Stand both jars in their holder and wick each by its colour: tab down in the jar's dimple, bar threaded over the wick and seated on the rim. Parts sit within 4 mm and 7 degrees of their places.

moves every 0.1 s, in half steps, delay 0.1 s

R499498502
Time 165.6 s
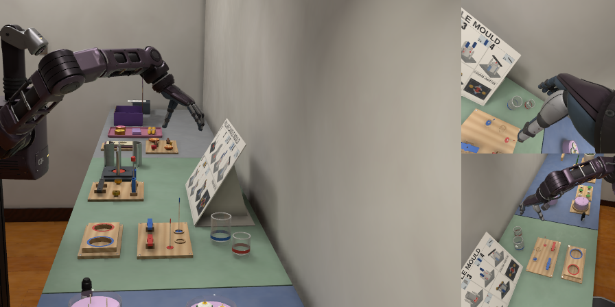C513 R468573630500600500600500502080t513490603i518589604m503590605r489590602l476588586e403533577

Rm500499500
Ri498500500m500484499r500491501l500498501
R496500503i496500500m500463488r500464495l502480506
Ri496500500m501453468r502447473l505455497
Ri497500500m502465463r502457456l506449473
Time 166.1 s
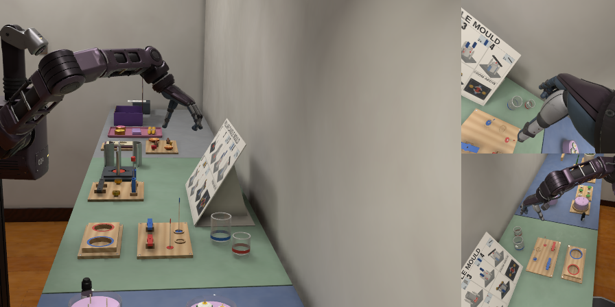C513 R468573631500600500600500502064t513490603i514589604m504545584r490543587l479553589e402533576

Rl503468461
Rm501496489l502490471
Rm500499495l500500486
Rt500501500i500499500m500500496r500501496
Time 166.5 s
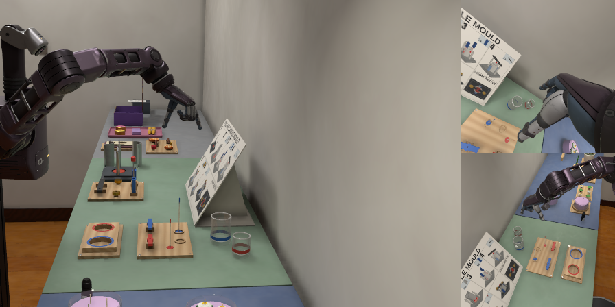C513 R468573631500600500600500502060t513489603i513589604m505536566r491533559l482532553e402533576

R508510497t500505501i500496501r500501496
R523530489500502500500t500506501i500492501
R542554478500504500500t500508502i500492502m500500499l501501499
R556574467500506500500t500517502i500484502m500500498r500500498l501501498
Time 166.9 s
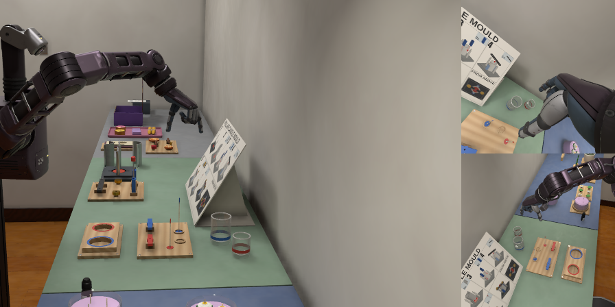C513 R472578628500600500600500501050t513496605i513581605m505536563r491534556l482532550e405536576

R565584463t500506501i500494501m500500499r500500499l500500499
R568590460498506499500t500511500i500489500m500500498r500500498l500500498
R568590462499506497500t500493499i500506499m500500501r500500501l500500501
R568592462499506497500i500509499
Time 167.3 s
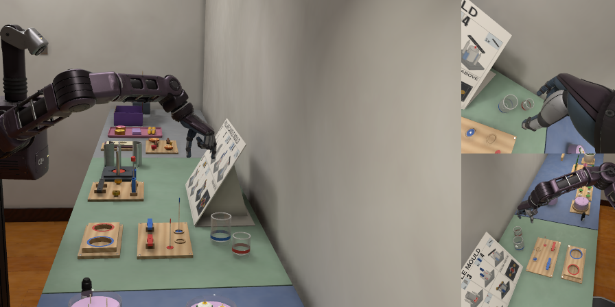C513 R486595620499600500600501497035t513506606i513571606m505536561r491534554l482533549e412546576

R566592461501506498500t500492499e534554512
R566592461500506500500i500504499
R565594463500506500500
R564594464499504497500
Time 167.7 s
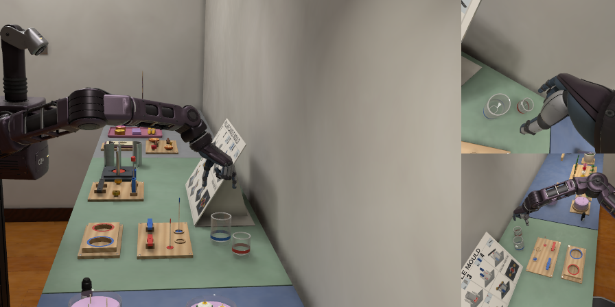C513 R501616612499600500600501493047t513498605i513580605m505536562r491534555l482533550e419558579

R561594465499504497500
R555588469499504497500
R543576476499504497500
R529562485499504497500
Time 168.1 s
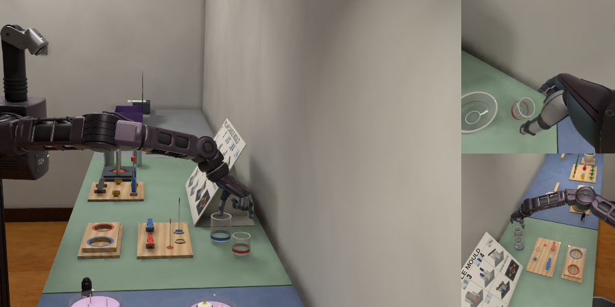C513 R510632606499600500600501491048t513498605i513581605m505536562r491534555l482533550e425573586

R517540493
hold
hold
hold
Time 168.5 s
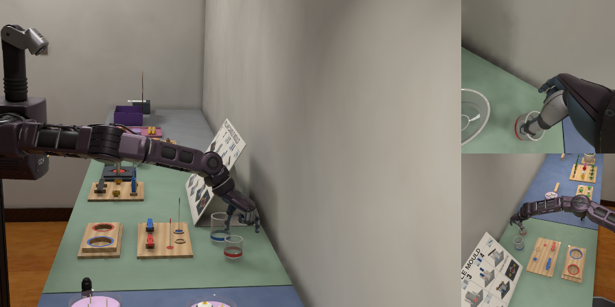C513 R513637605500600500600500490048t513498605i513581605m505536562r491534555l482533550e426578589

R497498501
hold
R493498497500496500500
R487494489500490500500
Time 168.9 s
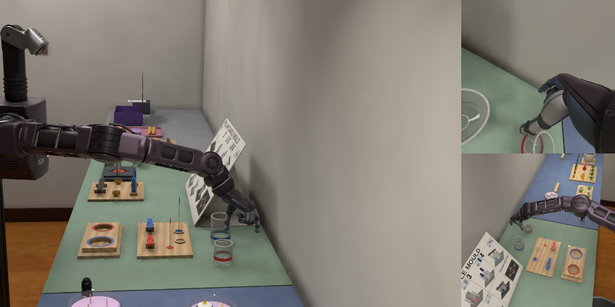C513 R512637604500600500600500492048t513498605i513581605m505536562r491534555l482533550e426578588

R479490479500484500500
R470490470500478500500
R466492466500474500500
R468496465500474500500
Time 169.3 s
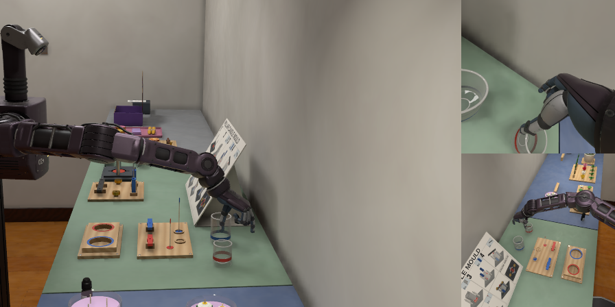C513 R507635598500600500600500507048t513498605i513581605m505536562r491534555l482533550e422576578

R474502472500478500500
R479512479500484500500
R486512489
hold
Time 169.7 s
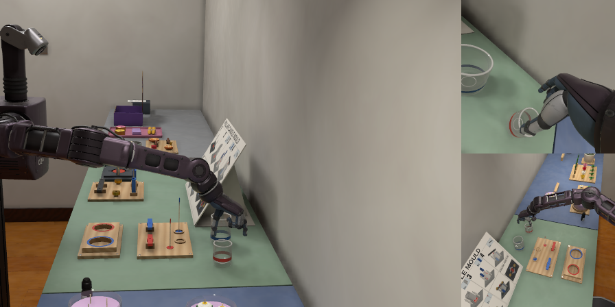C513 R504637594501600500599499516048t513498605i513581605m505536562r491534555l482533550e419577571

hold
hold
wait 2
R496498503500498500500
hold
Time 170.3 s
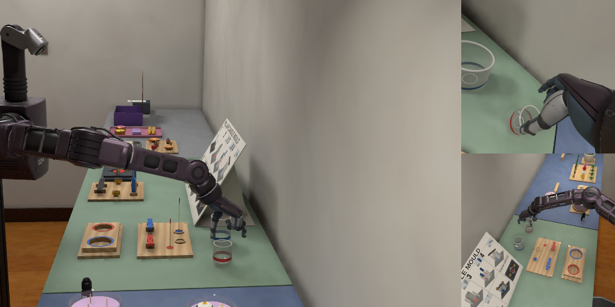C513 R504637594500600500599500516048t513498605i513581605m505536562r491534555l482533550e419577571

R496498503
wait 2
R496498500
R486498489
R477498478
R481498480
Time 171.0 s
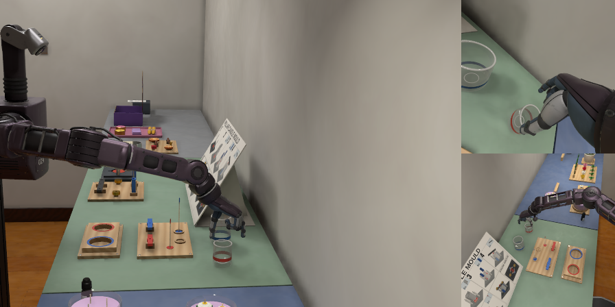C513 R502637592500600500599500517048t513498605i513581605m505536562r491534555l482533550e417576568

hold
hold
hold
hold
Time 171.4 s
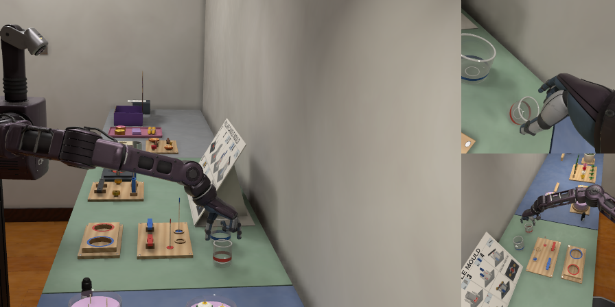C513 R501637591500600500599500517048t513498605i513581605m505536562r491534555l482533550e416576566

R497508501t500504500i500494500
R497520501
R499530502t500504500i500494500
R499532502t500503500i500494500
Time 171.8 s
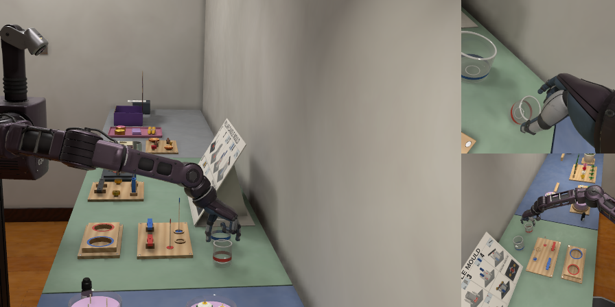C513 R501641591500600500599500517041t513502605i513575605m505536562r491534555l482533550e416578567

R499526502t500503500i500494500
R499516502500502500500t500503500i500494500
Rt500503500i500495500
R496502503t500503500i500495500
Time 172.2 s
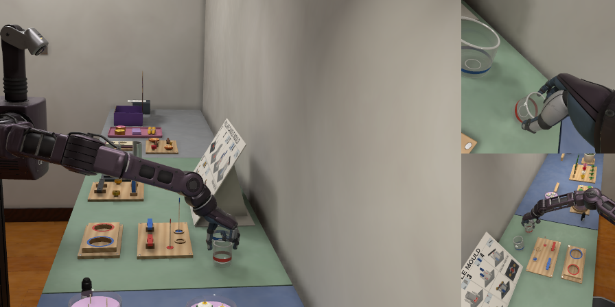C513 R501645591500600500599500516035t513505605i513568605m505536562r491534555l482533550e417580568

Rt500503500i500495500
Rt500499500i500499500
Rt500505500i500495500m500500499r500500499l500500499
Rt501511500i501490499m500500497r500500497l500500498
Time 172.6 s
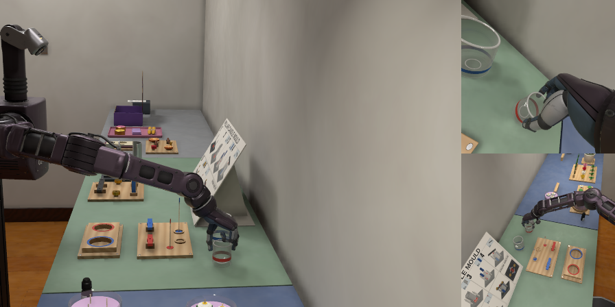C513 R501645591500600500599500516033t513506605i513566605m505536562r491534555l482533550e417580568

Rt501514499i501487498l501500498
Rm500500497l501501498
Rt500515499i501486498m500500497r500500498l501501498
Rr500500498
Rm500500497r500500498l500500498
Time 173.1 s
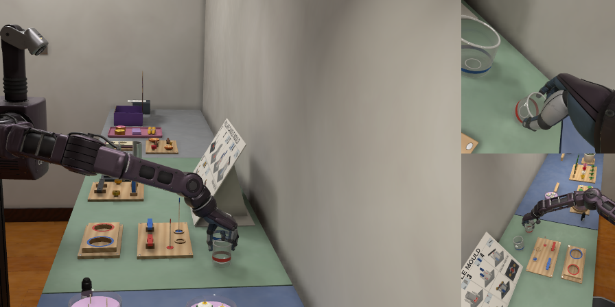C513 R501645591500600500599500516031t513507605i513565605m505537558r492534552l482534547e417580568

R499492502r500500498l500500498
R499480502
R499468502m500500498r500501498l500500498
R496460503
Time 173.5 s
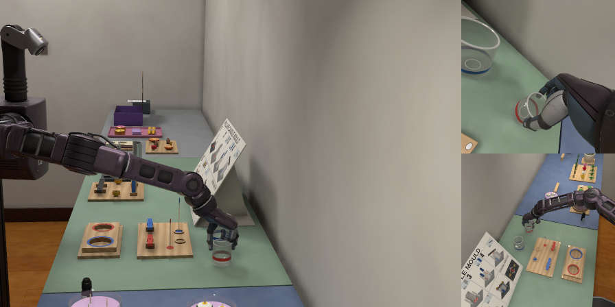C513 R501643591500600500599500516030t512507605i513565606m505537555r492534550l482534545e417579567

R497464501
R497478501m500501499r500501498l500501499
hold
hold
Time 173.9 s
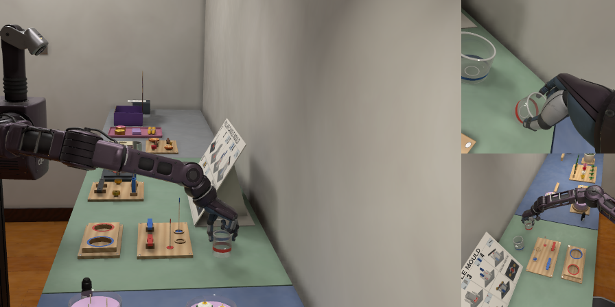C513 R501638591500600500599500516031t512507605i513565606m505537554r492535548l482534543e416577566

R498498504
B498494506
B494483516
B489470528
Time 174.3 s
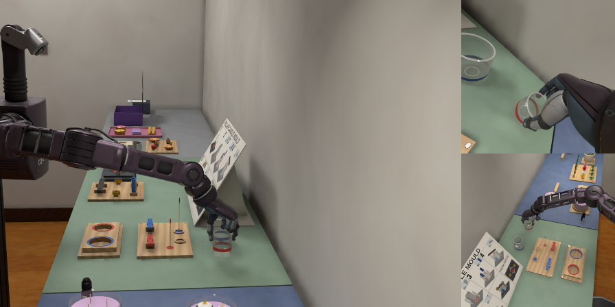C513 R501638592500600500599500517031t512507605i513565606m505538553r492536547l482535543e417577565

B486459538
B484449547
B482444552
B481440555
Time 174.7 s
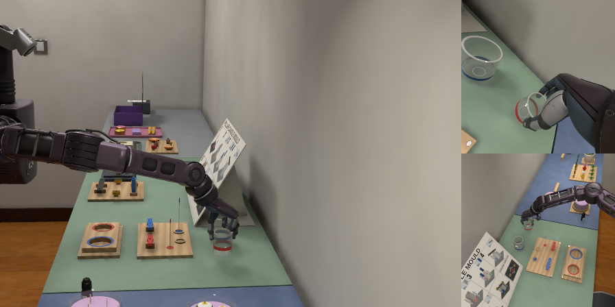C513 R501638593500600500596500528031t512507605i513565606m505538553r492536547l482535543e421577557

B481441555
B482444552
B484449547
B487457540
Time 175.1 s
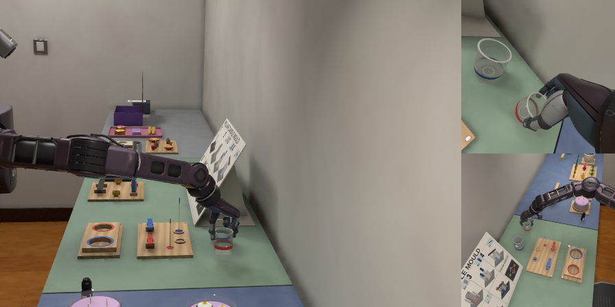C513 R501638595500600500591500542031t512507605i513565606m505538553r492536547l482535543e427577548

B490468530
B493481518
hold
hold
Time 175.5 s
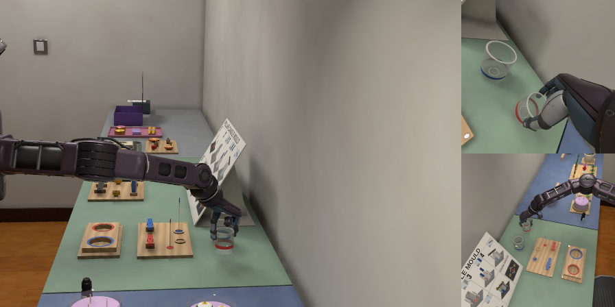C513 R502638596500600500587500549031t512507605i513565606m505538553r492536547l482535543e431576544

hold
hold
hold
hold
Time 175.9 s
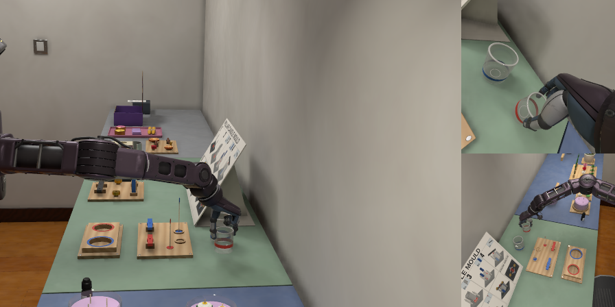C513 R502638597500600500587500549031t512507605i513565606m505538553r492536547l482535543e430577544

hold
R496484505
R490472511
R473466529500504500500
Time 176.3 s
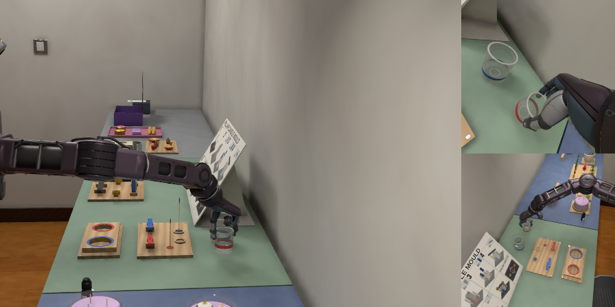C513 R501637597500600500587500549031t512507605i513565606m505538553r492536547l482535543e430575544

R453472551500506500500
R433478570500508500500
R419482576500510500500
R409486574500512500500t502515498m500500499r500501500
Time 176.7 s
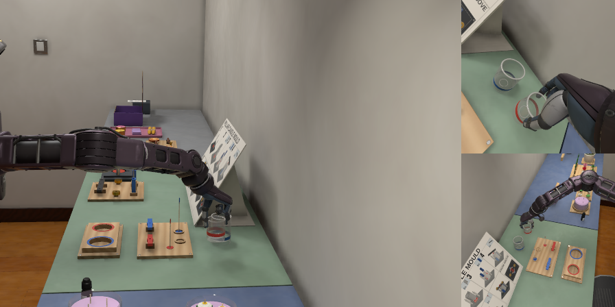C513 R490632608500600500590500544031t512507605i513565606m505538553r492536547l482535543e430569546

R404490569500512500500
R401494563500512500500
R396496558499512502500
R392498552501514503500
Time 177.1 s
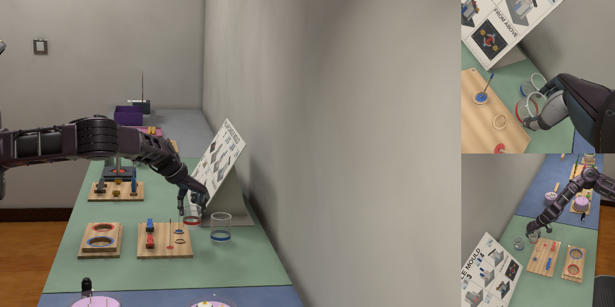C513 R473630619501600500593499538031t513508604i512565606m505538552r492536547l482535543e430564550

R392500548502514501500e500480540
R389502542500512500500
R385502535500512500500
R384504528499512502500e495480556
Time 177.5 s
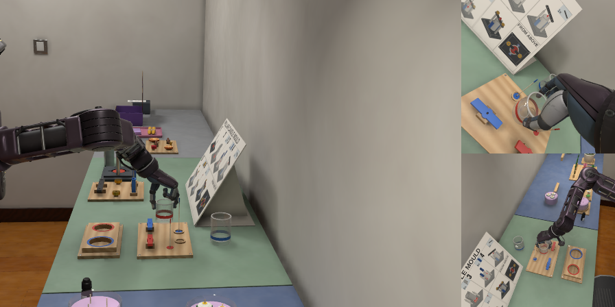C513 R452631628501600500595499530031t513508604i512565606m505538552r492536547l482535543e430561559

R385508522499512502500t500514499e485458573
R384512515499512502500e473440587
R385512509500512500500e470448590
R394516502500510500500e471466582
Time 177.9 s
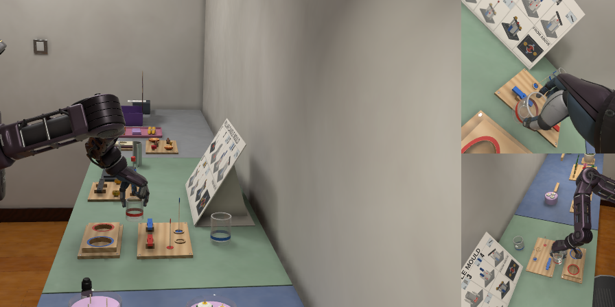C513 R427633632501600500598499521031t513508604i512565606m505538552r492536547l482535543e426552574

R411520497499508502500e473480574
R436522495499506502500e471478564
R458520495499504502500e473482551
R479512498e484490528
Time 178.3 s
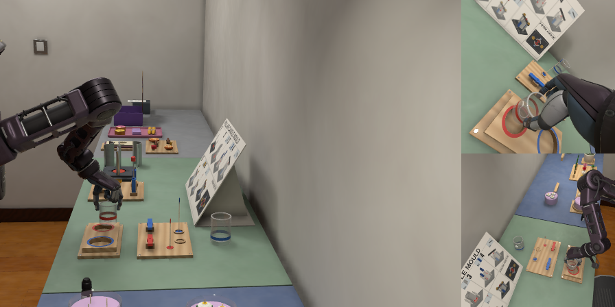C513 R414637631501600500599499517031t513508604i513565606m505538552r492536547l482535543e420548587

Re496496509
hold
hold
hold
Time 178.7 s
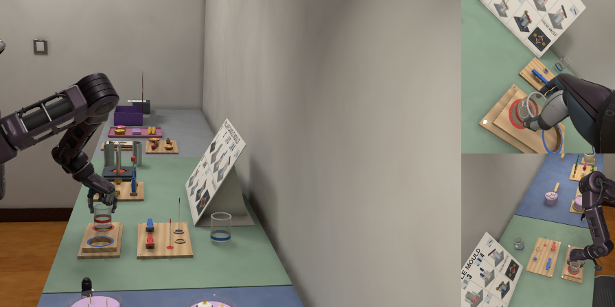C513 R412638630500600500599500517031t513508604i513565606m505538552r492536547l482535543e419547588

hold
R500500500
R501502498
R502504496
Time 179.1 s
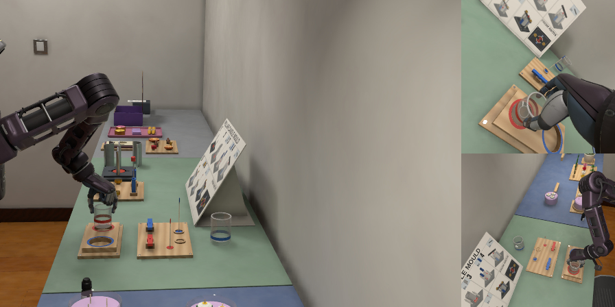C513 R412638630500600500599500517031t513508604i513565606m505538552r492536547l482535543e420548588

R501506498
R498508499
R497510501
R497512501
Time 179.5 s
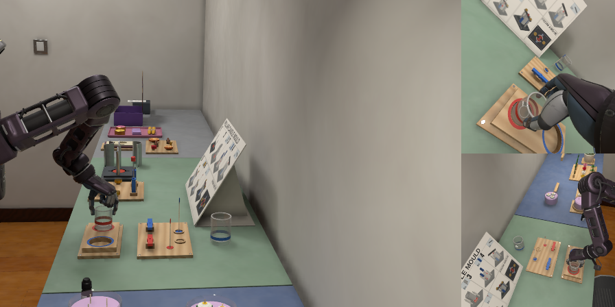C513 R413640630500600500599500517031t513508604i513565606m505538552r492536547l482535543e420549588

R499512502
R499510502
R498508499500502500500
R498506499
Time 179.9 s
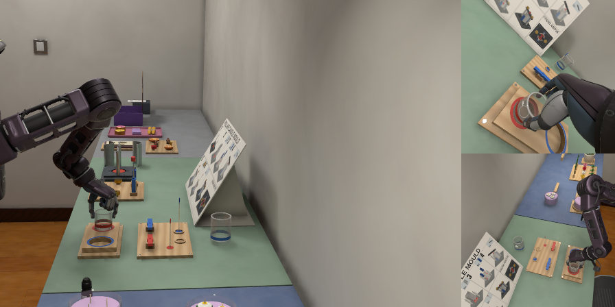C513 R413642630500600500599500517031t513508604i513565606m505538552r492536547l482535543e421551589

R498504499
R499502502
hold
hold
Rt500513499i501487497
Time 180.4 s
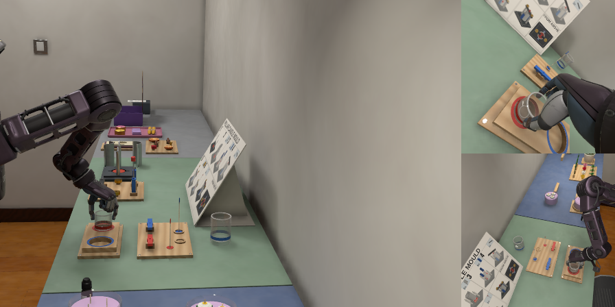C513 R413642630500600500599500516031t512507604i512564605m505538552r492536547l482535543e421552590

Rt500506500i501494499
Rt500499500i500501500
Rt500498500i500503500
Rt500496500i500505500
Rt500494500i500511500m500499503r500500501l500499502
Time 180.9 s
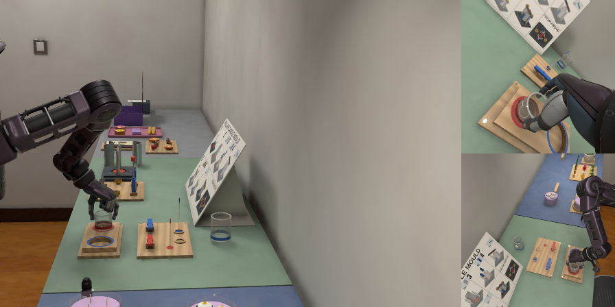C513 R413643630500600500599500516035t512504604i512567605m505538552r492536547l482535543e421552590

Rt500496500i500508500m500499506r500498505l501498503
Rt500501500m500499507r500499503l501499504
Rm500500505r500498505
Rm500500504r500499504l500500501
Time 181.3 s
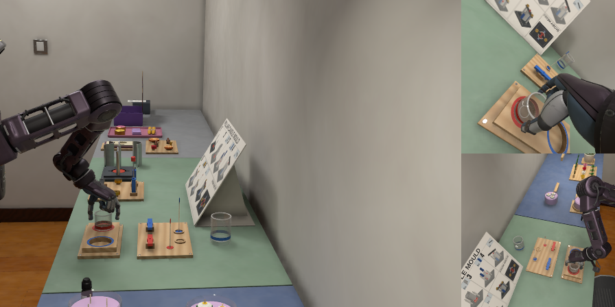C513 R413643630500600500599500516041t512502605i512575605m505536559r492535551l482533546e421552590

Rr500499504l500500501
Rm500500502r500500502l500500501
hold
Rl500500501
R497492501t500491500i500508500l500500501
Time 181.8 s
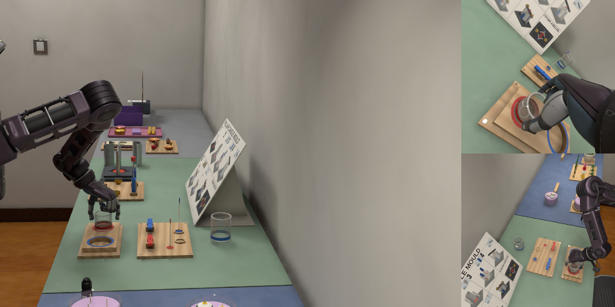C513 R413643630500600500599500516040t512503605i512575605m505536562r492534555l482533548e421552590

R497470501t500490500i500510500l500500501
R512448499l500500501
R547442499
R584450496
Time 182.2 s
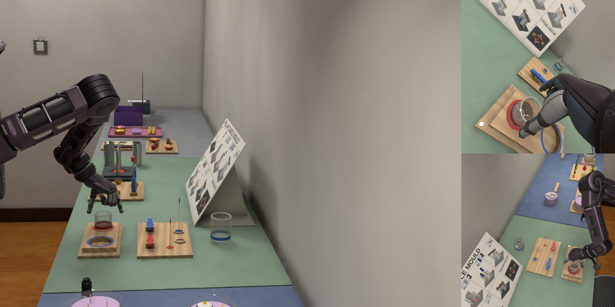C513 R416635630500600500599500516055t512493604i512585605m505536562r492534555l482533549e420545584

R609464495l500500501e518496417
R619474493e521514424
R622482492e523526435
R622484495e523536444
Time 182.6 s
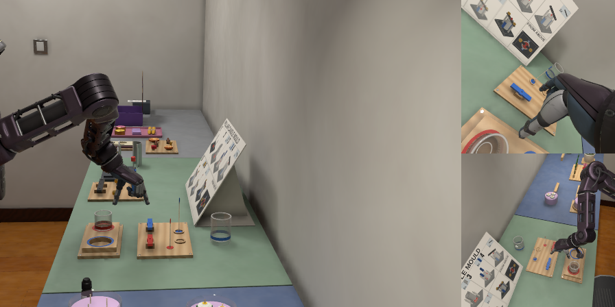C513 R439629629499600500599501516055t512493604i512585605m505536562r492534555l482533550e424546569

R622488495e526552450
R622492495e523552467
R621496494
R620498496
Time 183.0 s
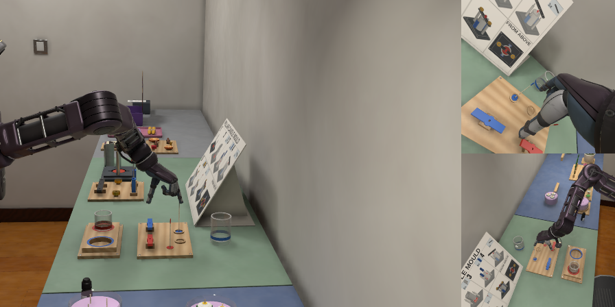C513 R466627627499600500599501516055t512493604i512585605m505536562r492534555l482533550e428555563

R622500497
R620504496
R613508497
R598514499
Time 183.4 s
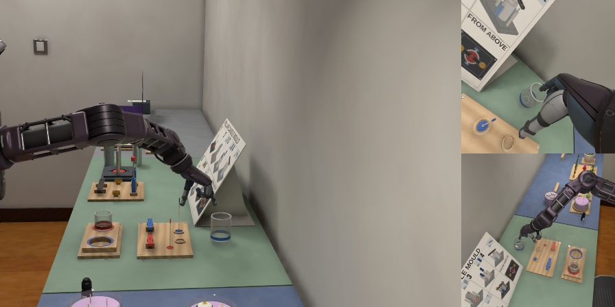C513 R487628626499600500599501516055t512493604i512585605m505536562r492534555l482533550e430564567

R573520500
R547524500
R521516503
hold
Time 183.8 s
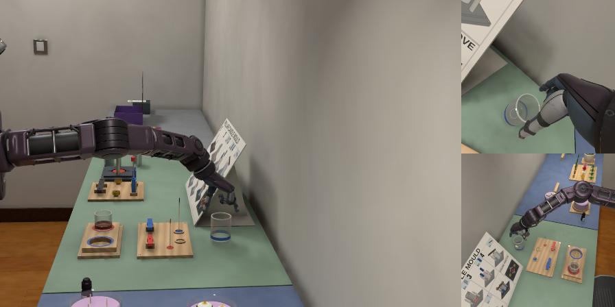C513 R499632626499600500599501516055t512493604i512585605m505536562r492534555l482533550e431572573

hold
R496498503501500498500
R497498501
hold
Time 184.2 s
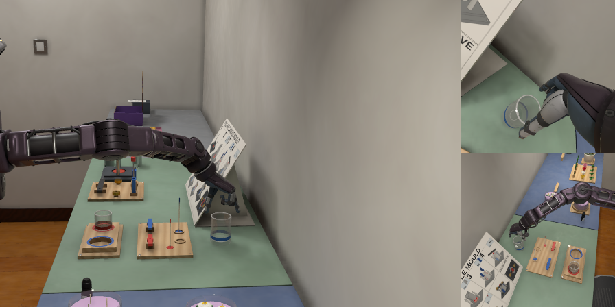C513 R498632626500600500599500516055t512493604i512585605m505536562r492534555l482533550e431572573

Rt500502500i500498500
R497506501t500505500i500495500
R497516501i500495500
R497528501t500504500i500495500
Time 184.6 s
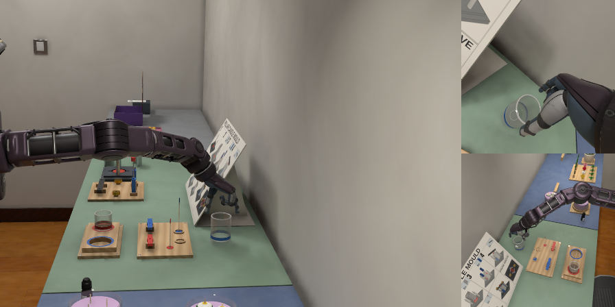C513 R498634626500600500599500516047t512498605i512580605m505536562r492534555l482533550e431572573

R496532503t500504500i500495500
R496530503t500505500i500495500
R497518501i500495500
R498510499t500504500i500495500
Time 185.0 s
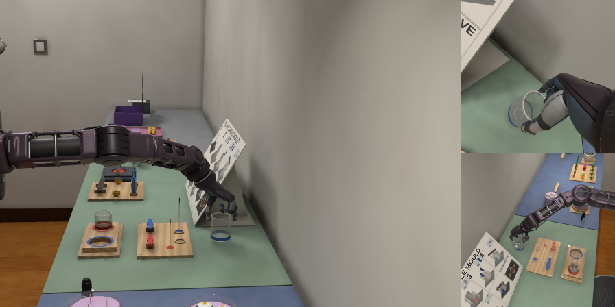C513 R498639626500600500599500516040t512502605i512574605m505536562r492534555l482533550e431576574

Rt500499500i500495500
Ri500495500
Rt500504500
Rt501510500i501491500m500500498r500500498l501500498
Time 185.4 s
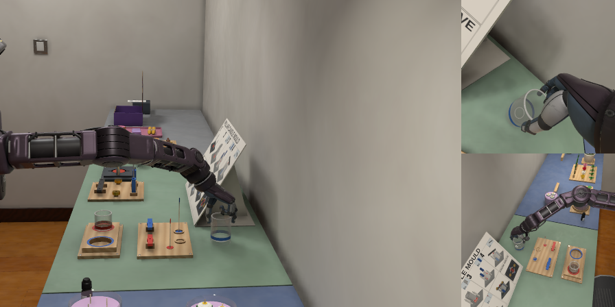C513 R498640626500600500599500516039t512502604i512571605m505536562r492534555l482533550e431576574

Rt501516500i501487499m500500497
Rr500500497
R499492502t500515500i501486499m500500497l500500498
R497478501r500500498
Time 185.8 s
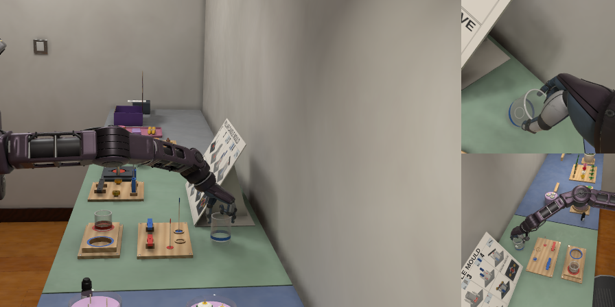C513 R498640626500600500599500516037t513504605i512570605m505536559r492534552l482533548e431576574

R496460503m500500497r500500498l500500498
R496444503
R497442501t501515499m500500497r500500498l500501498
R497462501
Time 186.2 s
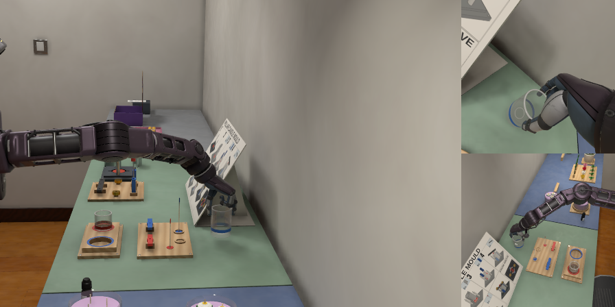C513 R498631626500600500599500516037t512504605i512570605m505536556r492534550l482534546e431571573

R497484501m500500498r500500498l500501498
hold
hold
Ri501485498m500501499r499501499l500501499
B494502493
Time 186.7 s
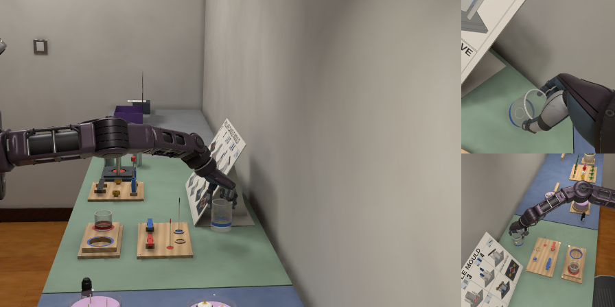C513 R498629626500600500599500516037t512504604i512570605m505537554r492534548l482535544e431570572

B482506477
B467511459
Ri501486499r500501499 B458513448
B459513450
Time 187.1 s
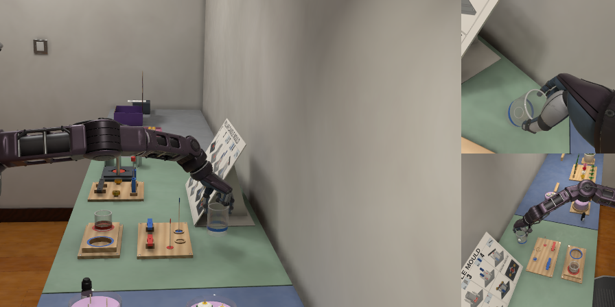C513 R492630612500600500600500508037t512504604i512570605m505537553r491535548l482536543e417570561

B468510461
B484505480
hold
hold
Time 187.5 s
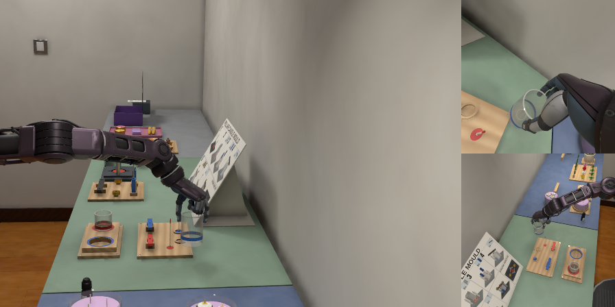C513 R480628596501600500600499499037t512504604i512570605m505537553r491535547l482536543e405570554

hold
hold
hold
hold
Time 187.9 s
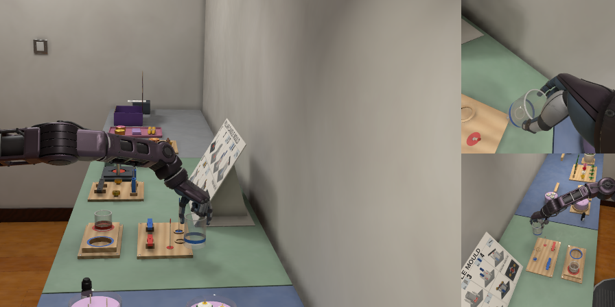C513 R481629596500600500600500499037t512504604i512570605m505537553r491535547l482536543e406570554

hold
hold
hold
R493482501
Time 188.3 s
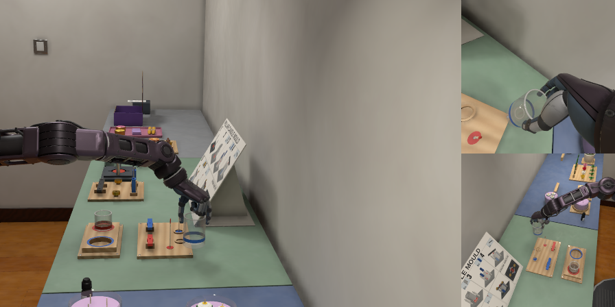C513 R481629596500600500600500499037t512504604i512570605m505537553r491535547l482536543e406570554

R486470497
R461464492500498500500
R432470489500494500500
R401480488500492500500
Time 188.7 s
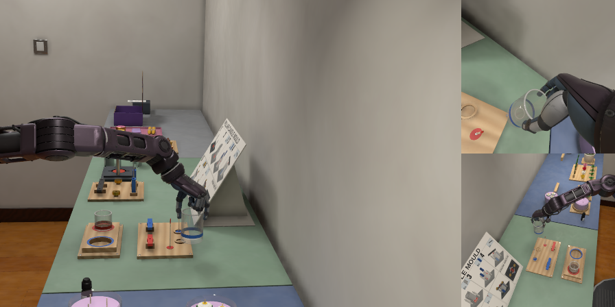C513 R477625595500600500600500500037t512504604i512570605m505537553r491535547l482536543e404564547

R384488492500492500500
R377496501499492502500
R376502509499492502500
R377506516499490502500
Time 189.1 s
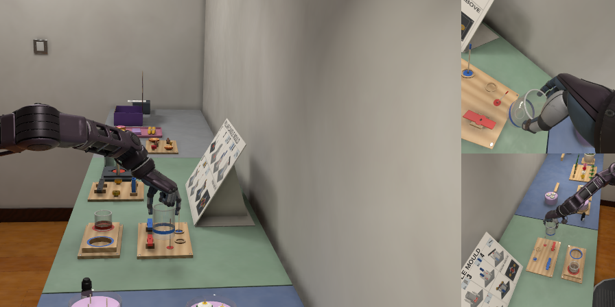C513 R455623594501600500600499506037t512504604i512570605m505537553r491535547l482536543e399556535

R379510521499490502500e486480482
R380516528499490502500e495484502
R385520535499492502500
R397526539499492502500
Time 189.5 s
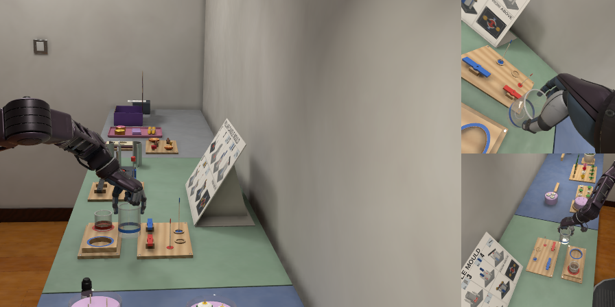C513 R430626598501600500599499512037t512504604i512570605m505537553r491535547l482536543e398553534

R415528539499494502500
R441528529
R464526520500498500500
R484516510500498500500
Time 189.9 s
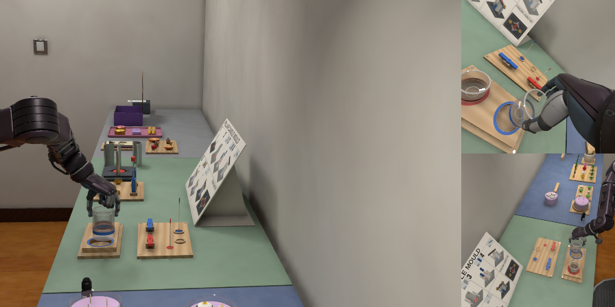C513 R418631604500600500599500515037t512504604i512570605m505537553r491535547l482536543e401556540

R493506505
hold
hold
hold
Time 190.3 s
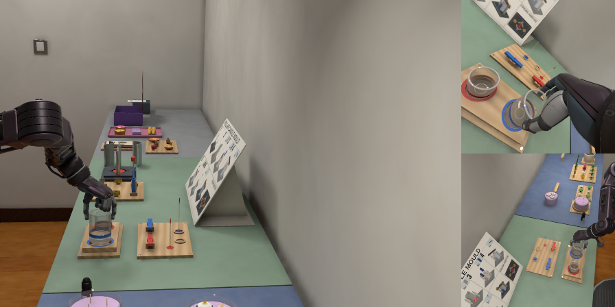C513 R417632604500600500599500516037t512504604i512570605m505537553r491535547l482536543e401556541

hold
R498502504
R498504504t499515499i502485498r500501500
R496508503
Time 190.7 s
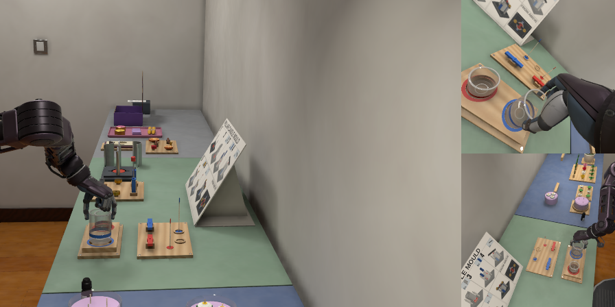C513 R417633605500600500599500516037t512504604i512570605m505537553r491535547l482536543e401557542

R497510501
R497512501
R499510502t502515500i501486499
R498510504
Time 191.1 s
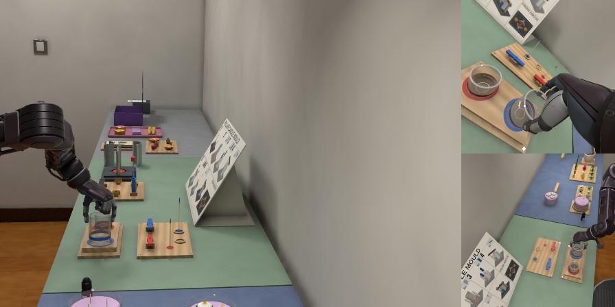C513 R416635605500600500599500516037t511504604i513569605m505537553r492536547l482536543e402559542

R497508501
R497506501
R497504501
hold
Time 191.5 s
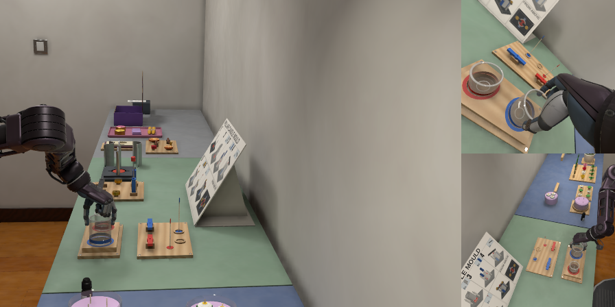C513 R416637605500600500599500516037t512504604i513570606m505537553r492536547l482536543e402560542

hold
Rt502514500
Rt501507500i501493499
Rt500499500i500501500
Rt500498500i500503500
Rt500496500i500504500
Rt500491500i500512500m500499503r500499502l500499502
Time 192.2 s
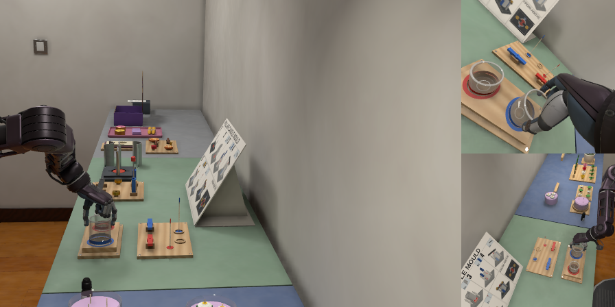C513 R416637605500600500599500516041t512501604i513573605m505537553r492536547l482536543e402560542

Rt501493500i500510500m500500505r500498503l500499503
Rt501498500m500500505r500498505l501498504
Rm500500505l500499502
Rm500500504l501498503
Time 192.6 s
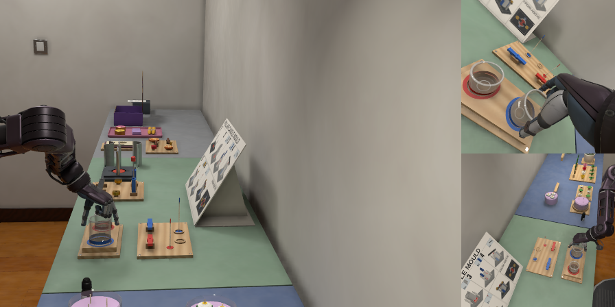C513 R416637605500600500599500516051t513496605i513583605m505537559r492534552l482534547e402560542

Rm500500503r500500502
Rm500500502l501499502
Rr500500502
Rr500500502l500500501
R499494502t500506500i500493500
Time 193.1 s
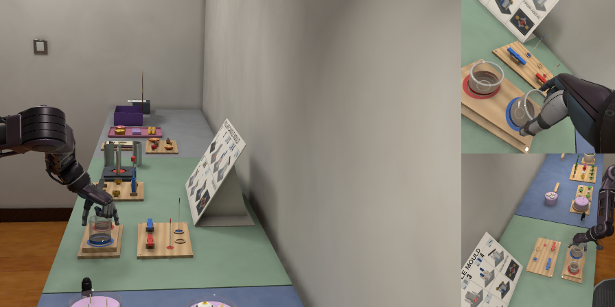C513 R416637605500600500599500516051t512496605i513583605m505537562r492534554l482532549e402560542

R499472502t500511500i500488500
R505446504t500511500i500489500
R528430520501500498500t500503500i500490500e483452503
R558432537i500499500
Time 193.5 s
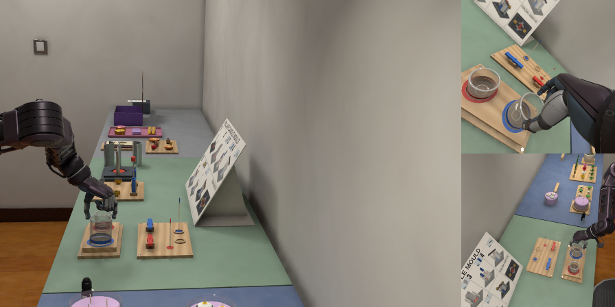C513 R418629606501600500599499516034t513506605i513570606m505537562r492534555l482532550e400554542

R583444554500500496500t500506500i500495500m500500499r500500499l500501499
R596460560501500494500t501513499i501490499m500500497r500500497l501500498
R599472561501500494500t500508500i500489500m500500501r500500501l500500501
R601480562501500494500t500510500i500490500m500500501
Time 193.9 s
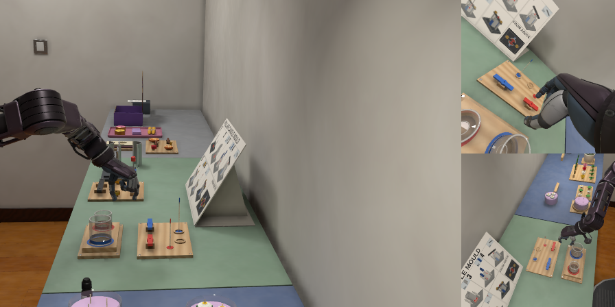C513 R436620617503600500599497516021t513515604i513560605m505537561r492534554l482532549e401552550

R603488563501500494500t499509500i499496500m500500502r500500502
R603494563502500492500t500502499i500497499
R603504563502500492500t501506498i501491498m500500499r500500499l500501499
R594516559502500492500t500502500i500497500m500500501
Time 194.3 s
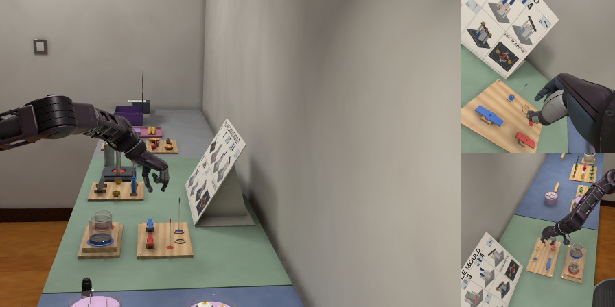C513 R456618629506600501599493516012t513521604i513554605m505537562r492534556l482533550e403559564

R569538545t500507499i500494499m500500499r500500499
R541552526t500510498i501492498m500500497r500500497l501500498
R515550510t500500501i500501500m500500501r500500501l501499501
R503538504i499506501m500500502l500500501
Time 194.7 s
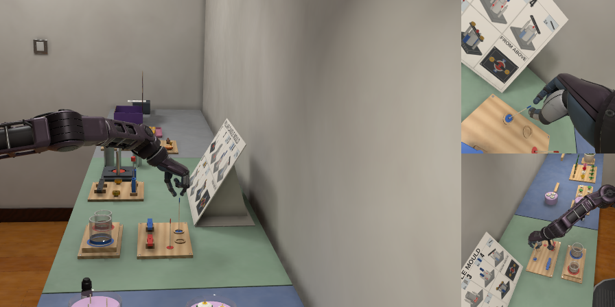C513 R467626636508600501598492516000t513529603i514547604m505536560r492534554l482533549e403569575

R499520502m500500502r500500502
hold
hold
hold
Rt500507500i500497501
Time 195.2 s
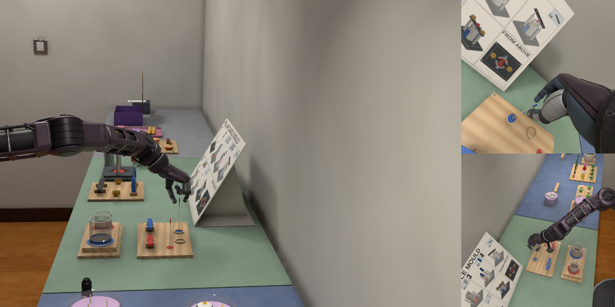C513 R467629636509600501598491516008t513524605i513554605m505537563r492534555l482533550e403571575

hold
Rt500507499i501495500
Rt500506500i501493500
Rt500505500i501494500
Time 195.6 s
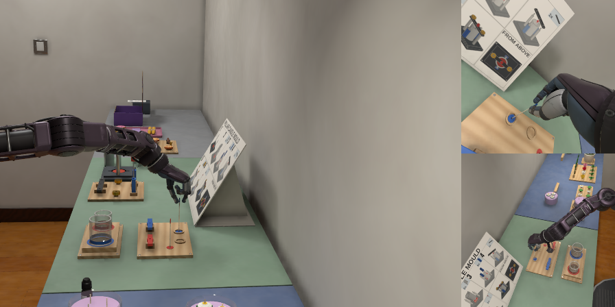C513 R467629636509600501598491516000t513533605i514548606m505536563r492534555l482533550e403571575

Rt500504500i501494500
Rt500503498i501495498
Rt500503498m500500498r500500498l501500499
Rt500506498i500495498l501500498
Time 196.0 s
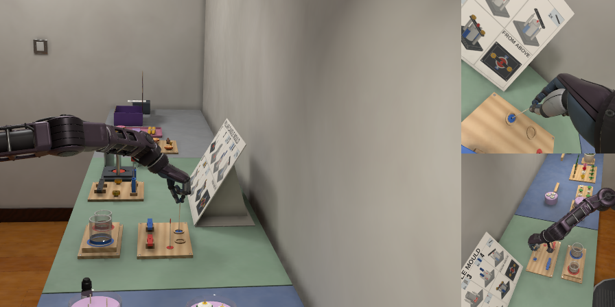C513 R467629636509600501598491516000t513533604i514545605m505537562r492534555l482533550e403571575

Rm500500497r500500498
Rt501505499r500501498l500500498
Ri501495499
Rt500502500i500498500r499500500l500500499
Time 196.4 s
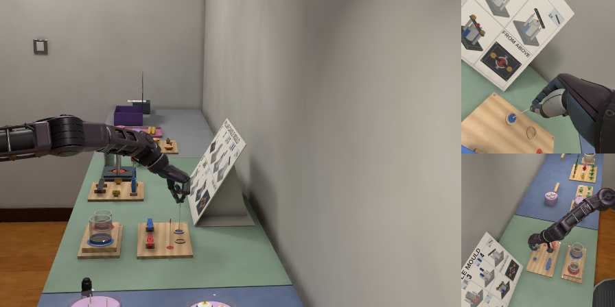C513 R467629636509600501598491516000t512534604i514546606m505537559r492534552l482533547e403571575

Rt500499500i500500499m500500501r500499501l500500501
Rt500498500i500502500
Rt500496500i499505500
Rt500492499i498513500m500500501r500500501
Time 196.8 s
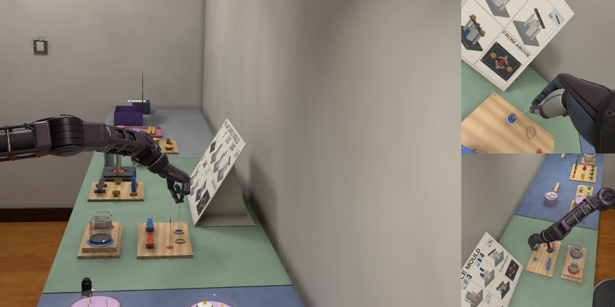C513 R467629636509600501598491516000t512531605i514545606m505537560r492533553l482533548e403571575

Rt500491499i498514499m500500502l500500501
Rt501494500i500506498r500500501
Ri500501499r500500501l500500501
hold
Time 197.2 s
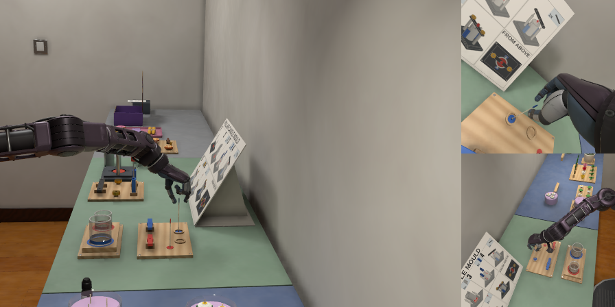C513 R467629636509600501598491516009t513524605i513555605m505537562r492533555l482533549e403571575

Rt500501500
hold
hold
R496500498
R495500496
R497500496
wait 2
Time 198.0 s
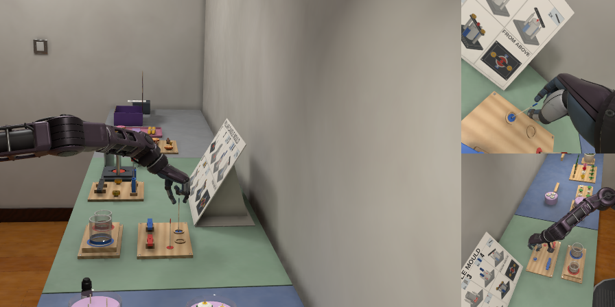C513 R467629635509600501598491516009t513524604i513555605m505537562r492533555l482533549e404571575

hold
Rt500505500i501495500
hold
Rt500505500i500495500
Rt500505500i500495500
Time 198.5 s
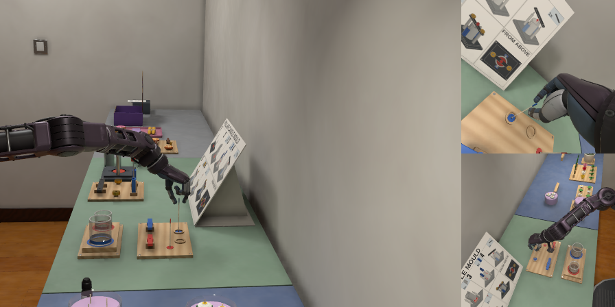C513 R467629635509600501598491516003t513528605i514551605m505537562r492533555l482533549e404571575

Rt500504500i500495500
Rt500505500i501495500
Rt500505500i501495500
Rt500502499i501497499
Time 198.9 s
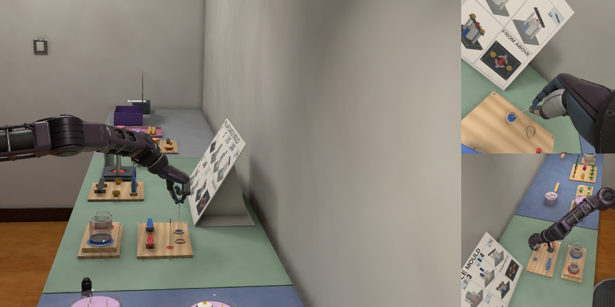C513 R467629635509600501598491516000t513533605i514546606m505537562r492533555l482533549e404571575

Rt500503498i500496498m500500499r500501499l501500499
Rt500506498i501494498m500500498r500501498
Rl500500498
Rt500506499m500500498
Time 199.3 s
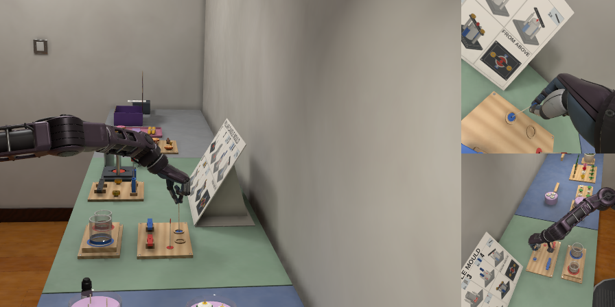C513 R467629635509600501598491516000t512534604i515540605m505537561r492534554l482533549e404571575

Rt501504500i499500500m500500499l500499500
Ri500501500m500500501r500500501l500500501
Rt501504499i500501500m500500502r500500502l500500502
Rt501505499i500499500
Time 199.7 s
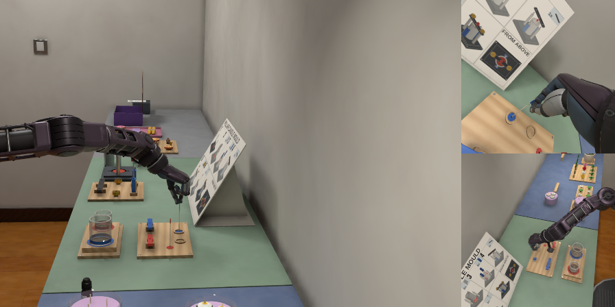C513 R467629635509600501598491516000t512534605i514542605m505537561r492534554l482533549e404571575

Rt501504499
Rt501505499m500500501
Ri500497499
hold
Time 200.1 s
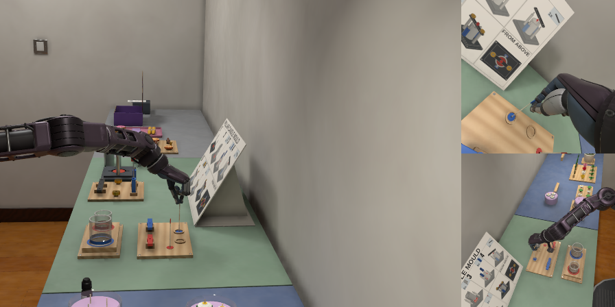C513 R467629635509600501598491516000t512535605i514544606m505537562r492534555l482533550e404571575

Rm500500499
Ri501496499
Rt501504499r500500499l501500499
hold
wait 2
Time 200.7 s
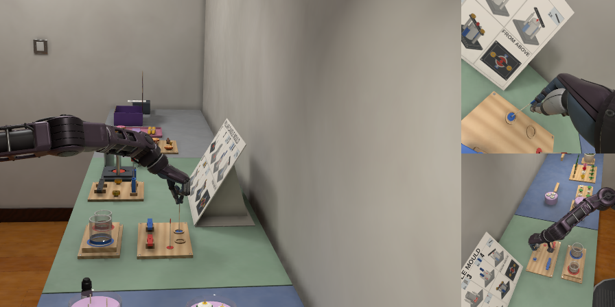C513 R467629635509600501598491516000t512535605i514544606m505537561r492534554l483533549e404571575

Rt501503499i500497499
Rr500500501
Rl500500501
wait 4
Ri501499499
hold
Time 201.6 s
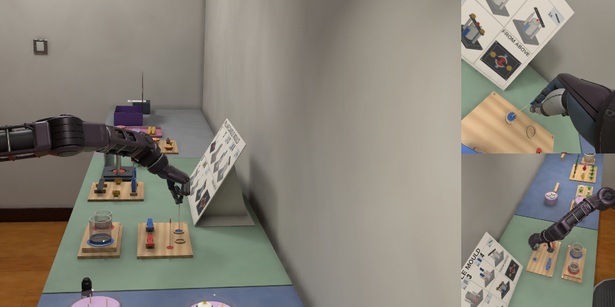C513 R467629635509600501598491516000t511534605i514543605m505537561r492534555l482533550e404571575

Rt501503499
Rt501502499i500501500m500500501
hold
hold
hold
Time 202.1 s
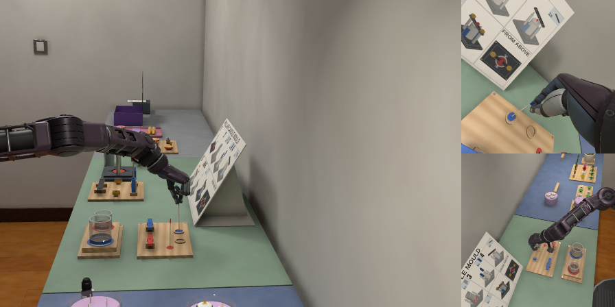C513 R467629635509600501598491516000t512533605i515542605m505537562r492534555l482533550e404571575

Ri500501500
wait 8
Rt501499499i500505501
Rt501493499i499511501
Rt501491499i499513500
Rt500492500i498511500
hold
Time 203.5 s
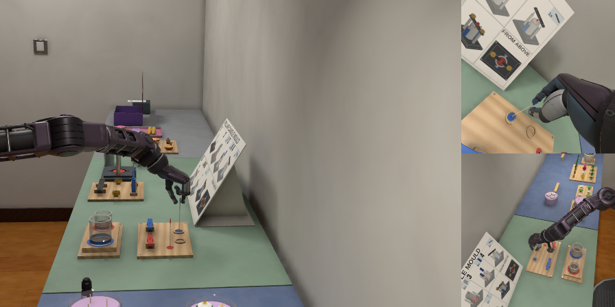C513 R467629635509600501598491516008t512524604i514553606m505537562r492534555l482533550e404571575

hold
hold
hold
hold
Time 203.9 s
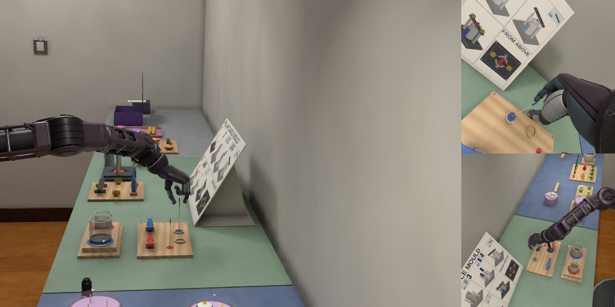C513 R467629635509600501598491516010t512523604i513555606m505537562r492534555l482533550e404571575

Rt500501500
hold
hold
hold
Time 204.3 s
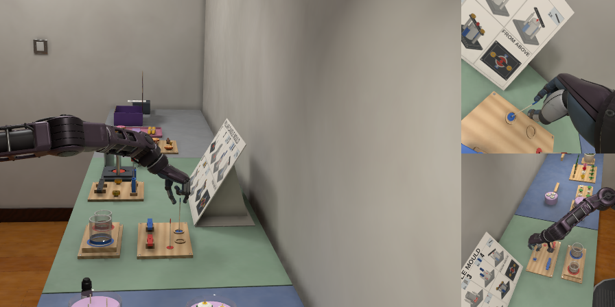C513 R467629635509600501598491516009t512524604i513555606m505537562r492534555l482533550e404571575

hold
hold
hold
hold
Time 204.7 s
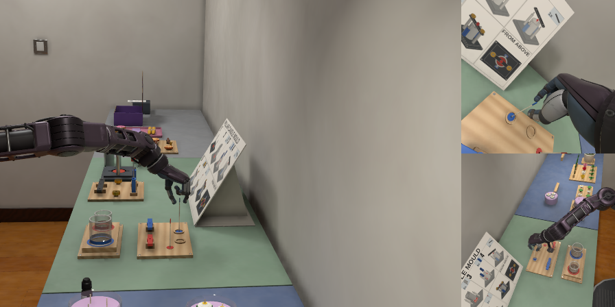C513 R467629635509600501598491516009t512524604i513555606m505537562r492534555l482533550e404571575

hold
hold
hold
hold
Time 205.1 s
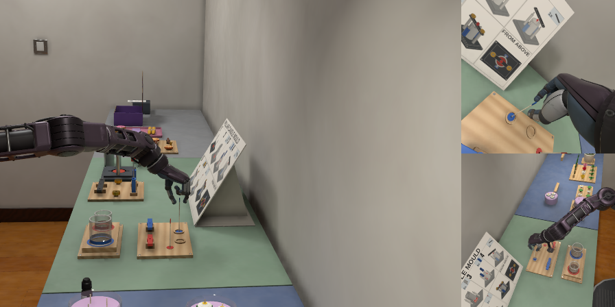C513 R467629635509600501598491516009t512524604i513555606m505537562r492534555l482533550e404571575

hold
hold
R498498504
R499496506
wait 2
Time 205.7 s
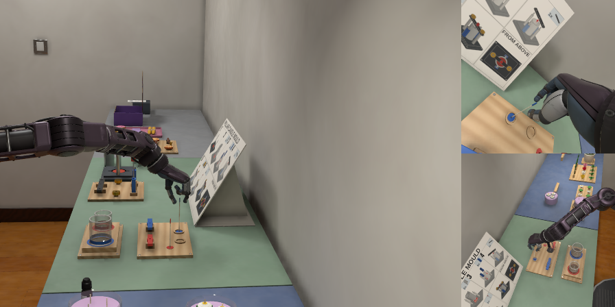C513 R467629636509600502598491516009t512524604i513555606m505537562r492534555l482533550e403571575

hold
hold
R496500503
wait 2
R497498501
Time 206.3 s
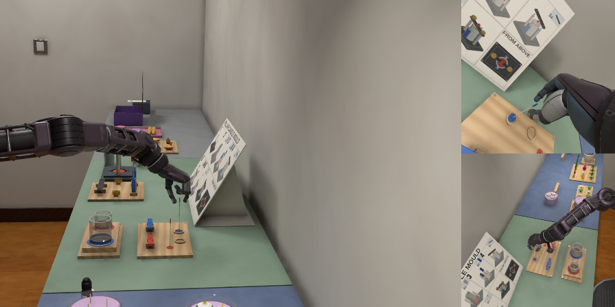C513 R467629636509600501598491516009t512524604i513555606m505537562r492534555l482533550e403571576

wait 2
Rt500505500i500494500
hold
Rt500505500i500493500
Rt500505500i501493500
Rt500504500i501493499
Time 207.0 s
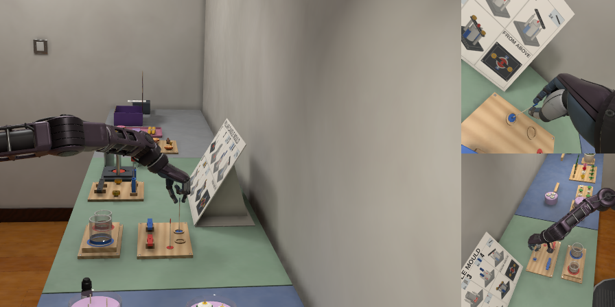C513 R467629636509600501598491516000t512530605i513548606m505537562r492534555l482533550e403571576

Rt500505500i501494499
Ri500497499
Rt501504499i501496499
Ri501495498m500500498r500500499l500500499
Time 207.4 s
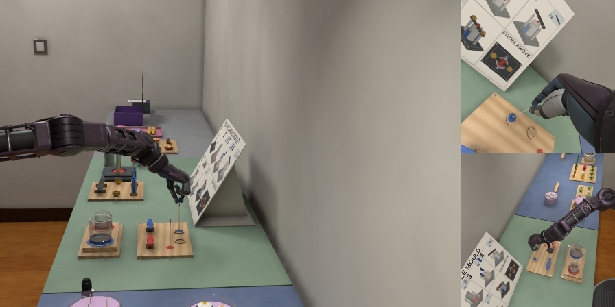C513 R467629636509600501598491516000t512532605i514544606m505537562r492534555l482533550e403571576

Ri501497499r500500498l500500498
Ri500497499m500500498
Rt500502499i500498499
Rt500501500i500499500m500500501r500500501l500500501
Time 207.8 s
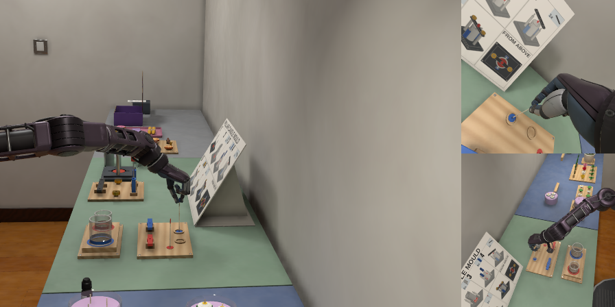C513 R467629636509600501598491516000t513532605i514544606m505537560r492534553l482533548e403571576

Rt500499500i500501500
Rt500497500i500503500
Rt500494500i500504500
Rt501490499i499513499m500500501r500500501l500500501
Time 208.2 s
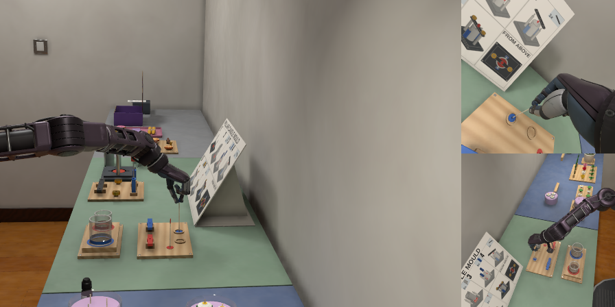C513 R467629636509600501598491516000t512530605i514544606m505537561r492534554l482533549e403571576

Rt500494499
Rt500498500i499507499
hold
hold
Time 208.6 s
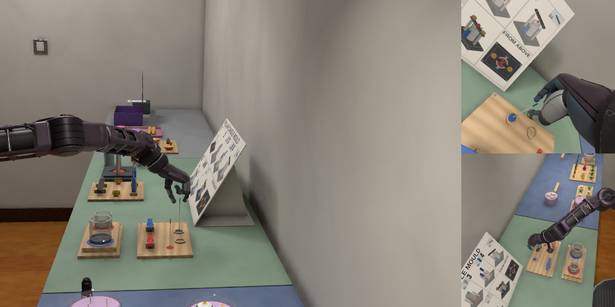C513 R467629636509600501598491516010t513523604i513555605m505537562r492534555l482533550e403571576

hold
hold
R498498499
hold
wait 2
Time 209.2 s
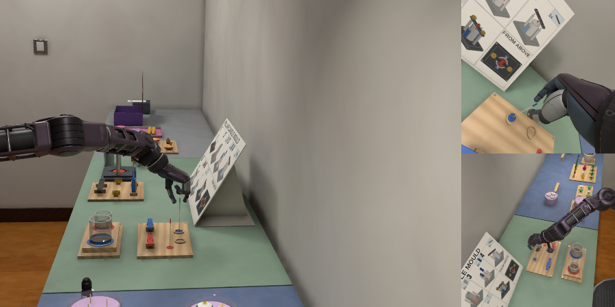C513 R467629636509600501598491516009t513524605i513555606m505537563r492534555l482533550e403571575

Rm500500501
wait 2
Rt500506500i500494500
hold
Rt500506500i501494500
Rt500506500i501494500
Rt500506500i501494500
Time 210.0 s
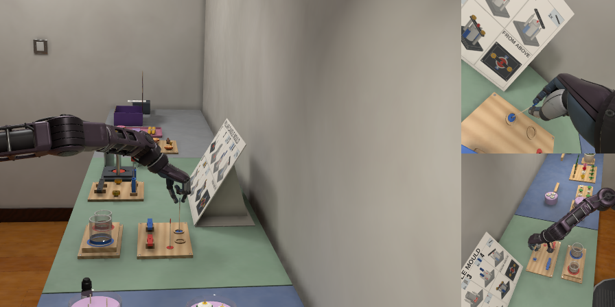C513 R467629636509600501598491516000t513532605i514547606m505537563r492534555l482533550e403571575

Rt500506499i501494499
Rm500500499
Ri500495498m500500498r500500499l500500499
Rm500500497r500500498l500500498
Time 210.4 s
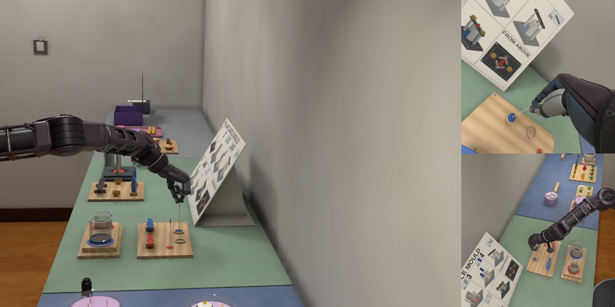C513 R467629636509600501598491516000t512533605i514545606m505537562r492534555l482533550e403571575

hold
Rm500500498r500500498
hold
R499490502
R498478499
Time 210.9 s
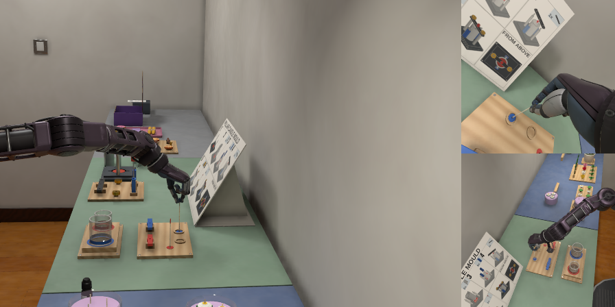C513 R467628636509600501598491516000t512533605i514545606m505537559r492534552l482533548e403571575

R487460494
R473448487
R453438473e495434451
R433436463
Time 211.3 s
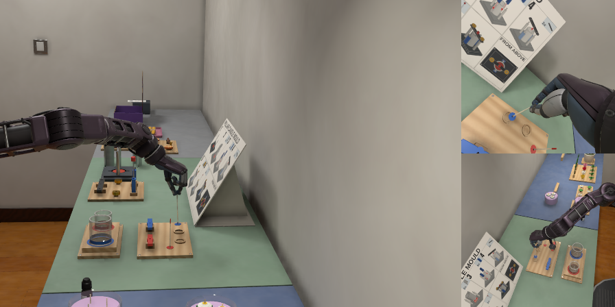C513 R462620633509600502598491516000t512533605i514545606m505537559r492534552l482533548e403563570

R420440454
R414446452
R415452450
R413456451
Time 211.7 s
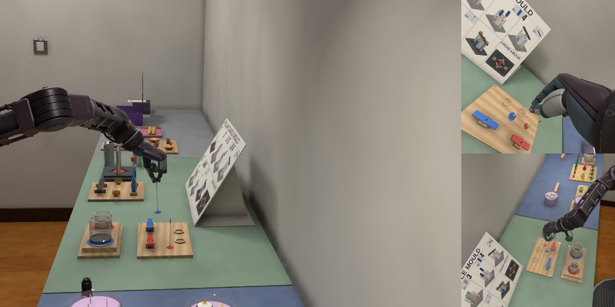C513 R447609624510600502598490516000t512533605i514545606m505537559r492534552l482533548e400550556

R409462449t502504498i501497499l501500499
R405466447
R405476447e467462440
R407488448500498500500e460456449
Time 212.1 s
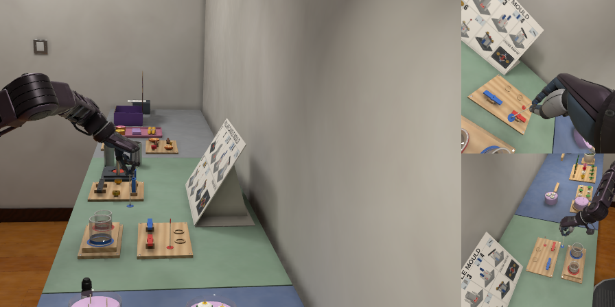C513 R430602613510600502598490516000t513533604i514545606m505537559r492534552l482533547e394541543

R414516452e466464466
R426540460499500502500e484486479
R454560475e508514497
R482564491
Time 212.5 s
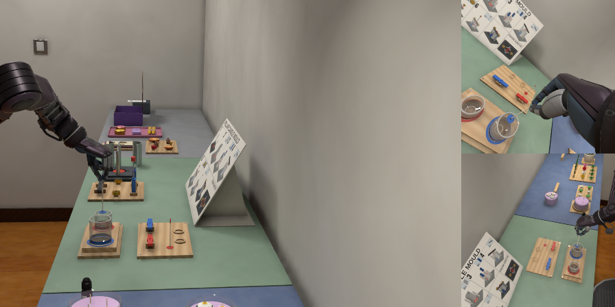C513 R416608605510599502598490516000t513533604i514545606m505537559r492534552l483533547e391538538

R497554501
R499536502
R497516501
hold
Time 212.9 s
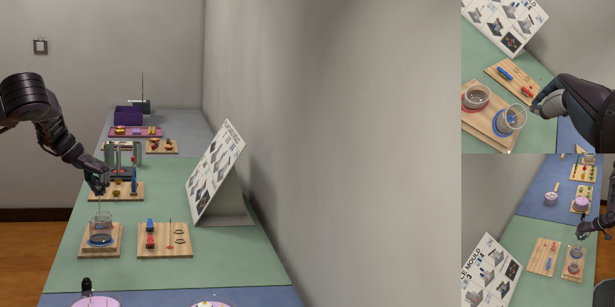C513 R416616604509600502598491516000t513533604i514545606m505537559r492534552l482533547e394543540

hold
hold
hold
R499500502
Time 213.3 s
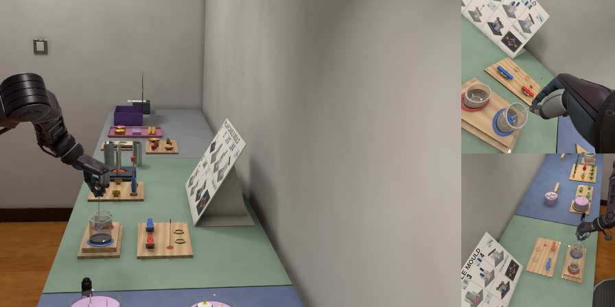C513 R416616604509600502598491516000t513533604i514545606m505537559r492534552l482533547e394543540

hold
R501500503
hold
hold
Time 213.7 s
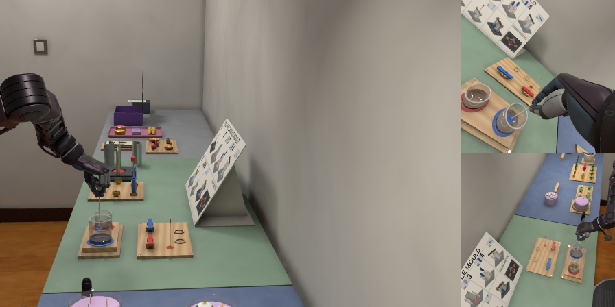C513 R416616605509600502598491516000t513533604i514545606m505537559r492534552l483533547e394543540

hold
R503512499
R505526498
R505540498
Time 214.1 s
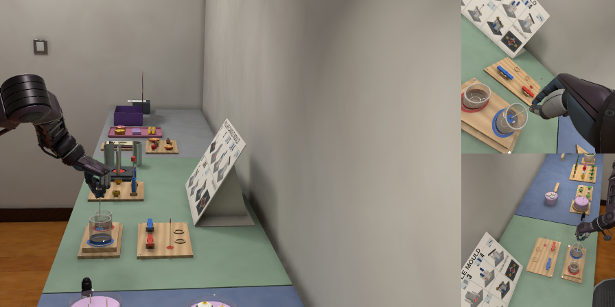C513 R417619604509600502598491516000t513533604i514545606m505537559r492534552l483533547e395544540

R502542501
R499538502
R497530501
R497520501
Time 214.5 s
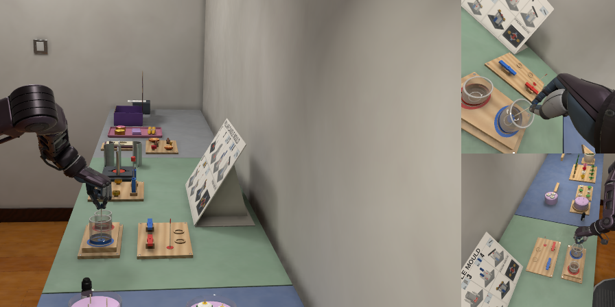C513 R417626604509600502598491516000t513533604i514545606m505537559r492534552l483533547e398550541

R497512501
hold
hold
R499500502
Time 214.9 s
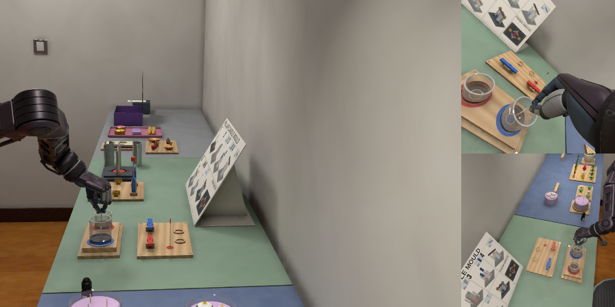C513 R417628604509600502598491516000t513533604i514545606m505537559r492534552l483533547e399551542

hold
hold
Rt500502500i500498500
Rt500499500i500499500
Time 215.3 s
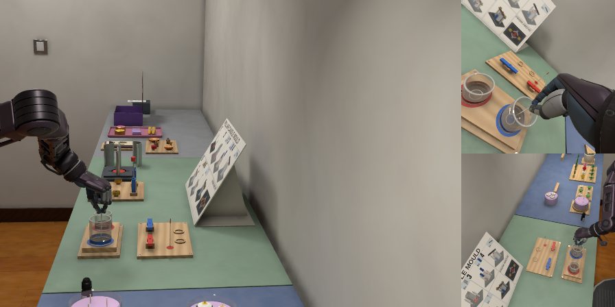C513 R417628604509600502598491516000t513533604i514545606m505537559r492534552l483533547e399551542

Rt500498500i500502500
Rt500496500i500504500
Rt500492499i498514500m500500501r500500501l500500501
Rt500492500i498515500m500500502r500500502
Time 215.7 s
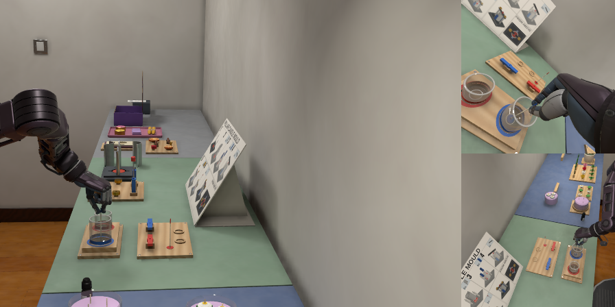C513 R417628604509600502598491516001t513529604i514548607m505537559r492534552l482533547e399551542

Rt500495500i499507498m500500503l500500501
Ri500501499r500500502l500500501
Rl500500501
Ri500499500l500500502
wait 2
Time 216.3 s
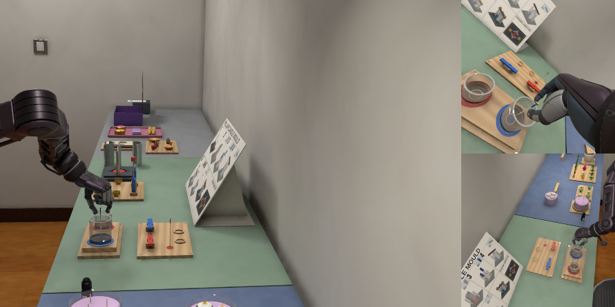C513 R417628604509600502598491516010t513524604i513555605m505537562r492534555l482533550e399551542

R499474502e488478501
R505452503
R538444503
R577460506
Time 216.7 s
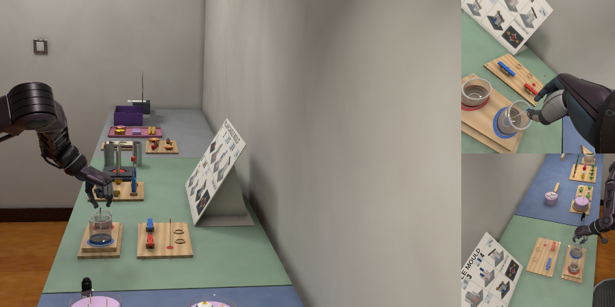C513 R420621604509600502598491516010t513524604i513555605m505537562r492534555l482533550e396546540

R606478507
R616496508
R618508508
R616516508499500497500e525548521
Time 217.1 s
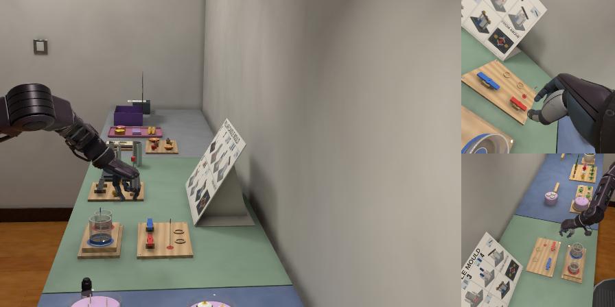C513 R441619606508600502598491516010t513524604i513555605m505537562r492534555l482533550e398549541

R612528508e528558525
R604540506e526558533
R575554505
R540560504
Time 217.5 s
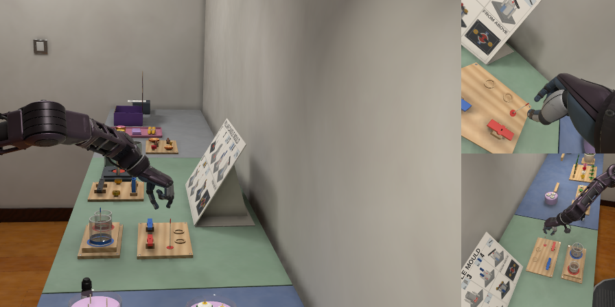C513 R462628607509600501598491516009t513524604i513555605m505537562r492534555l482533550e403560547

R514554503
R502538501
R499520502
hold
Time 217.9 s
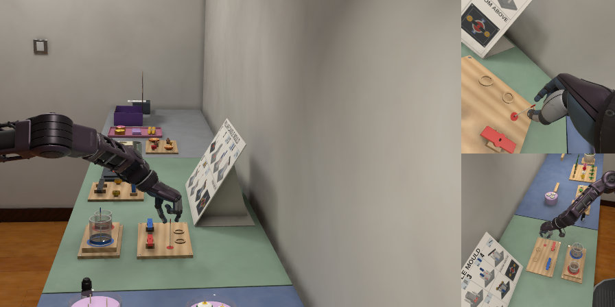C513 R464634607509600501598491516010t513524604i513555605m505537562r492534555l482533550e405565548

hold
hold
Rt500504500i500495500
hold
Rt500504500i500495500
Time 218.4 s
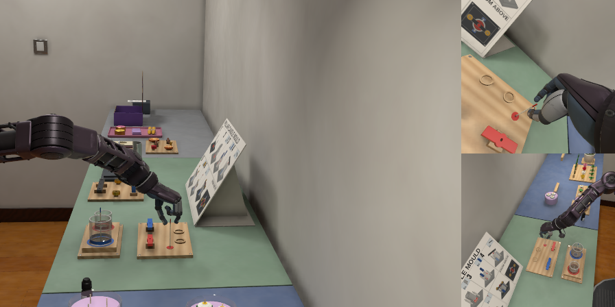C513 R464635607510600502598490516005t513526604i513552605m505537562r492534555l482533550e405566549

Rt500504500i501495500
Rt500504500i501495500
Rt500504500i501495500
Rt499504500i500495500
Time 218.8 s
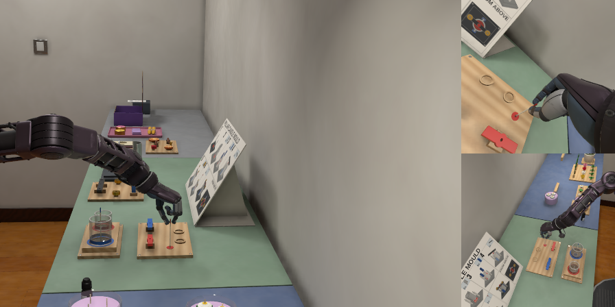C513 R464635607510600502598490516000t513531604i514546606m505537562r492534555l482533550e405566549

Rt499504500i500496499
Rt500502500i500497499
Rt501503499i501496499m500500499l500500499
Rm500500498r500500498l500500498
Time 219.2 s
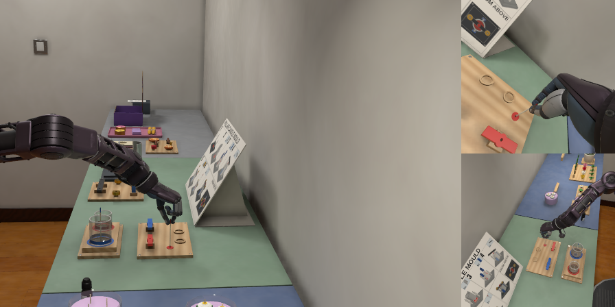C513 R464634607510600502598490516000t513532605i514544606m505537561r492534555l482533550e405566549

Rt501504499i501495499
Rm500500498l500500498
hold
hold
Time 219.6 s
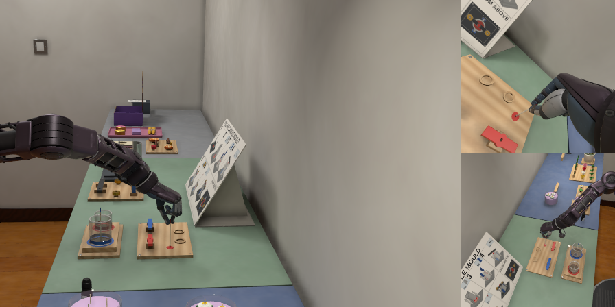C513 R464634607510600502598490516000t513532605i514543606m505537559r492534553l482533547e405566549

R497490501
R495478502
R483462507
R465450517
R440444527
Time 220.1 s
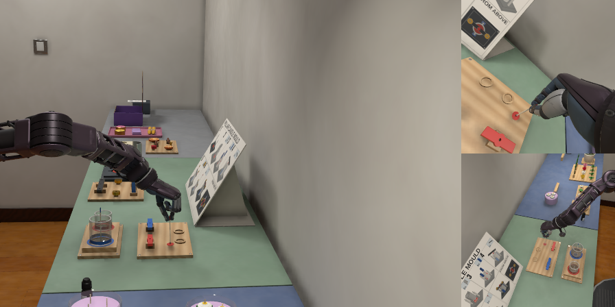C513 R462630608510600502598490516000t513532605i514543606m505537559r492534553l482533547e403561548

R420442537
R408446542
R405452545
R402460546499500502500
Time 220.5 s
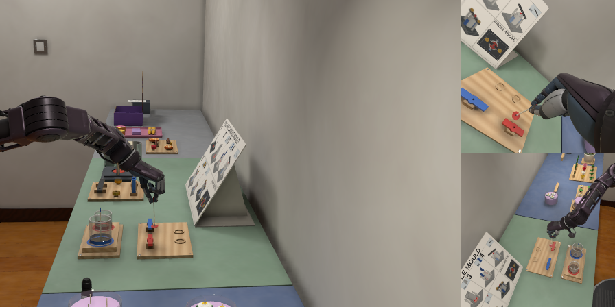C513 R447619614510599502598490516000t513532605i514543606m505537559r492534553l482533547e401552549

R399466547e483456534
R397472548i500498499r499500499
R397482548e476452553
R399502547e477460566
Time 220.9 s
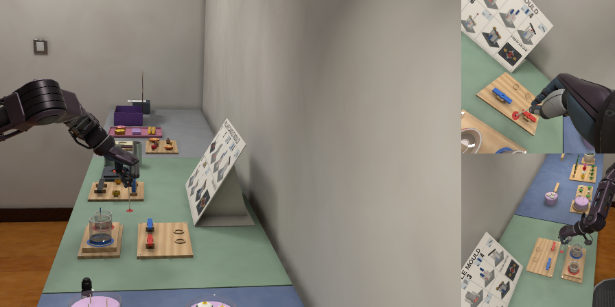C513 R425612624510600502598490516000t513531605i514542605m505537559r491534552l482533547e397544557

R408524542e484478570
R440548528e500508555
R471560515
R492554503
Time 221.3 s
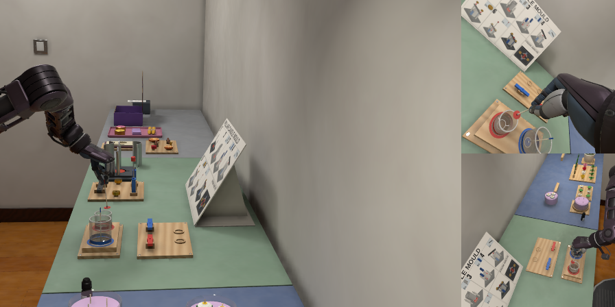C513 R413618630510600501598490516000t513531605i514542605m505537559r491534552l482533547e396543568

R497536501
hold
hold
R499500502
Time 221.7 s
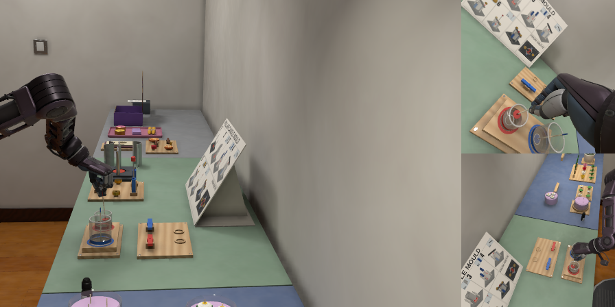C513 R412625630509600501598491516000t513531605i514542605m505537559r491534552l482533547e397546569

hold
hold
hold
R491514500
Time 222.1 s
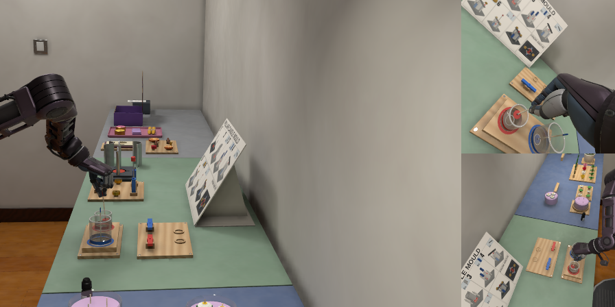C513 R412625630509600501598491516000t513531605i514542605m505537559r491534552l482533547e397546569

R487528500
R488538501
R496536500
R498526499
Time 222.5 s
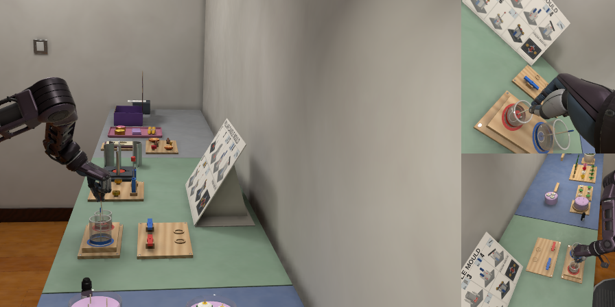C513 R411630630509600501598491516000t513531605i514542605m505537559r491534552l482533547e399551572

R500514500
R499506502
hold
R497500501
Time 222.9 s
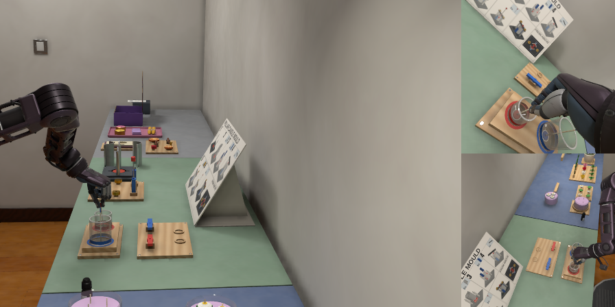C513 R411633630509600501598491516000t513531605i514542605m505537559r491534552l482533547e399552572

hold
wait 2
Rt501504499
Rt500501500
Rt500499500i500501500
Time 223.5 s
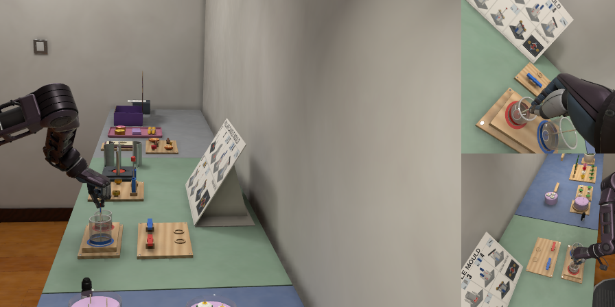C513 R411633630509600501598491516000t513531605i514542605m505537559r491534552l482533547e399552572

Rt500497500i499503501
Rt500495499i499506501
Rt500490499i498517500m500500502r500500501l500500501
Rt500493500i498513500r500500502
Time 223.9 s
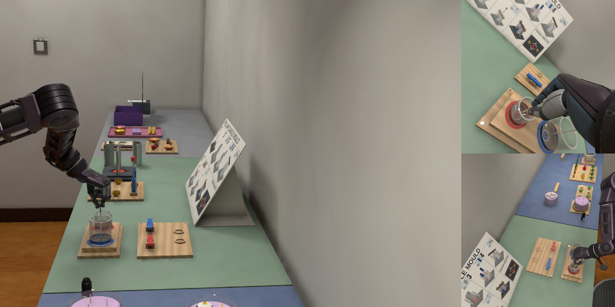C513 R411633630509600501598491516001t512527605i514544606m505537559r491534552l482533547e399552572

Rt500499500i499508499m500500502
Rm500500502r500500502l501500501
Ri500499500l501500501
Rl500500501
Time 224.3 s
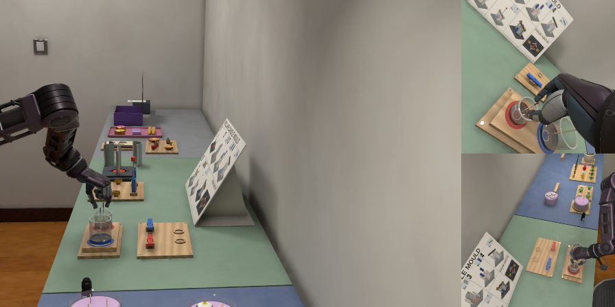C513 R411633630509600501598491516009t512524605i512555606m506537562r491534555l482533549e399552572

Rl500500501
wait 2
R499476502t500494500i500507500
R504456502
R530448508499500502500
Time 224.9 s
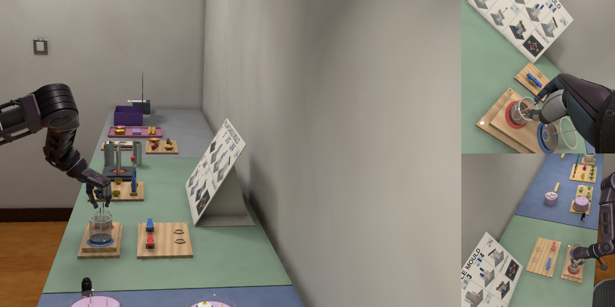C513 R411631630509600501598491516013t512521605i513557606m506537563r491534555l482533550e398549571

R561462512500500504500
R587488518499500506500
R595514519498500508500e521548493
R597536520498500508500e527570500
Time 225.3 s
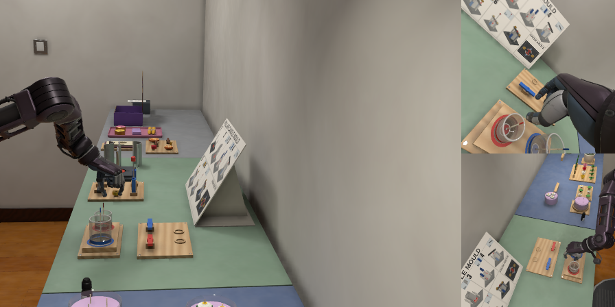C513 R425626633505600500599495516018t512518605i513561606m506537563r491534555l482533550e400551568

R593548519499500506500e528586502
R582556515500500504500e521582512
R565562514
R542558509499500502500
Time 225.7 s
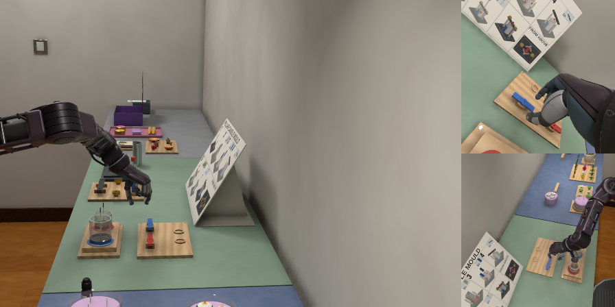C513 R441635635501600500599499516018t512518605i513561606m506537563r491534555l482533550e404567570

R523548507
R509528504
R501512503
hold
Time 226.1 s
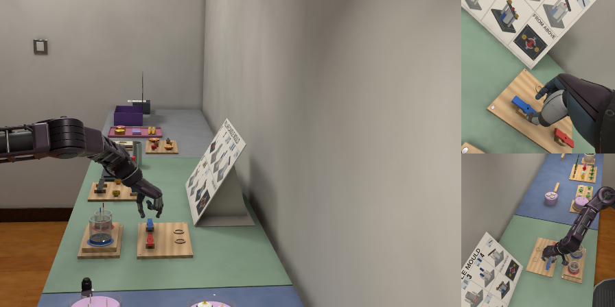C513 R445643637500600499599500516018t512518605i513561606m506537563r491534555l482533550e404572572

hold
hold
hold
R497508501t500506500i500494500
R496518500
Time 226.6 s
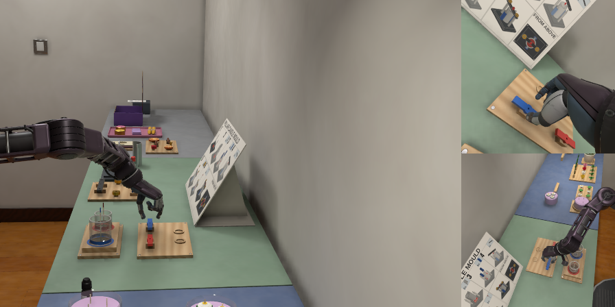C513 R445643637500600500599500516016t512519605i513560606m506537563r491534555l482533550e404572572

R496524500t500506500i500494500
R497522501t500505500i500493500e503524499
R497516501t500505500i500494500e503524495
R497510501t500505500i501493500e503522495
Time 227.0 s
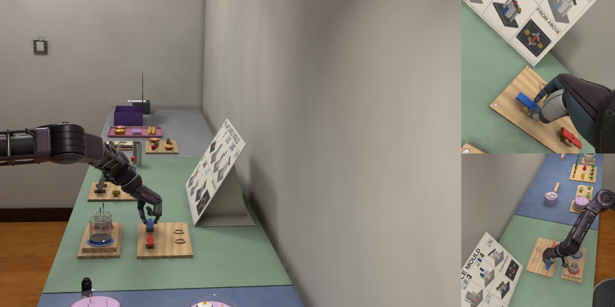C513 R445647637500600500599500516007t512525605i513553606m506537563r491534555l482533550e405576572

Rt501504498i501495498
Rt501508497i501490496m500500497r500500498l501500498
hold
Rt501507498i501493498r500500497
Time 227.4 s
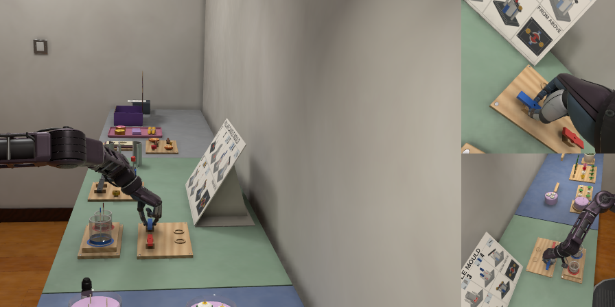C513 R445648637500600500599500516006t512526604i513551605m506537560r491534554l482533548e405578572

Rt501505499i501496499m500500497l500500498
Rr500500498
Rr500501498l500501499
R500494500
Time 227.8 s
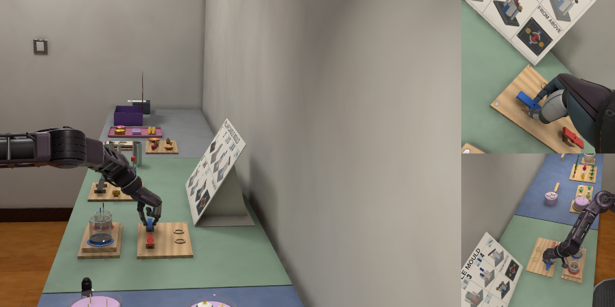C513 R445648637500600500599500516006t513525604i513552605m506537558r491534551l482534546e405578572

R498480499
R492460494
R478444481
R465434463
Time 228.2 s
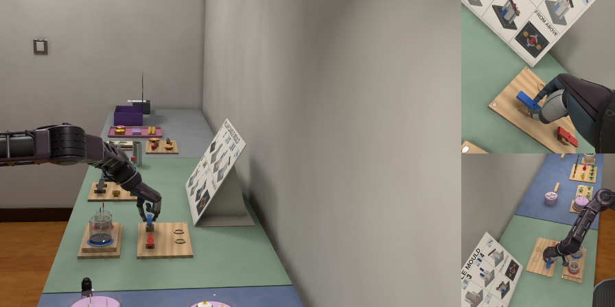C513 R444642635500600500599500516006t513525605i513552606m506537558r491535551l482534546e405573569

R450428447
R441430438
R435434433t501507499i500495499
R434438430t501507498i501494498m500500499l500500499e480436426
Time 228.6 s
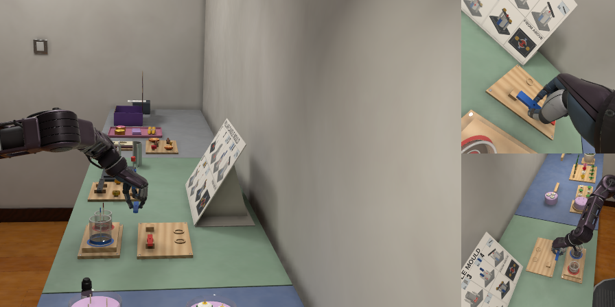C513 R432627622501600500599499516006t513526605i513552606m506537558r491535551l482534546e404562555

R431442427t501508498i501492498m500500498r500500499e471428426
R432452429t500508498i501491498r500501498e469438431
R438464435499500502500t501508498m500500498l500500499e466444441
R450480447l500501499e470456457
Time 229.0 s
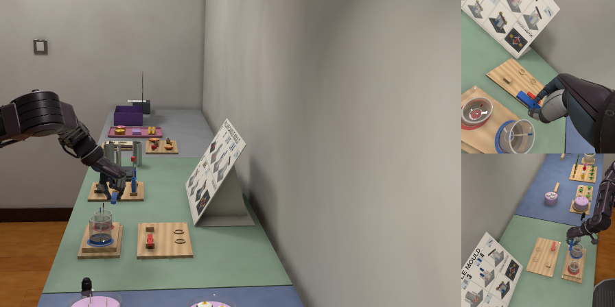C513 R421619610501600500599499516005t513526604i513552606m506537555r492535549l482534545e398550542

R465500463r500500499e482476473
R478510481
Rt500506499i501494498
Rt500505499i501495498m500500501r500500501l501499501
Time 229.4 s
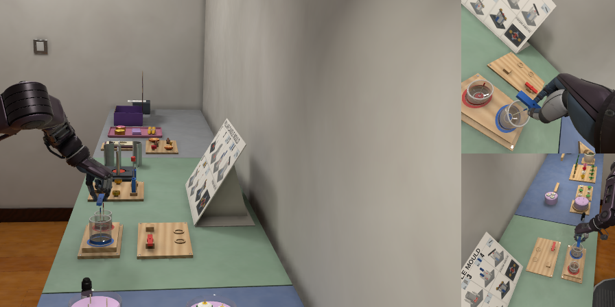C513 R416619604500600500599500516006t513526605i513551606m506537555r492535549l481535544e396547538

hold
Rt500506498m500500502r500499502
R496502503
R499508502500498500500
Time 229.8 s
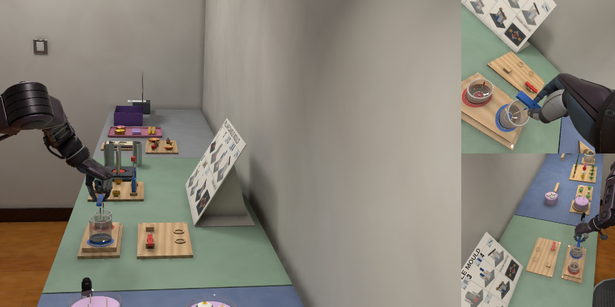C513 R416619604500600500599500516006t513526604i513552605m506537557r492535550l482534545e396547538

R499518502500496500500
R499528502500496500500
R497536501
R497538501
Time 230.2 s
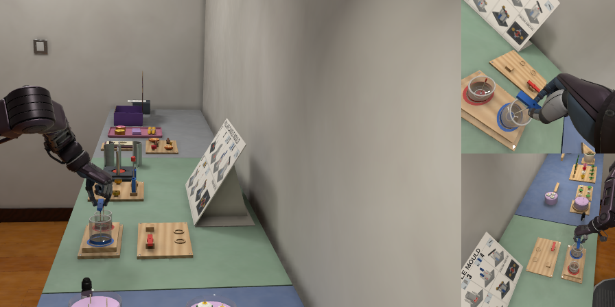C513 R416624604500600500598500518006t513526604i513552606m506537557r492534551l482534545e398550539

R497538501
R497532501
R497524501
R499512502
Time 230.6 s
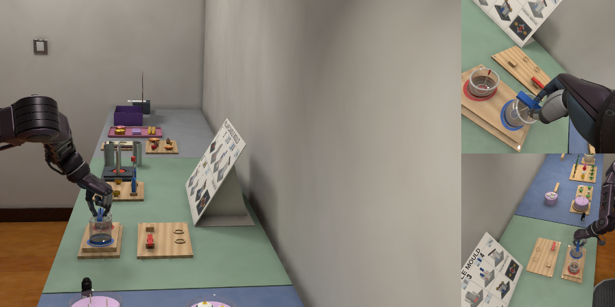C513 R416631604500600500598500518006t513526604i513552606m506537557r492534551l482534545e400555540

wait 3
Rt500503499i500497499
Rt500499500i500499500
Rt500498500i500502500
Rt500496500i500504500
R497500501t500496500i500505500
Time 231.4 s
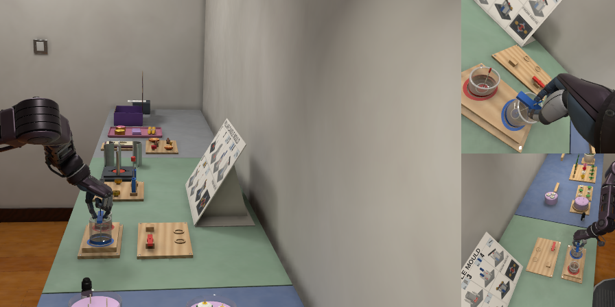C513 R416632604500600500598500518009t512523604i513554605m506537557r492534551l482534545e400555540

Rt500498500m500500501r500500501l500500501
Rm500499503r500500502l500499502
Rr500499504l500499502
Rm500499503l500499502
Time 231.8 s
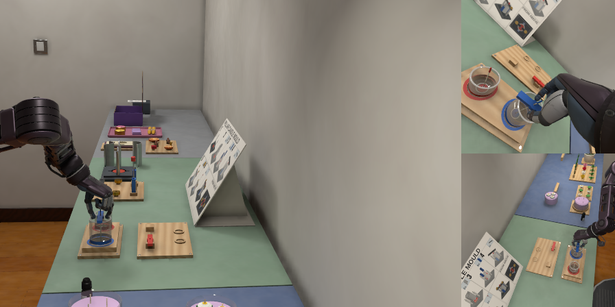C513 R416632604500600500598500518013t512521604i513558606m506536559r492534553l482533547e400555540

Rr500500502
Rm499500502r500500501l500500501
Rr500500501l501500501
Rm500501501l501500501
R499496502t500496500i499503500m500501501l500500501
R499474502
R504452502i500502500
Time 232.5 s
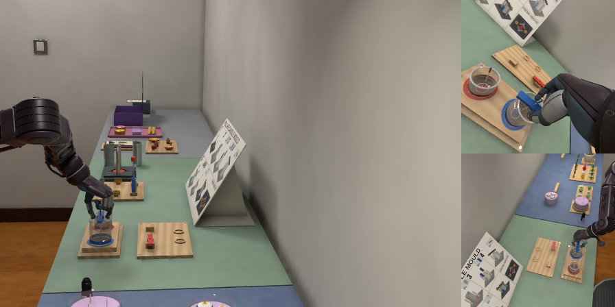C513 R416631604500600500598500518016t512520604i513560606m505536562r492534555l482532549e400554540

R521438503e479458488
R547442505
R576476508500502500500
R593518510
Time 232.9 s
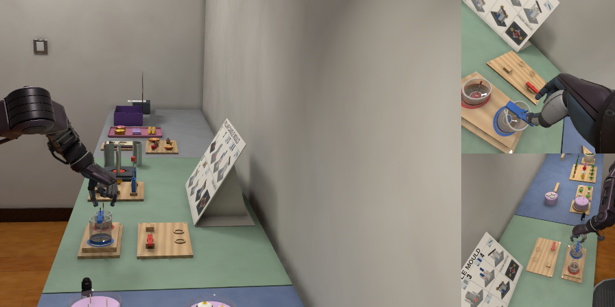C513 R422620605500600500598500518018t512517604i513561606m505537562r492534555l482532550e397549538

R600552509500502500500
R596566509
R583572507499502497500
R567572508
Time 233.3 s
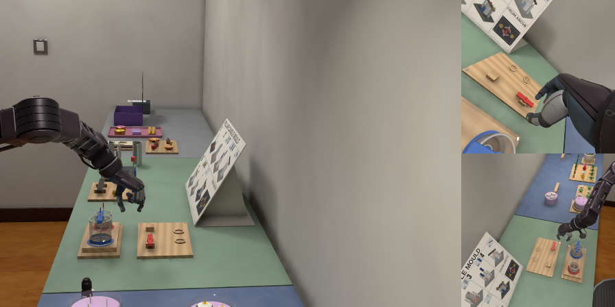C513 R443632607499600500599501517018t512517604i513561606m505537562r492534555l482532550e402559543

R545568504e517548528
R525556503e511536519
R508532502e506518512
R501512503e503510504
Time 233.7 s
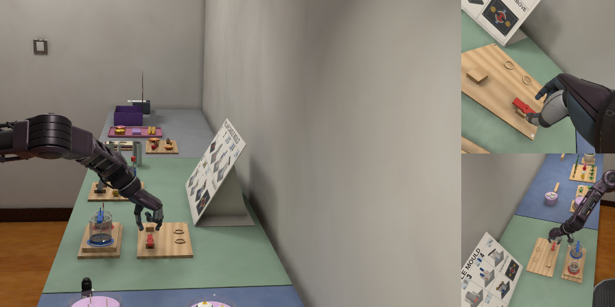C513 R450642607500600500599500517018t512517604i513561606m505537562r492534555l482532550e405566547

hold
R497500501
hold
hold
R497508501t501506500i500494500
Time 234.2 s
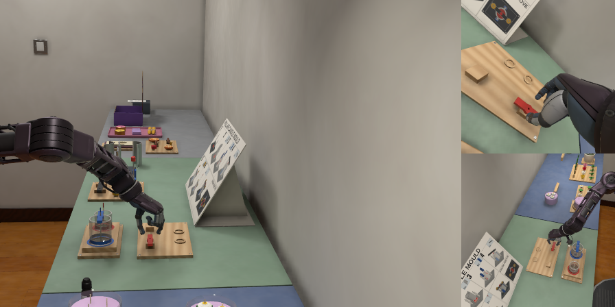C513 R450643607500600500599500516018t512517604i513561606m505537562r492534555l482532550e405567547

R497518501
R497524501t500505500i500493499
R497524501t500504500i500493499e504526497
R497516501t500504500i500494500e503524495
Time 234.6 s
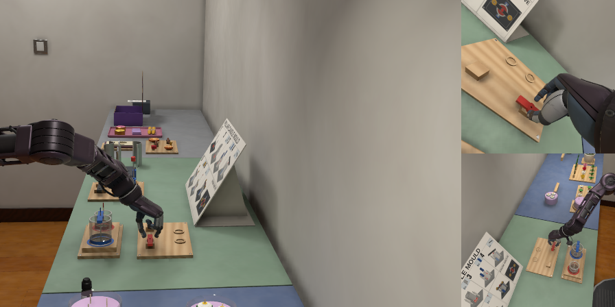C513 R450646607500600500599500516010t513523604i513554605m505537562r492534555l482532550e405570547

R498510499e502522492
Ri500498499
Rt500507498i501494497m500500497r500500498l501501498
hold
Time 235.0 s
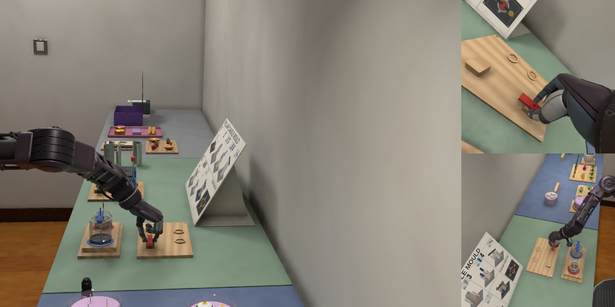C513 R450648607500600500599500516007t513524605i513552606m505537562r492534555l482533550e405573546

Rt500508498i501493498r500500497
Rt501505499i501495499m500500497l500500498
Rr500500498
Rr500501498
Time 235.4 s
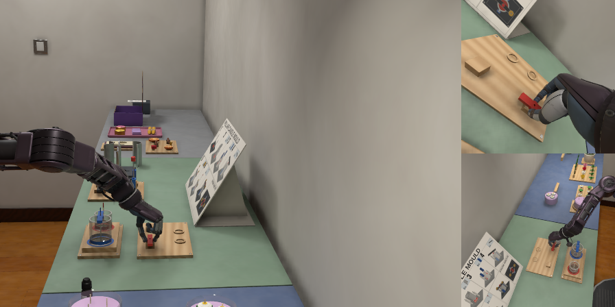C513 R450648607500600500599500516007t513525604i513551605m505537558r492533552l482533547e405573546

R498492504
R498480504
R489462508
R474446516
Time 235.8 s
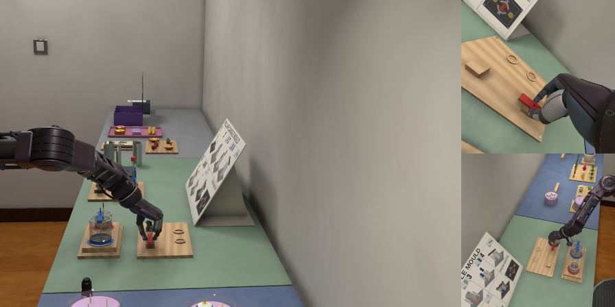C513 R450645607500600500599500517007t513525604i513551605m505537558r492534551l482533546e405570546

R453438528
R435438537
R424440547
R417444551
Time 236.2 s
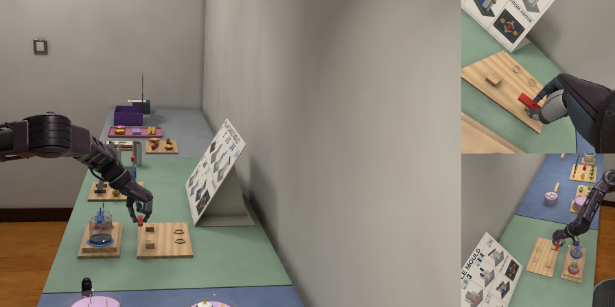C513 R439633614501600500599499516007t513525604i513551605m505537558r492534551l482533546e404562548

R414450554t500506499i500494499
R411456555t500507498m500500499l500501499e486448551
R415466552i501492498r500501499e482444560
R421476548i501493498m500500499e482454560
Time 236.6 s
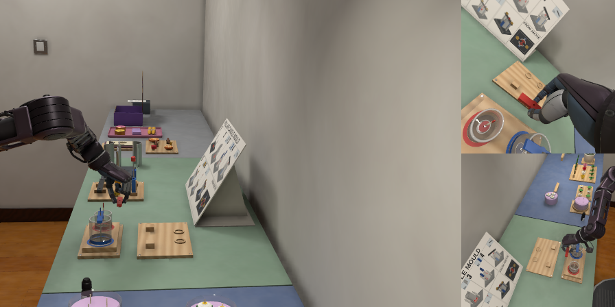C513 R422624624501600500599499516006t513525604i513551606m505537557r492535550l482534545e401553557

R437492538t501505499
R458506526t501504499i501495498
R477512515
Rm500500501r500499501l500500501
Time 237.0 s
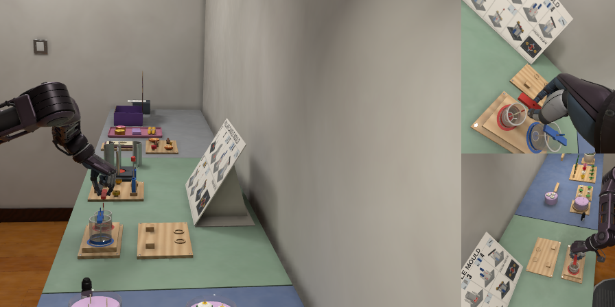C513 R413625629500600500599500516007t513524604i513551605m505537556r492535550l482534545e400551565

R496502503502500501500
R497500501
hold
R498502499
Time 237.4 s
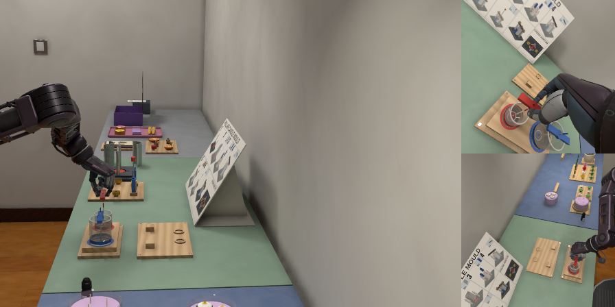C513 R412625629500600501599500516007t513524604i513551605m505537557r492534551l482534546e400551565

R500508500498504499500
R501518498
R500528500500504500500
R498536499
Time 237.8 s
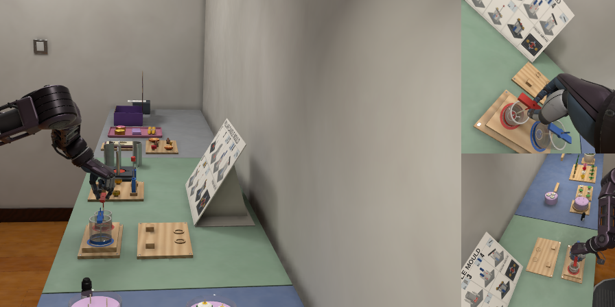C513 R413628629500600500599500514007t513524604i513551605m505537557r492534551l482534546e401553566

R497540501
R496540503
R496532503
R497524501
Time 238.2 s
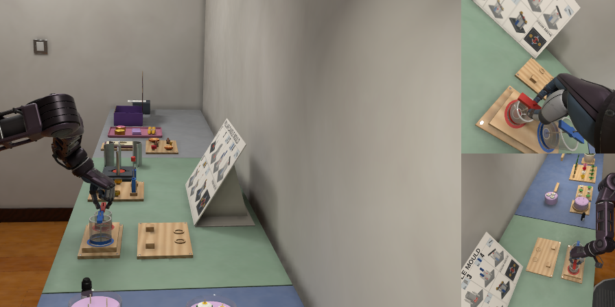C513 R412635629500600500599500514007t513524604i513551605m505537557r492534551l482534546e402558568

hold
R499504502
hold
hold
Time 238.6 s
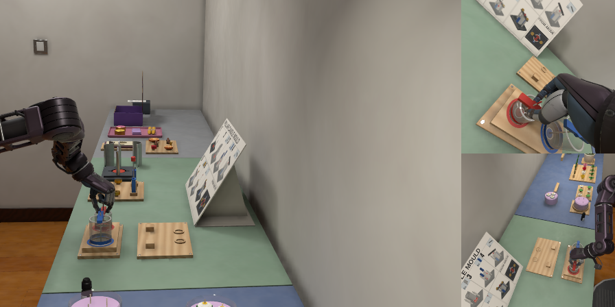C513 R412637629500600500599500514007t513524604i513551605m505537557r492534551l482534546e402559568

R497500501
hold
hold
R496500500
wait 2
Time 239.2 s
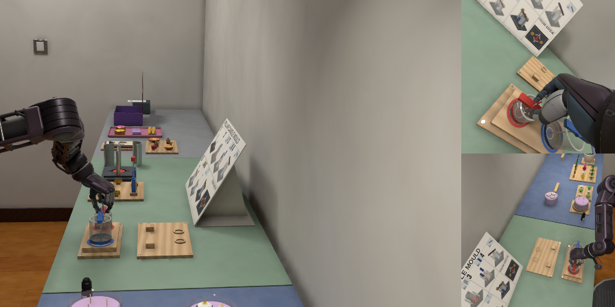C513 R412637629500600500599500514007t513525604i513551605m505537557r492534551l482534546e402559568

hold
Rt500504499i500496499
Rt500501500i500499500
Rt500499500i500501500
Rt500497500i500503500
Rt500496500i500504500
hold
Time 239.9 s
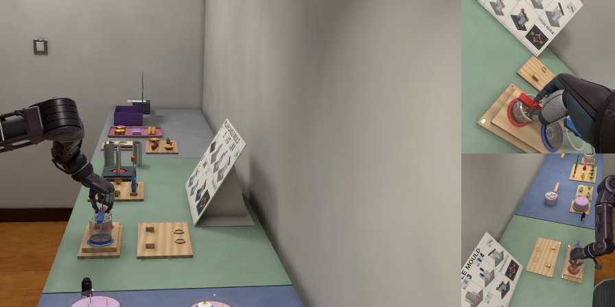C513 R412637629500600500599500514011t513522604i513554605m505537557r492534551l482534546e402559568

Rt500499500i500504500m500500502r500500502l500500501
Ri500502500
hold
Rl500499501
hold
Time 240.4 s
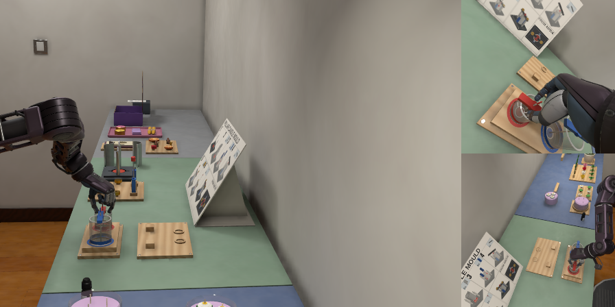C513 R412637629500600500599500514013t513521604i513557605m505537559r492534553l482533548e402559568

Rt500499500
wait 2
R497480501t500486500i500512500m500500501r500500501l501500501
R499456502t500480500i499515500m500500502r500499502
R502426501r500500502l500500501e482444487
R506412501t500494500m500500502l500500501e469422490
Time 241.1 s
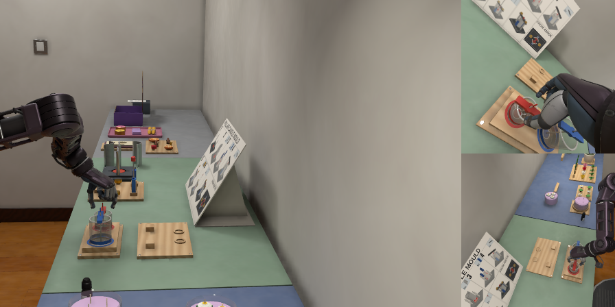C513 R412630629500600500599500514036t513505604i512570605m505537561r492534554l482533549e401554567

R514406503t500501500i500502500e466422488
R520414505t500503500
R520430505l500500501
R516448503
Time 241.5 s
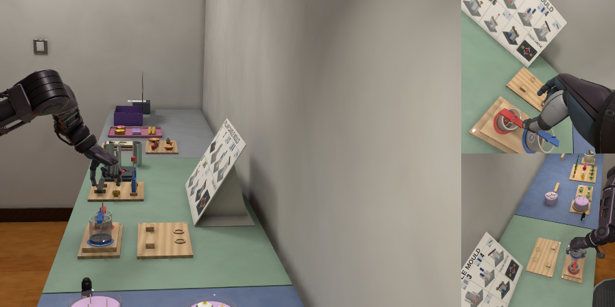C513 R416613630500600500599500514036t513506604i512572605m505537562r492534555l482533550e396542563

R508472502t500501500
hold
hold
hold
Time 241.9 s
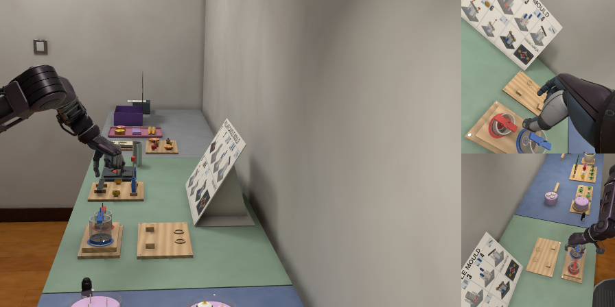C513 R417610630500600500599500514035t513506604i512572605m505537562r492534555l482533550e395541563

hold
hold
hold
hold
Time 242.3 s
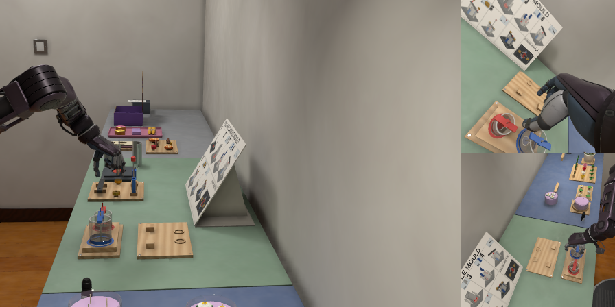C513 R417610630500600500599500514035t513506604i512572605m505537562r492534555l482533550e395541563

hold
hold
hold
hold
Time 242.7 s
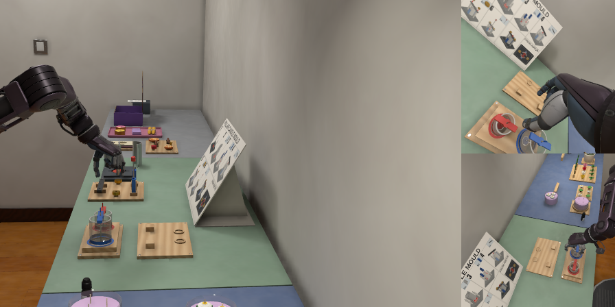C513 R417610630500600500599500514035t513506604i512572605m505537562r492534555l482533550e395541563

done
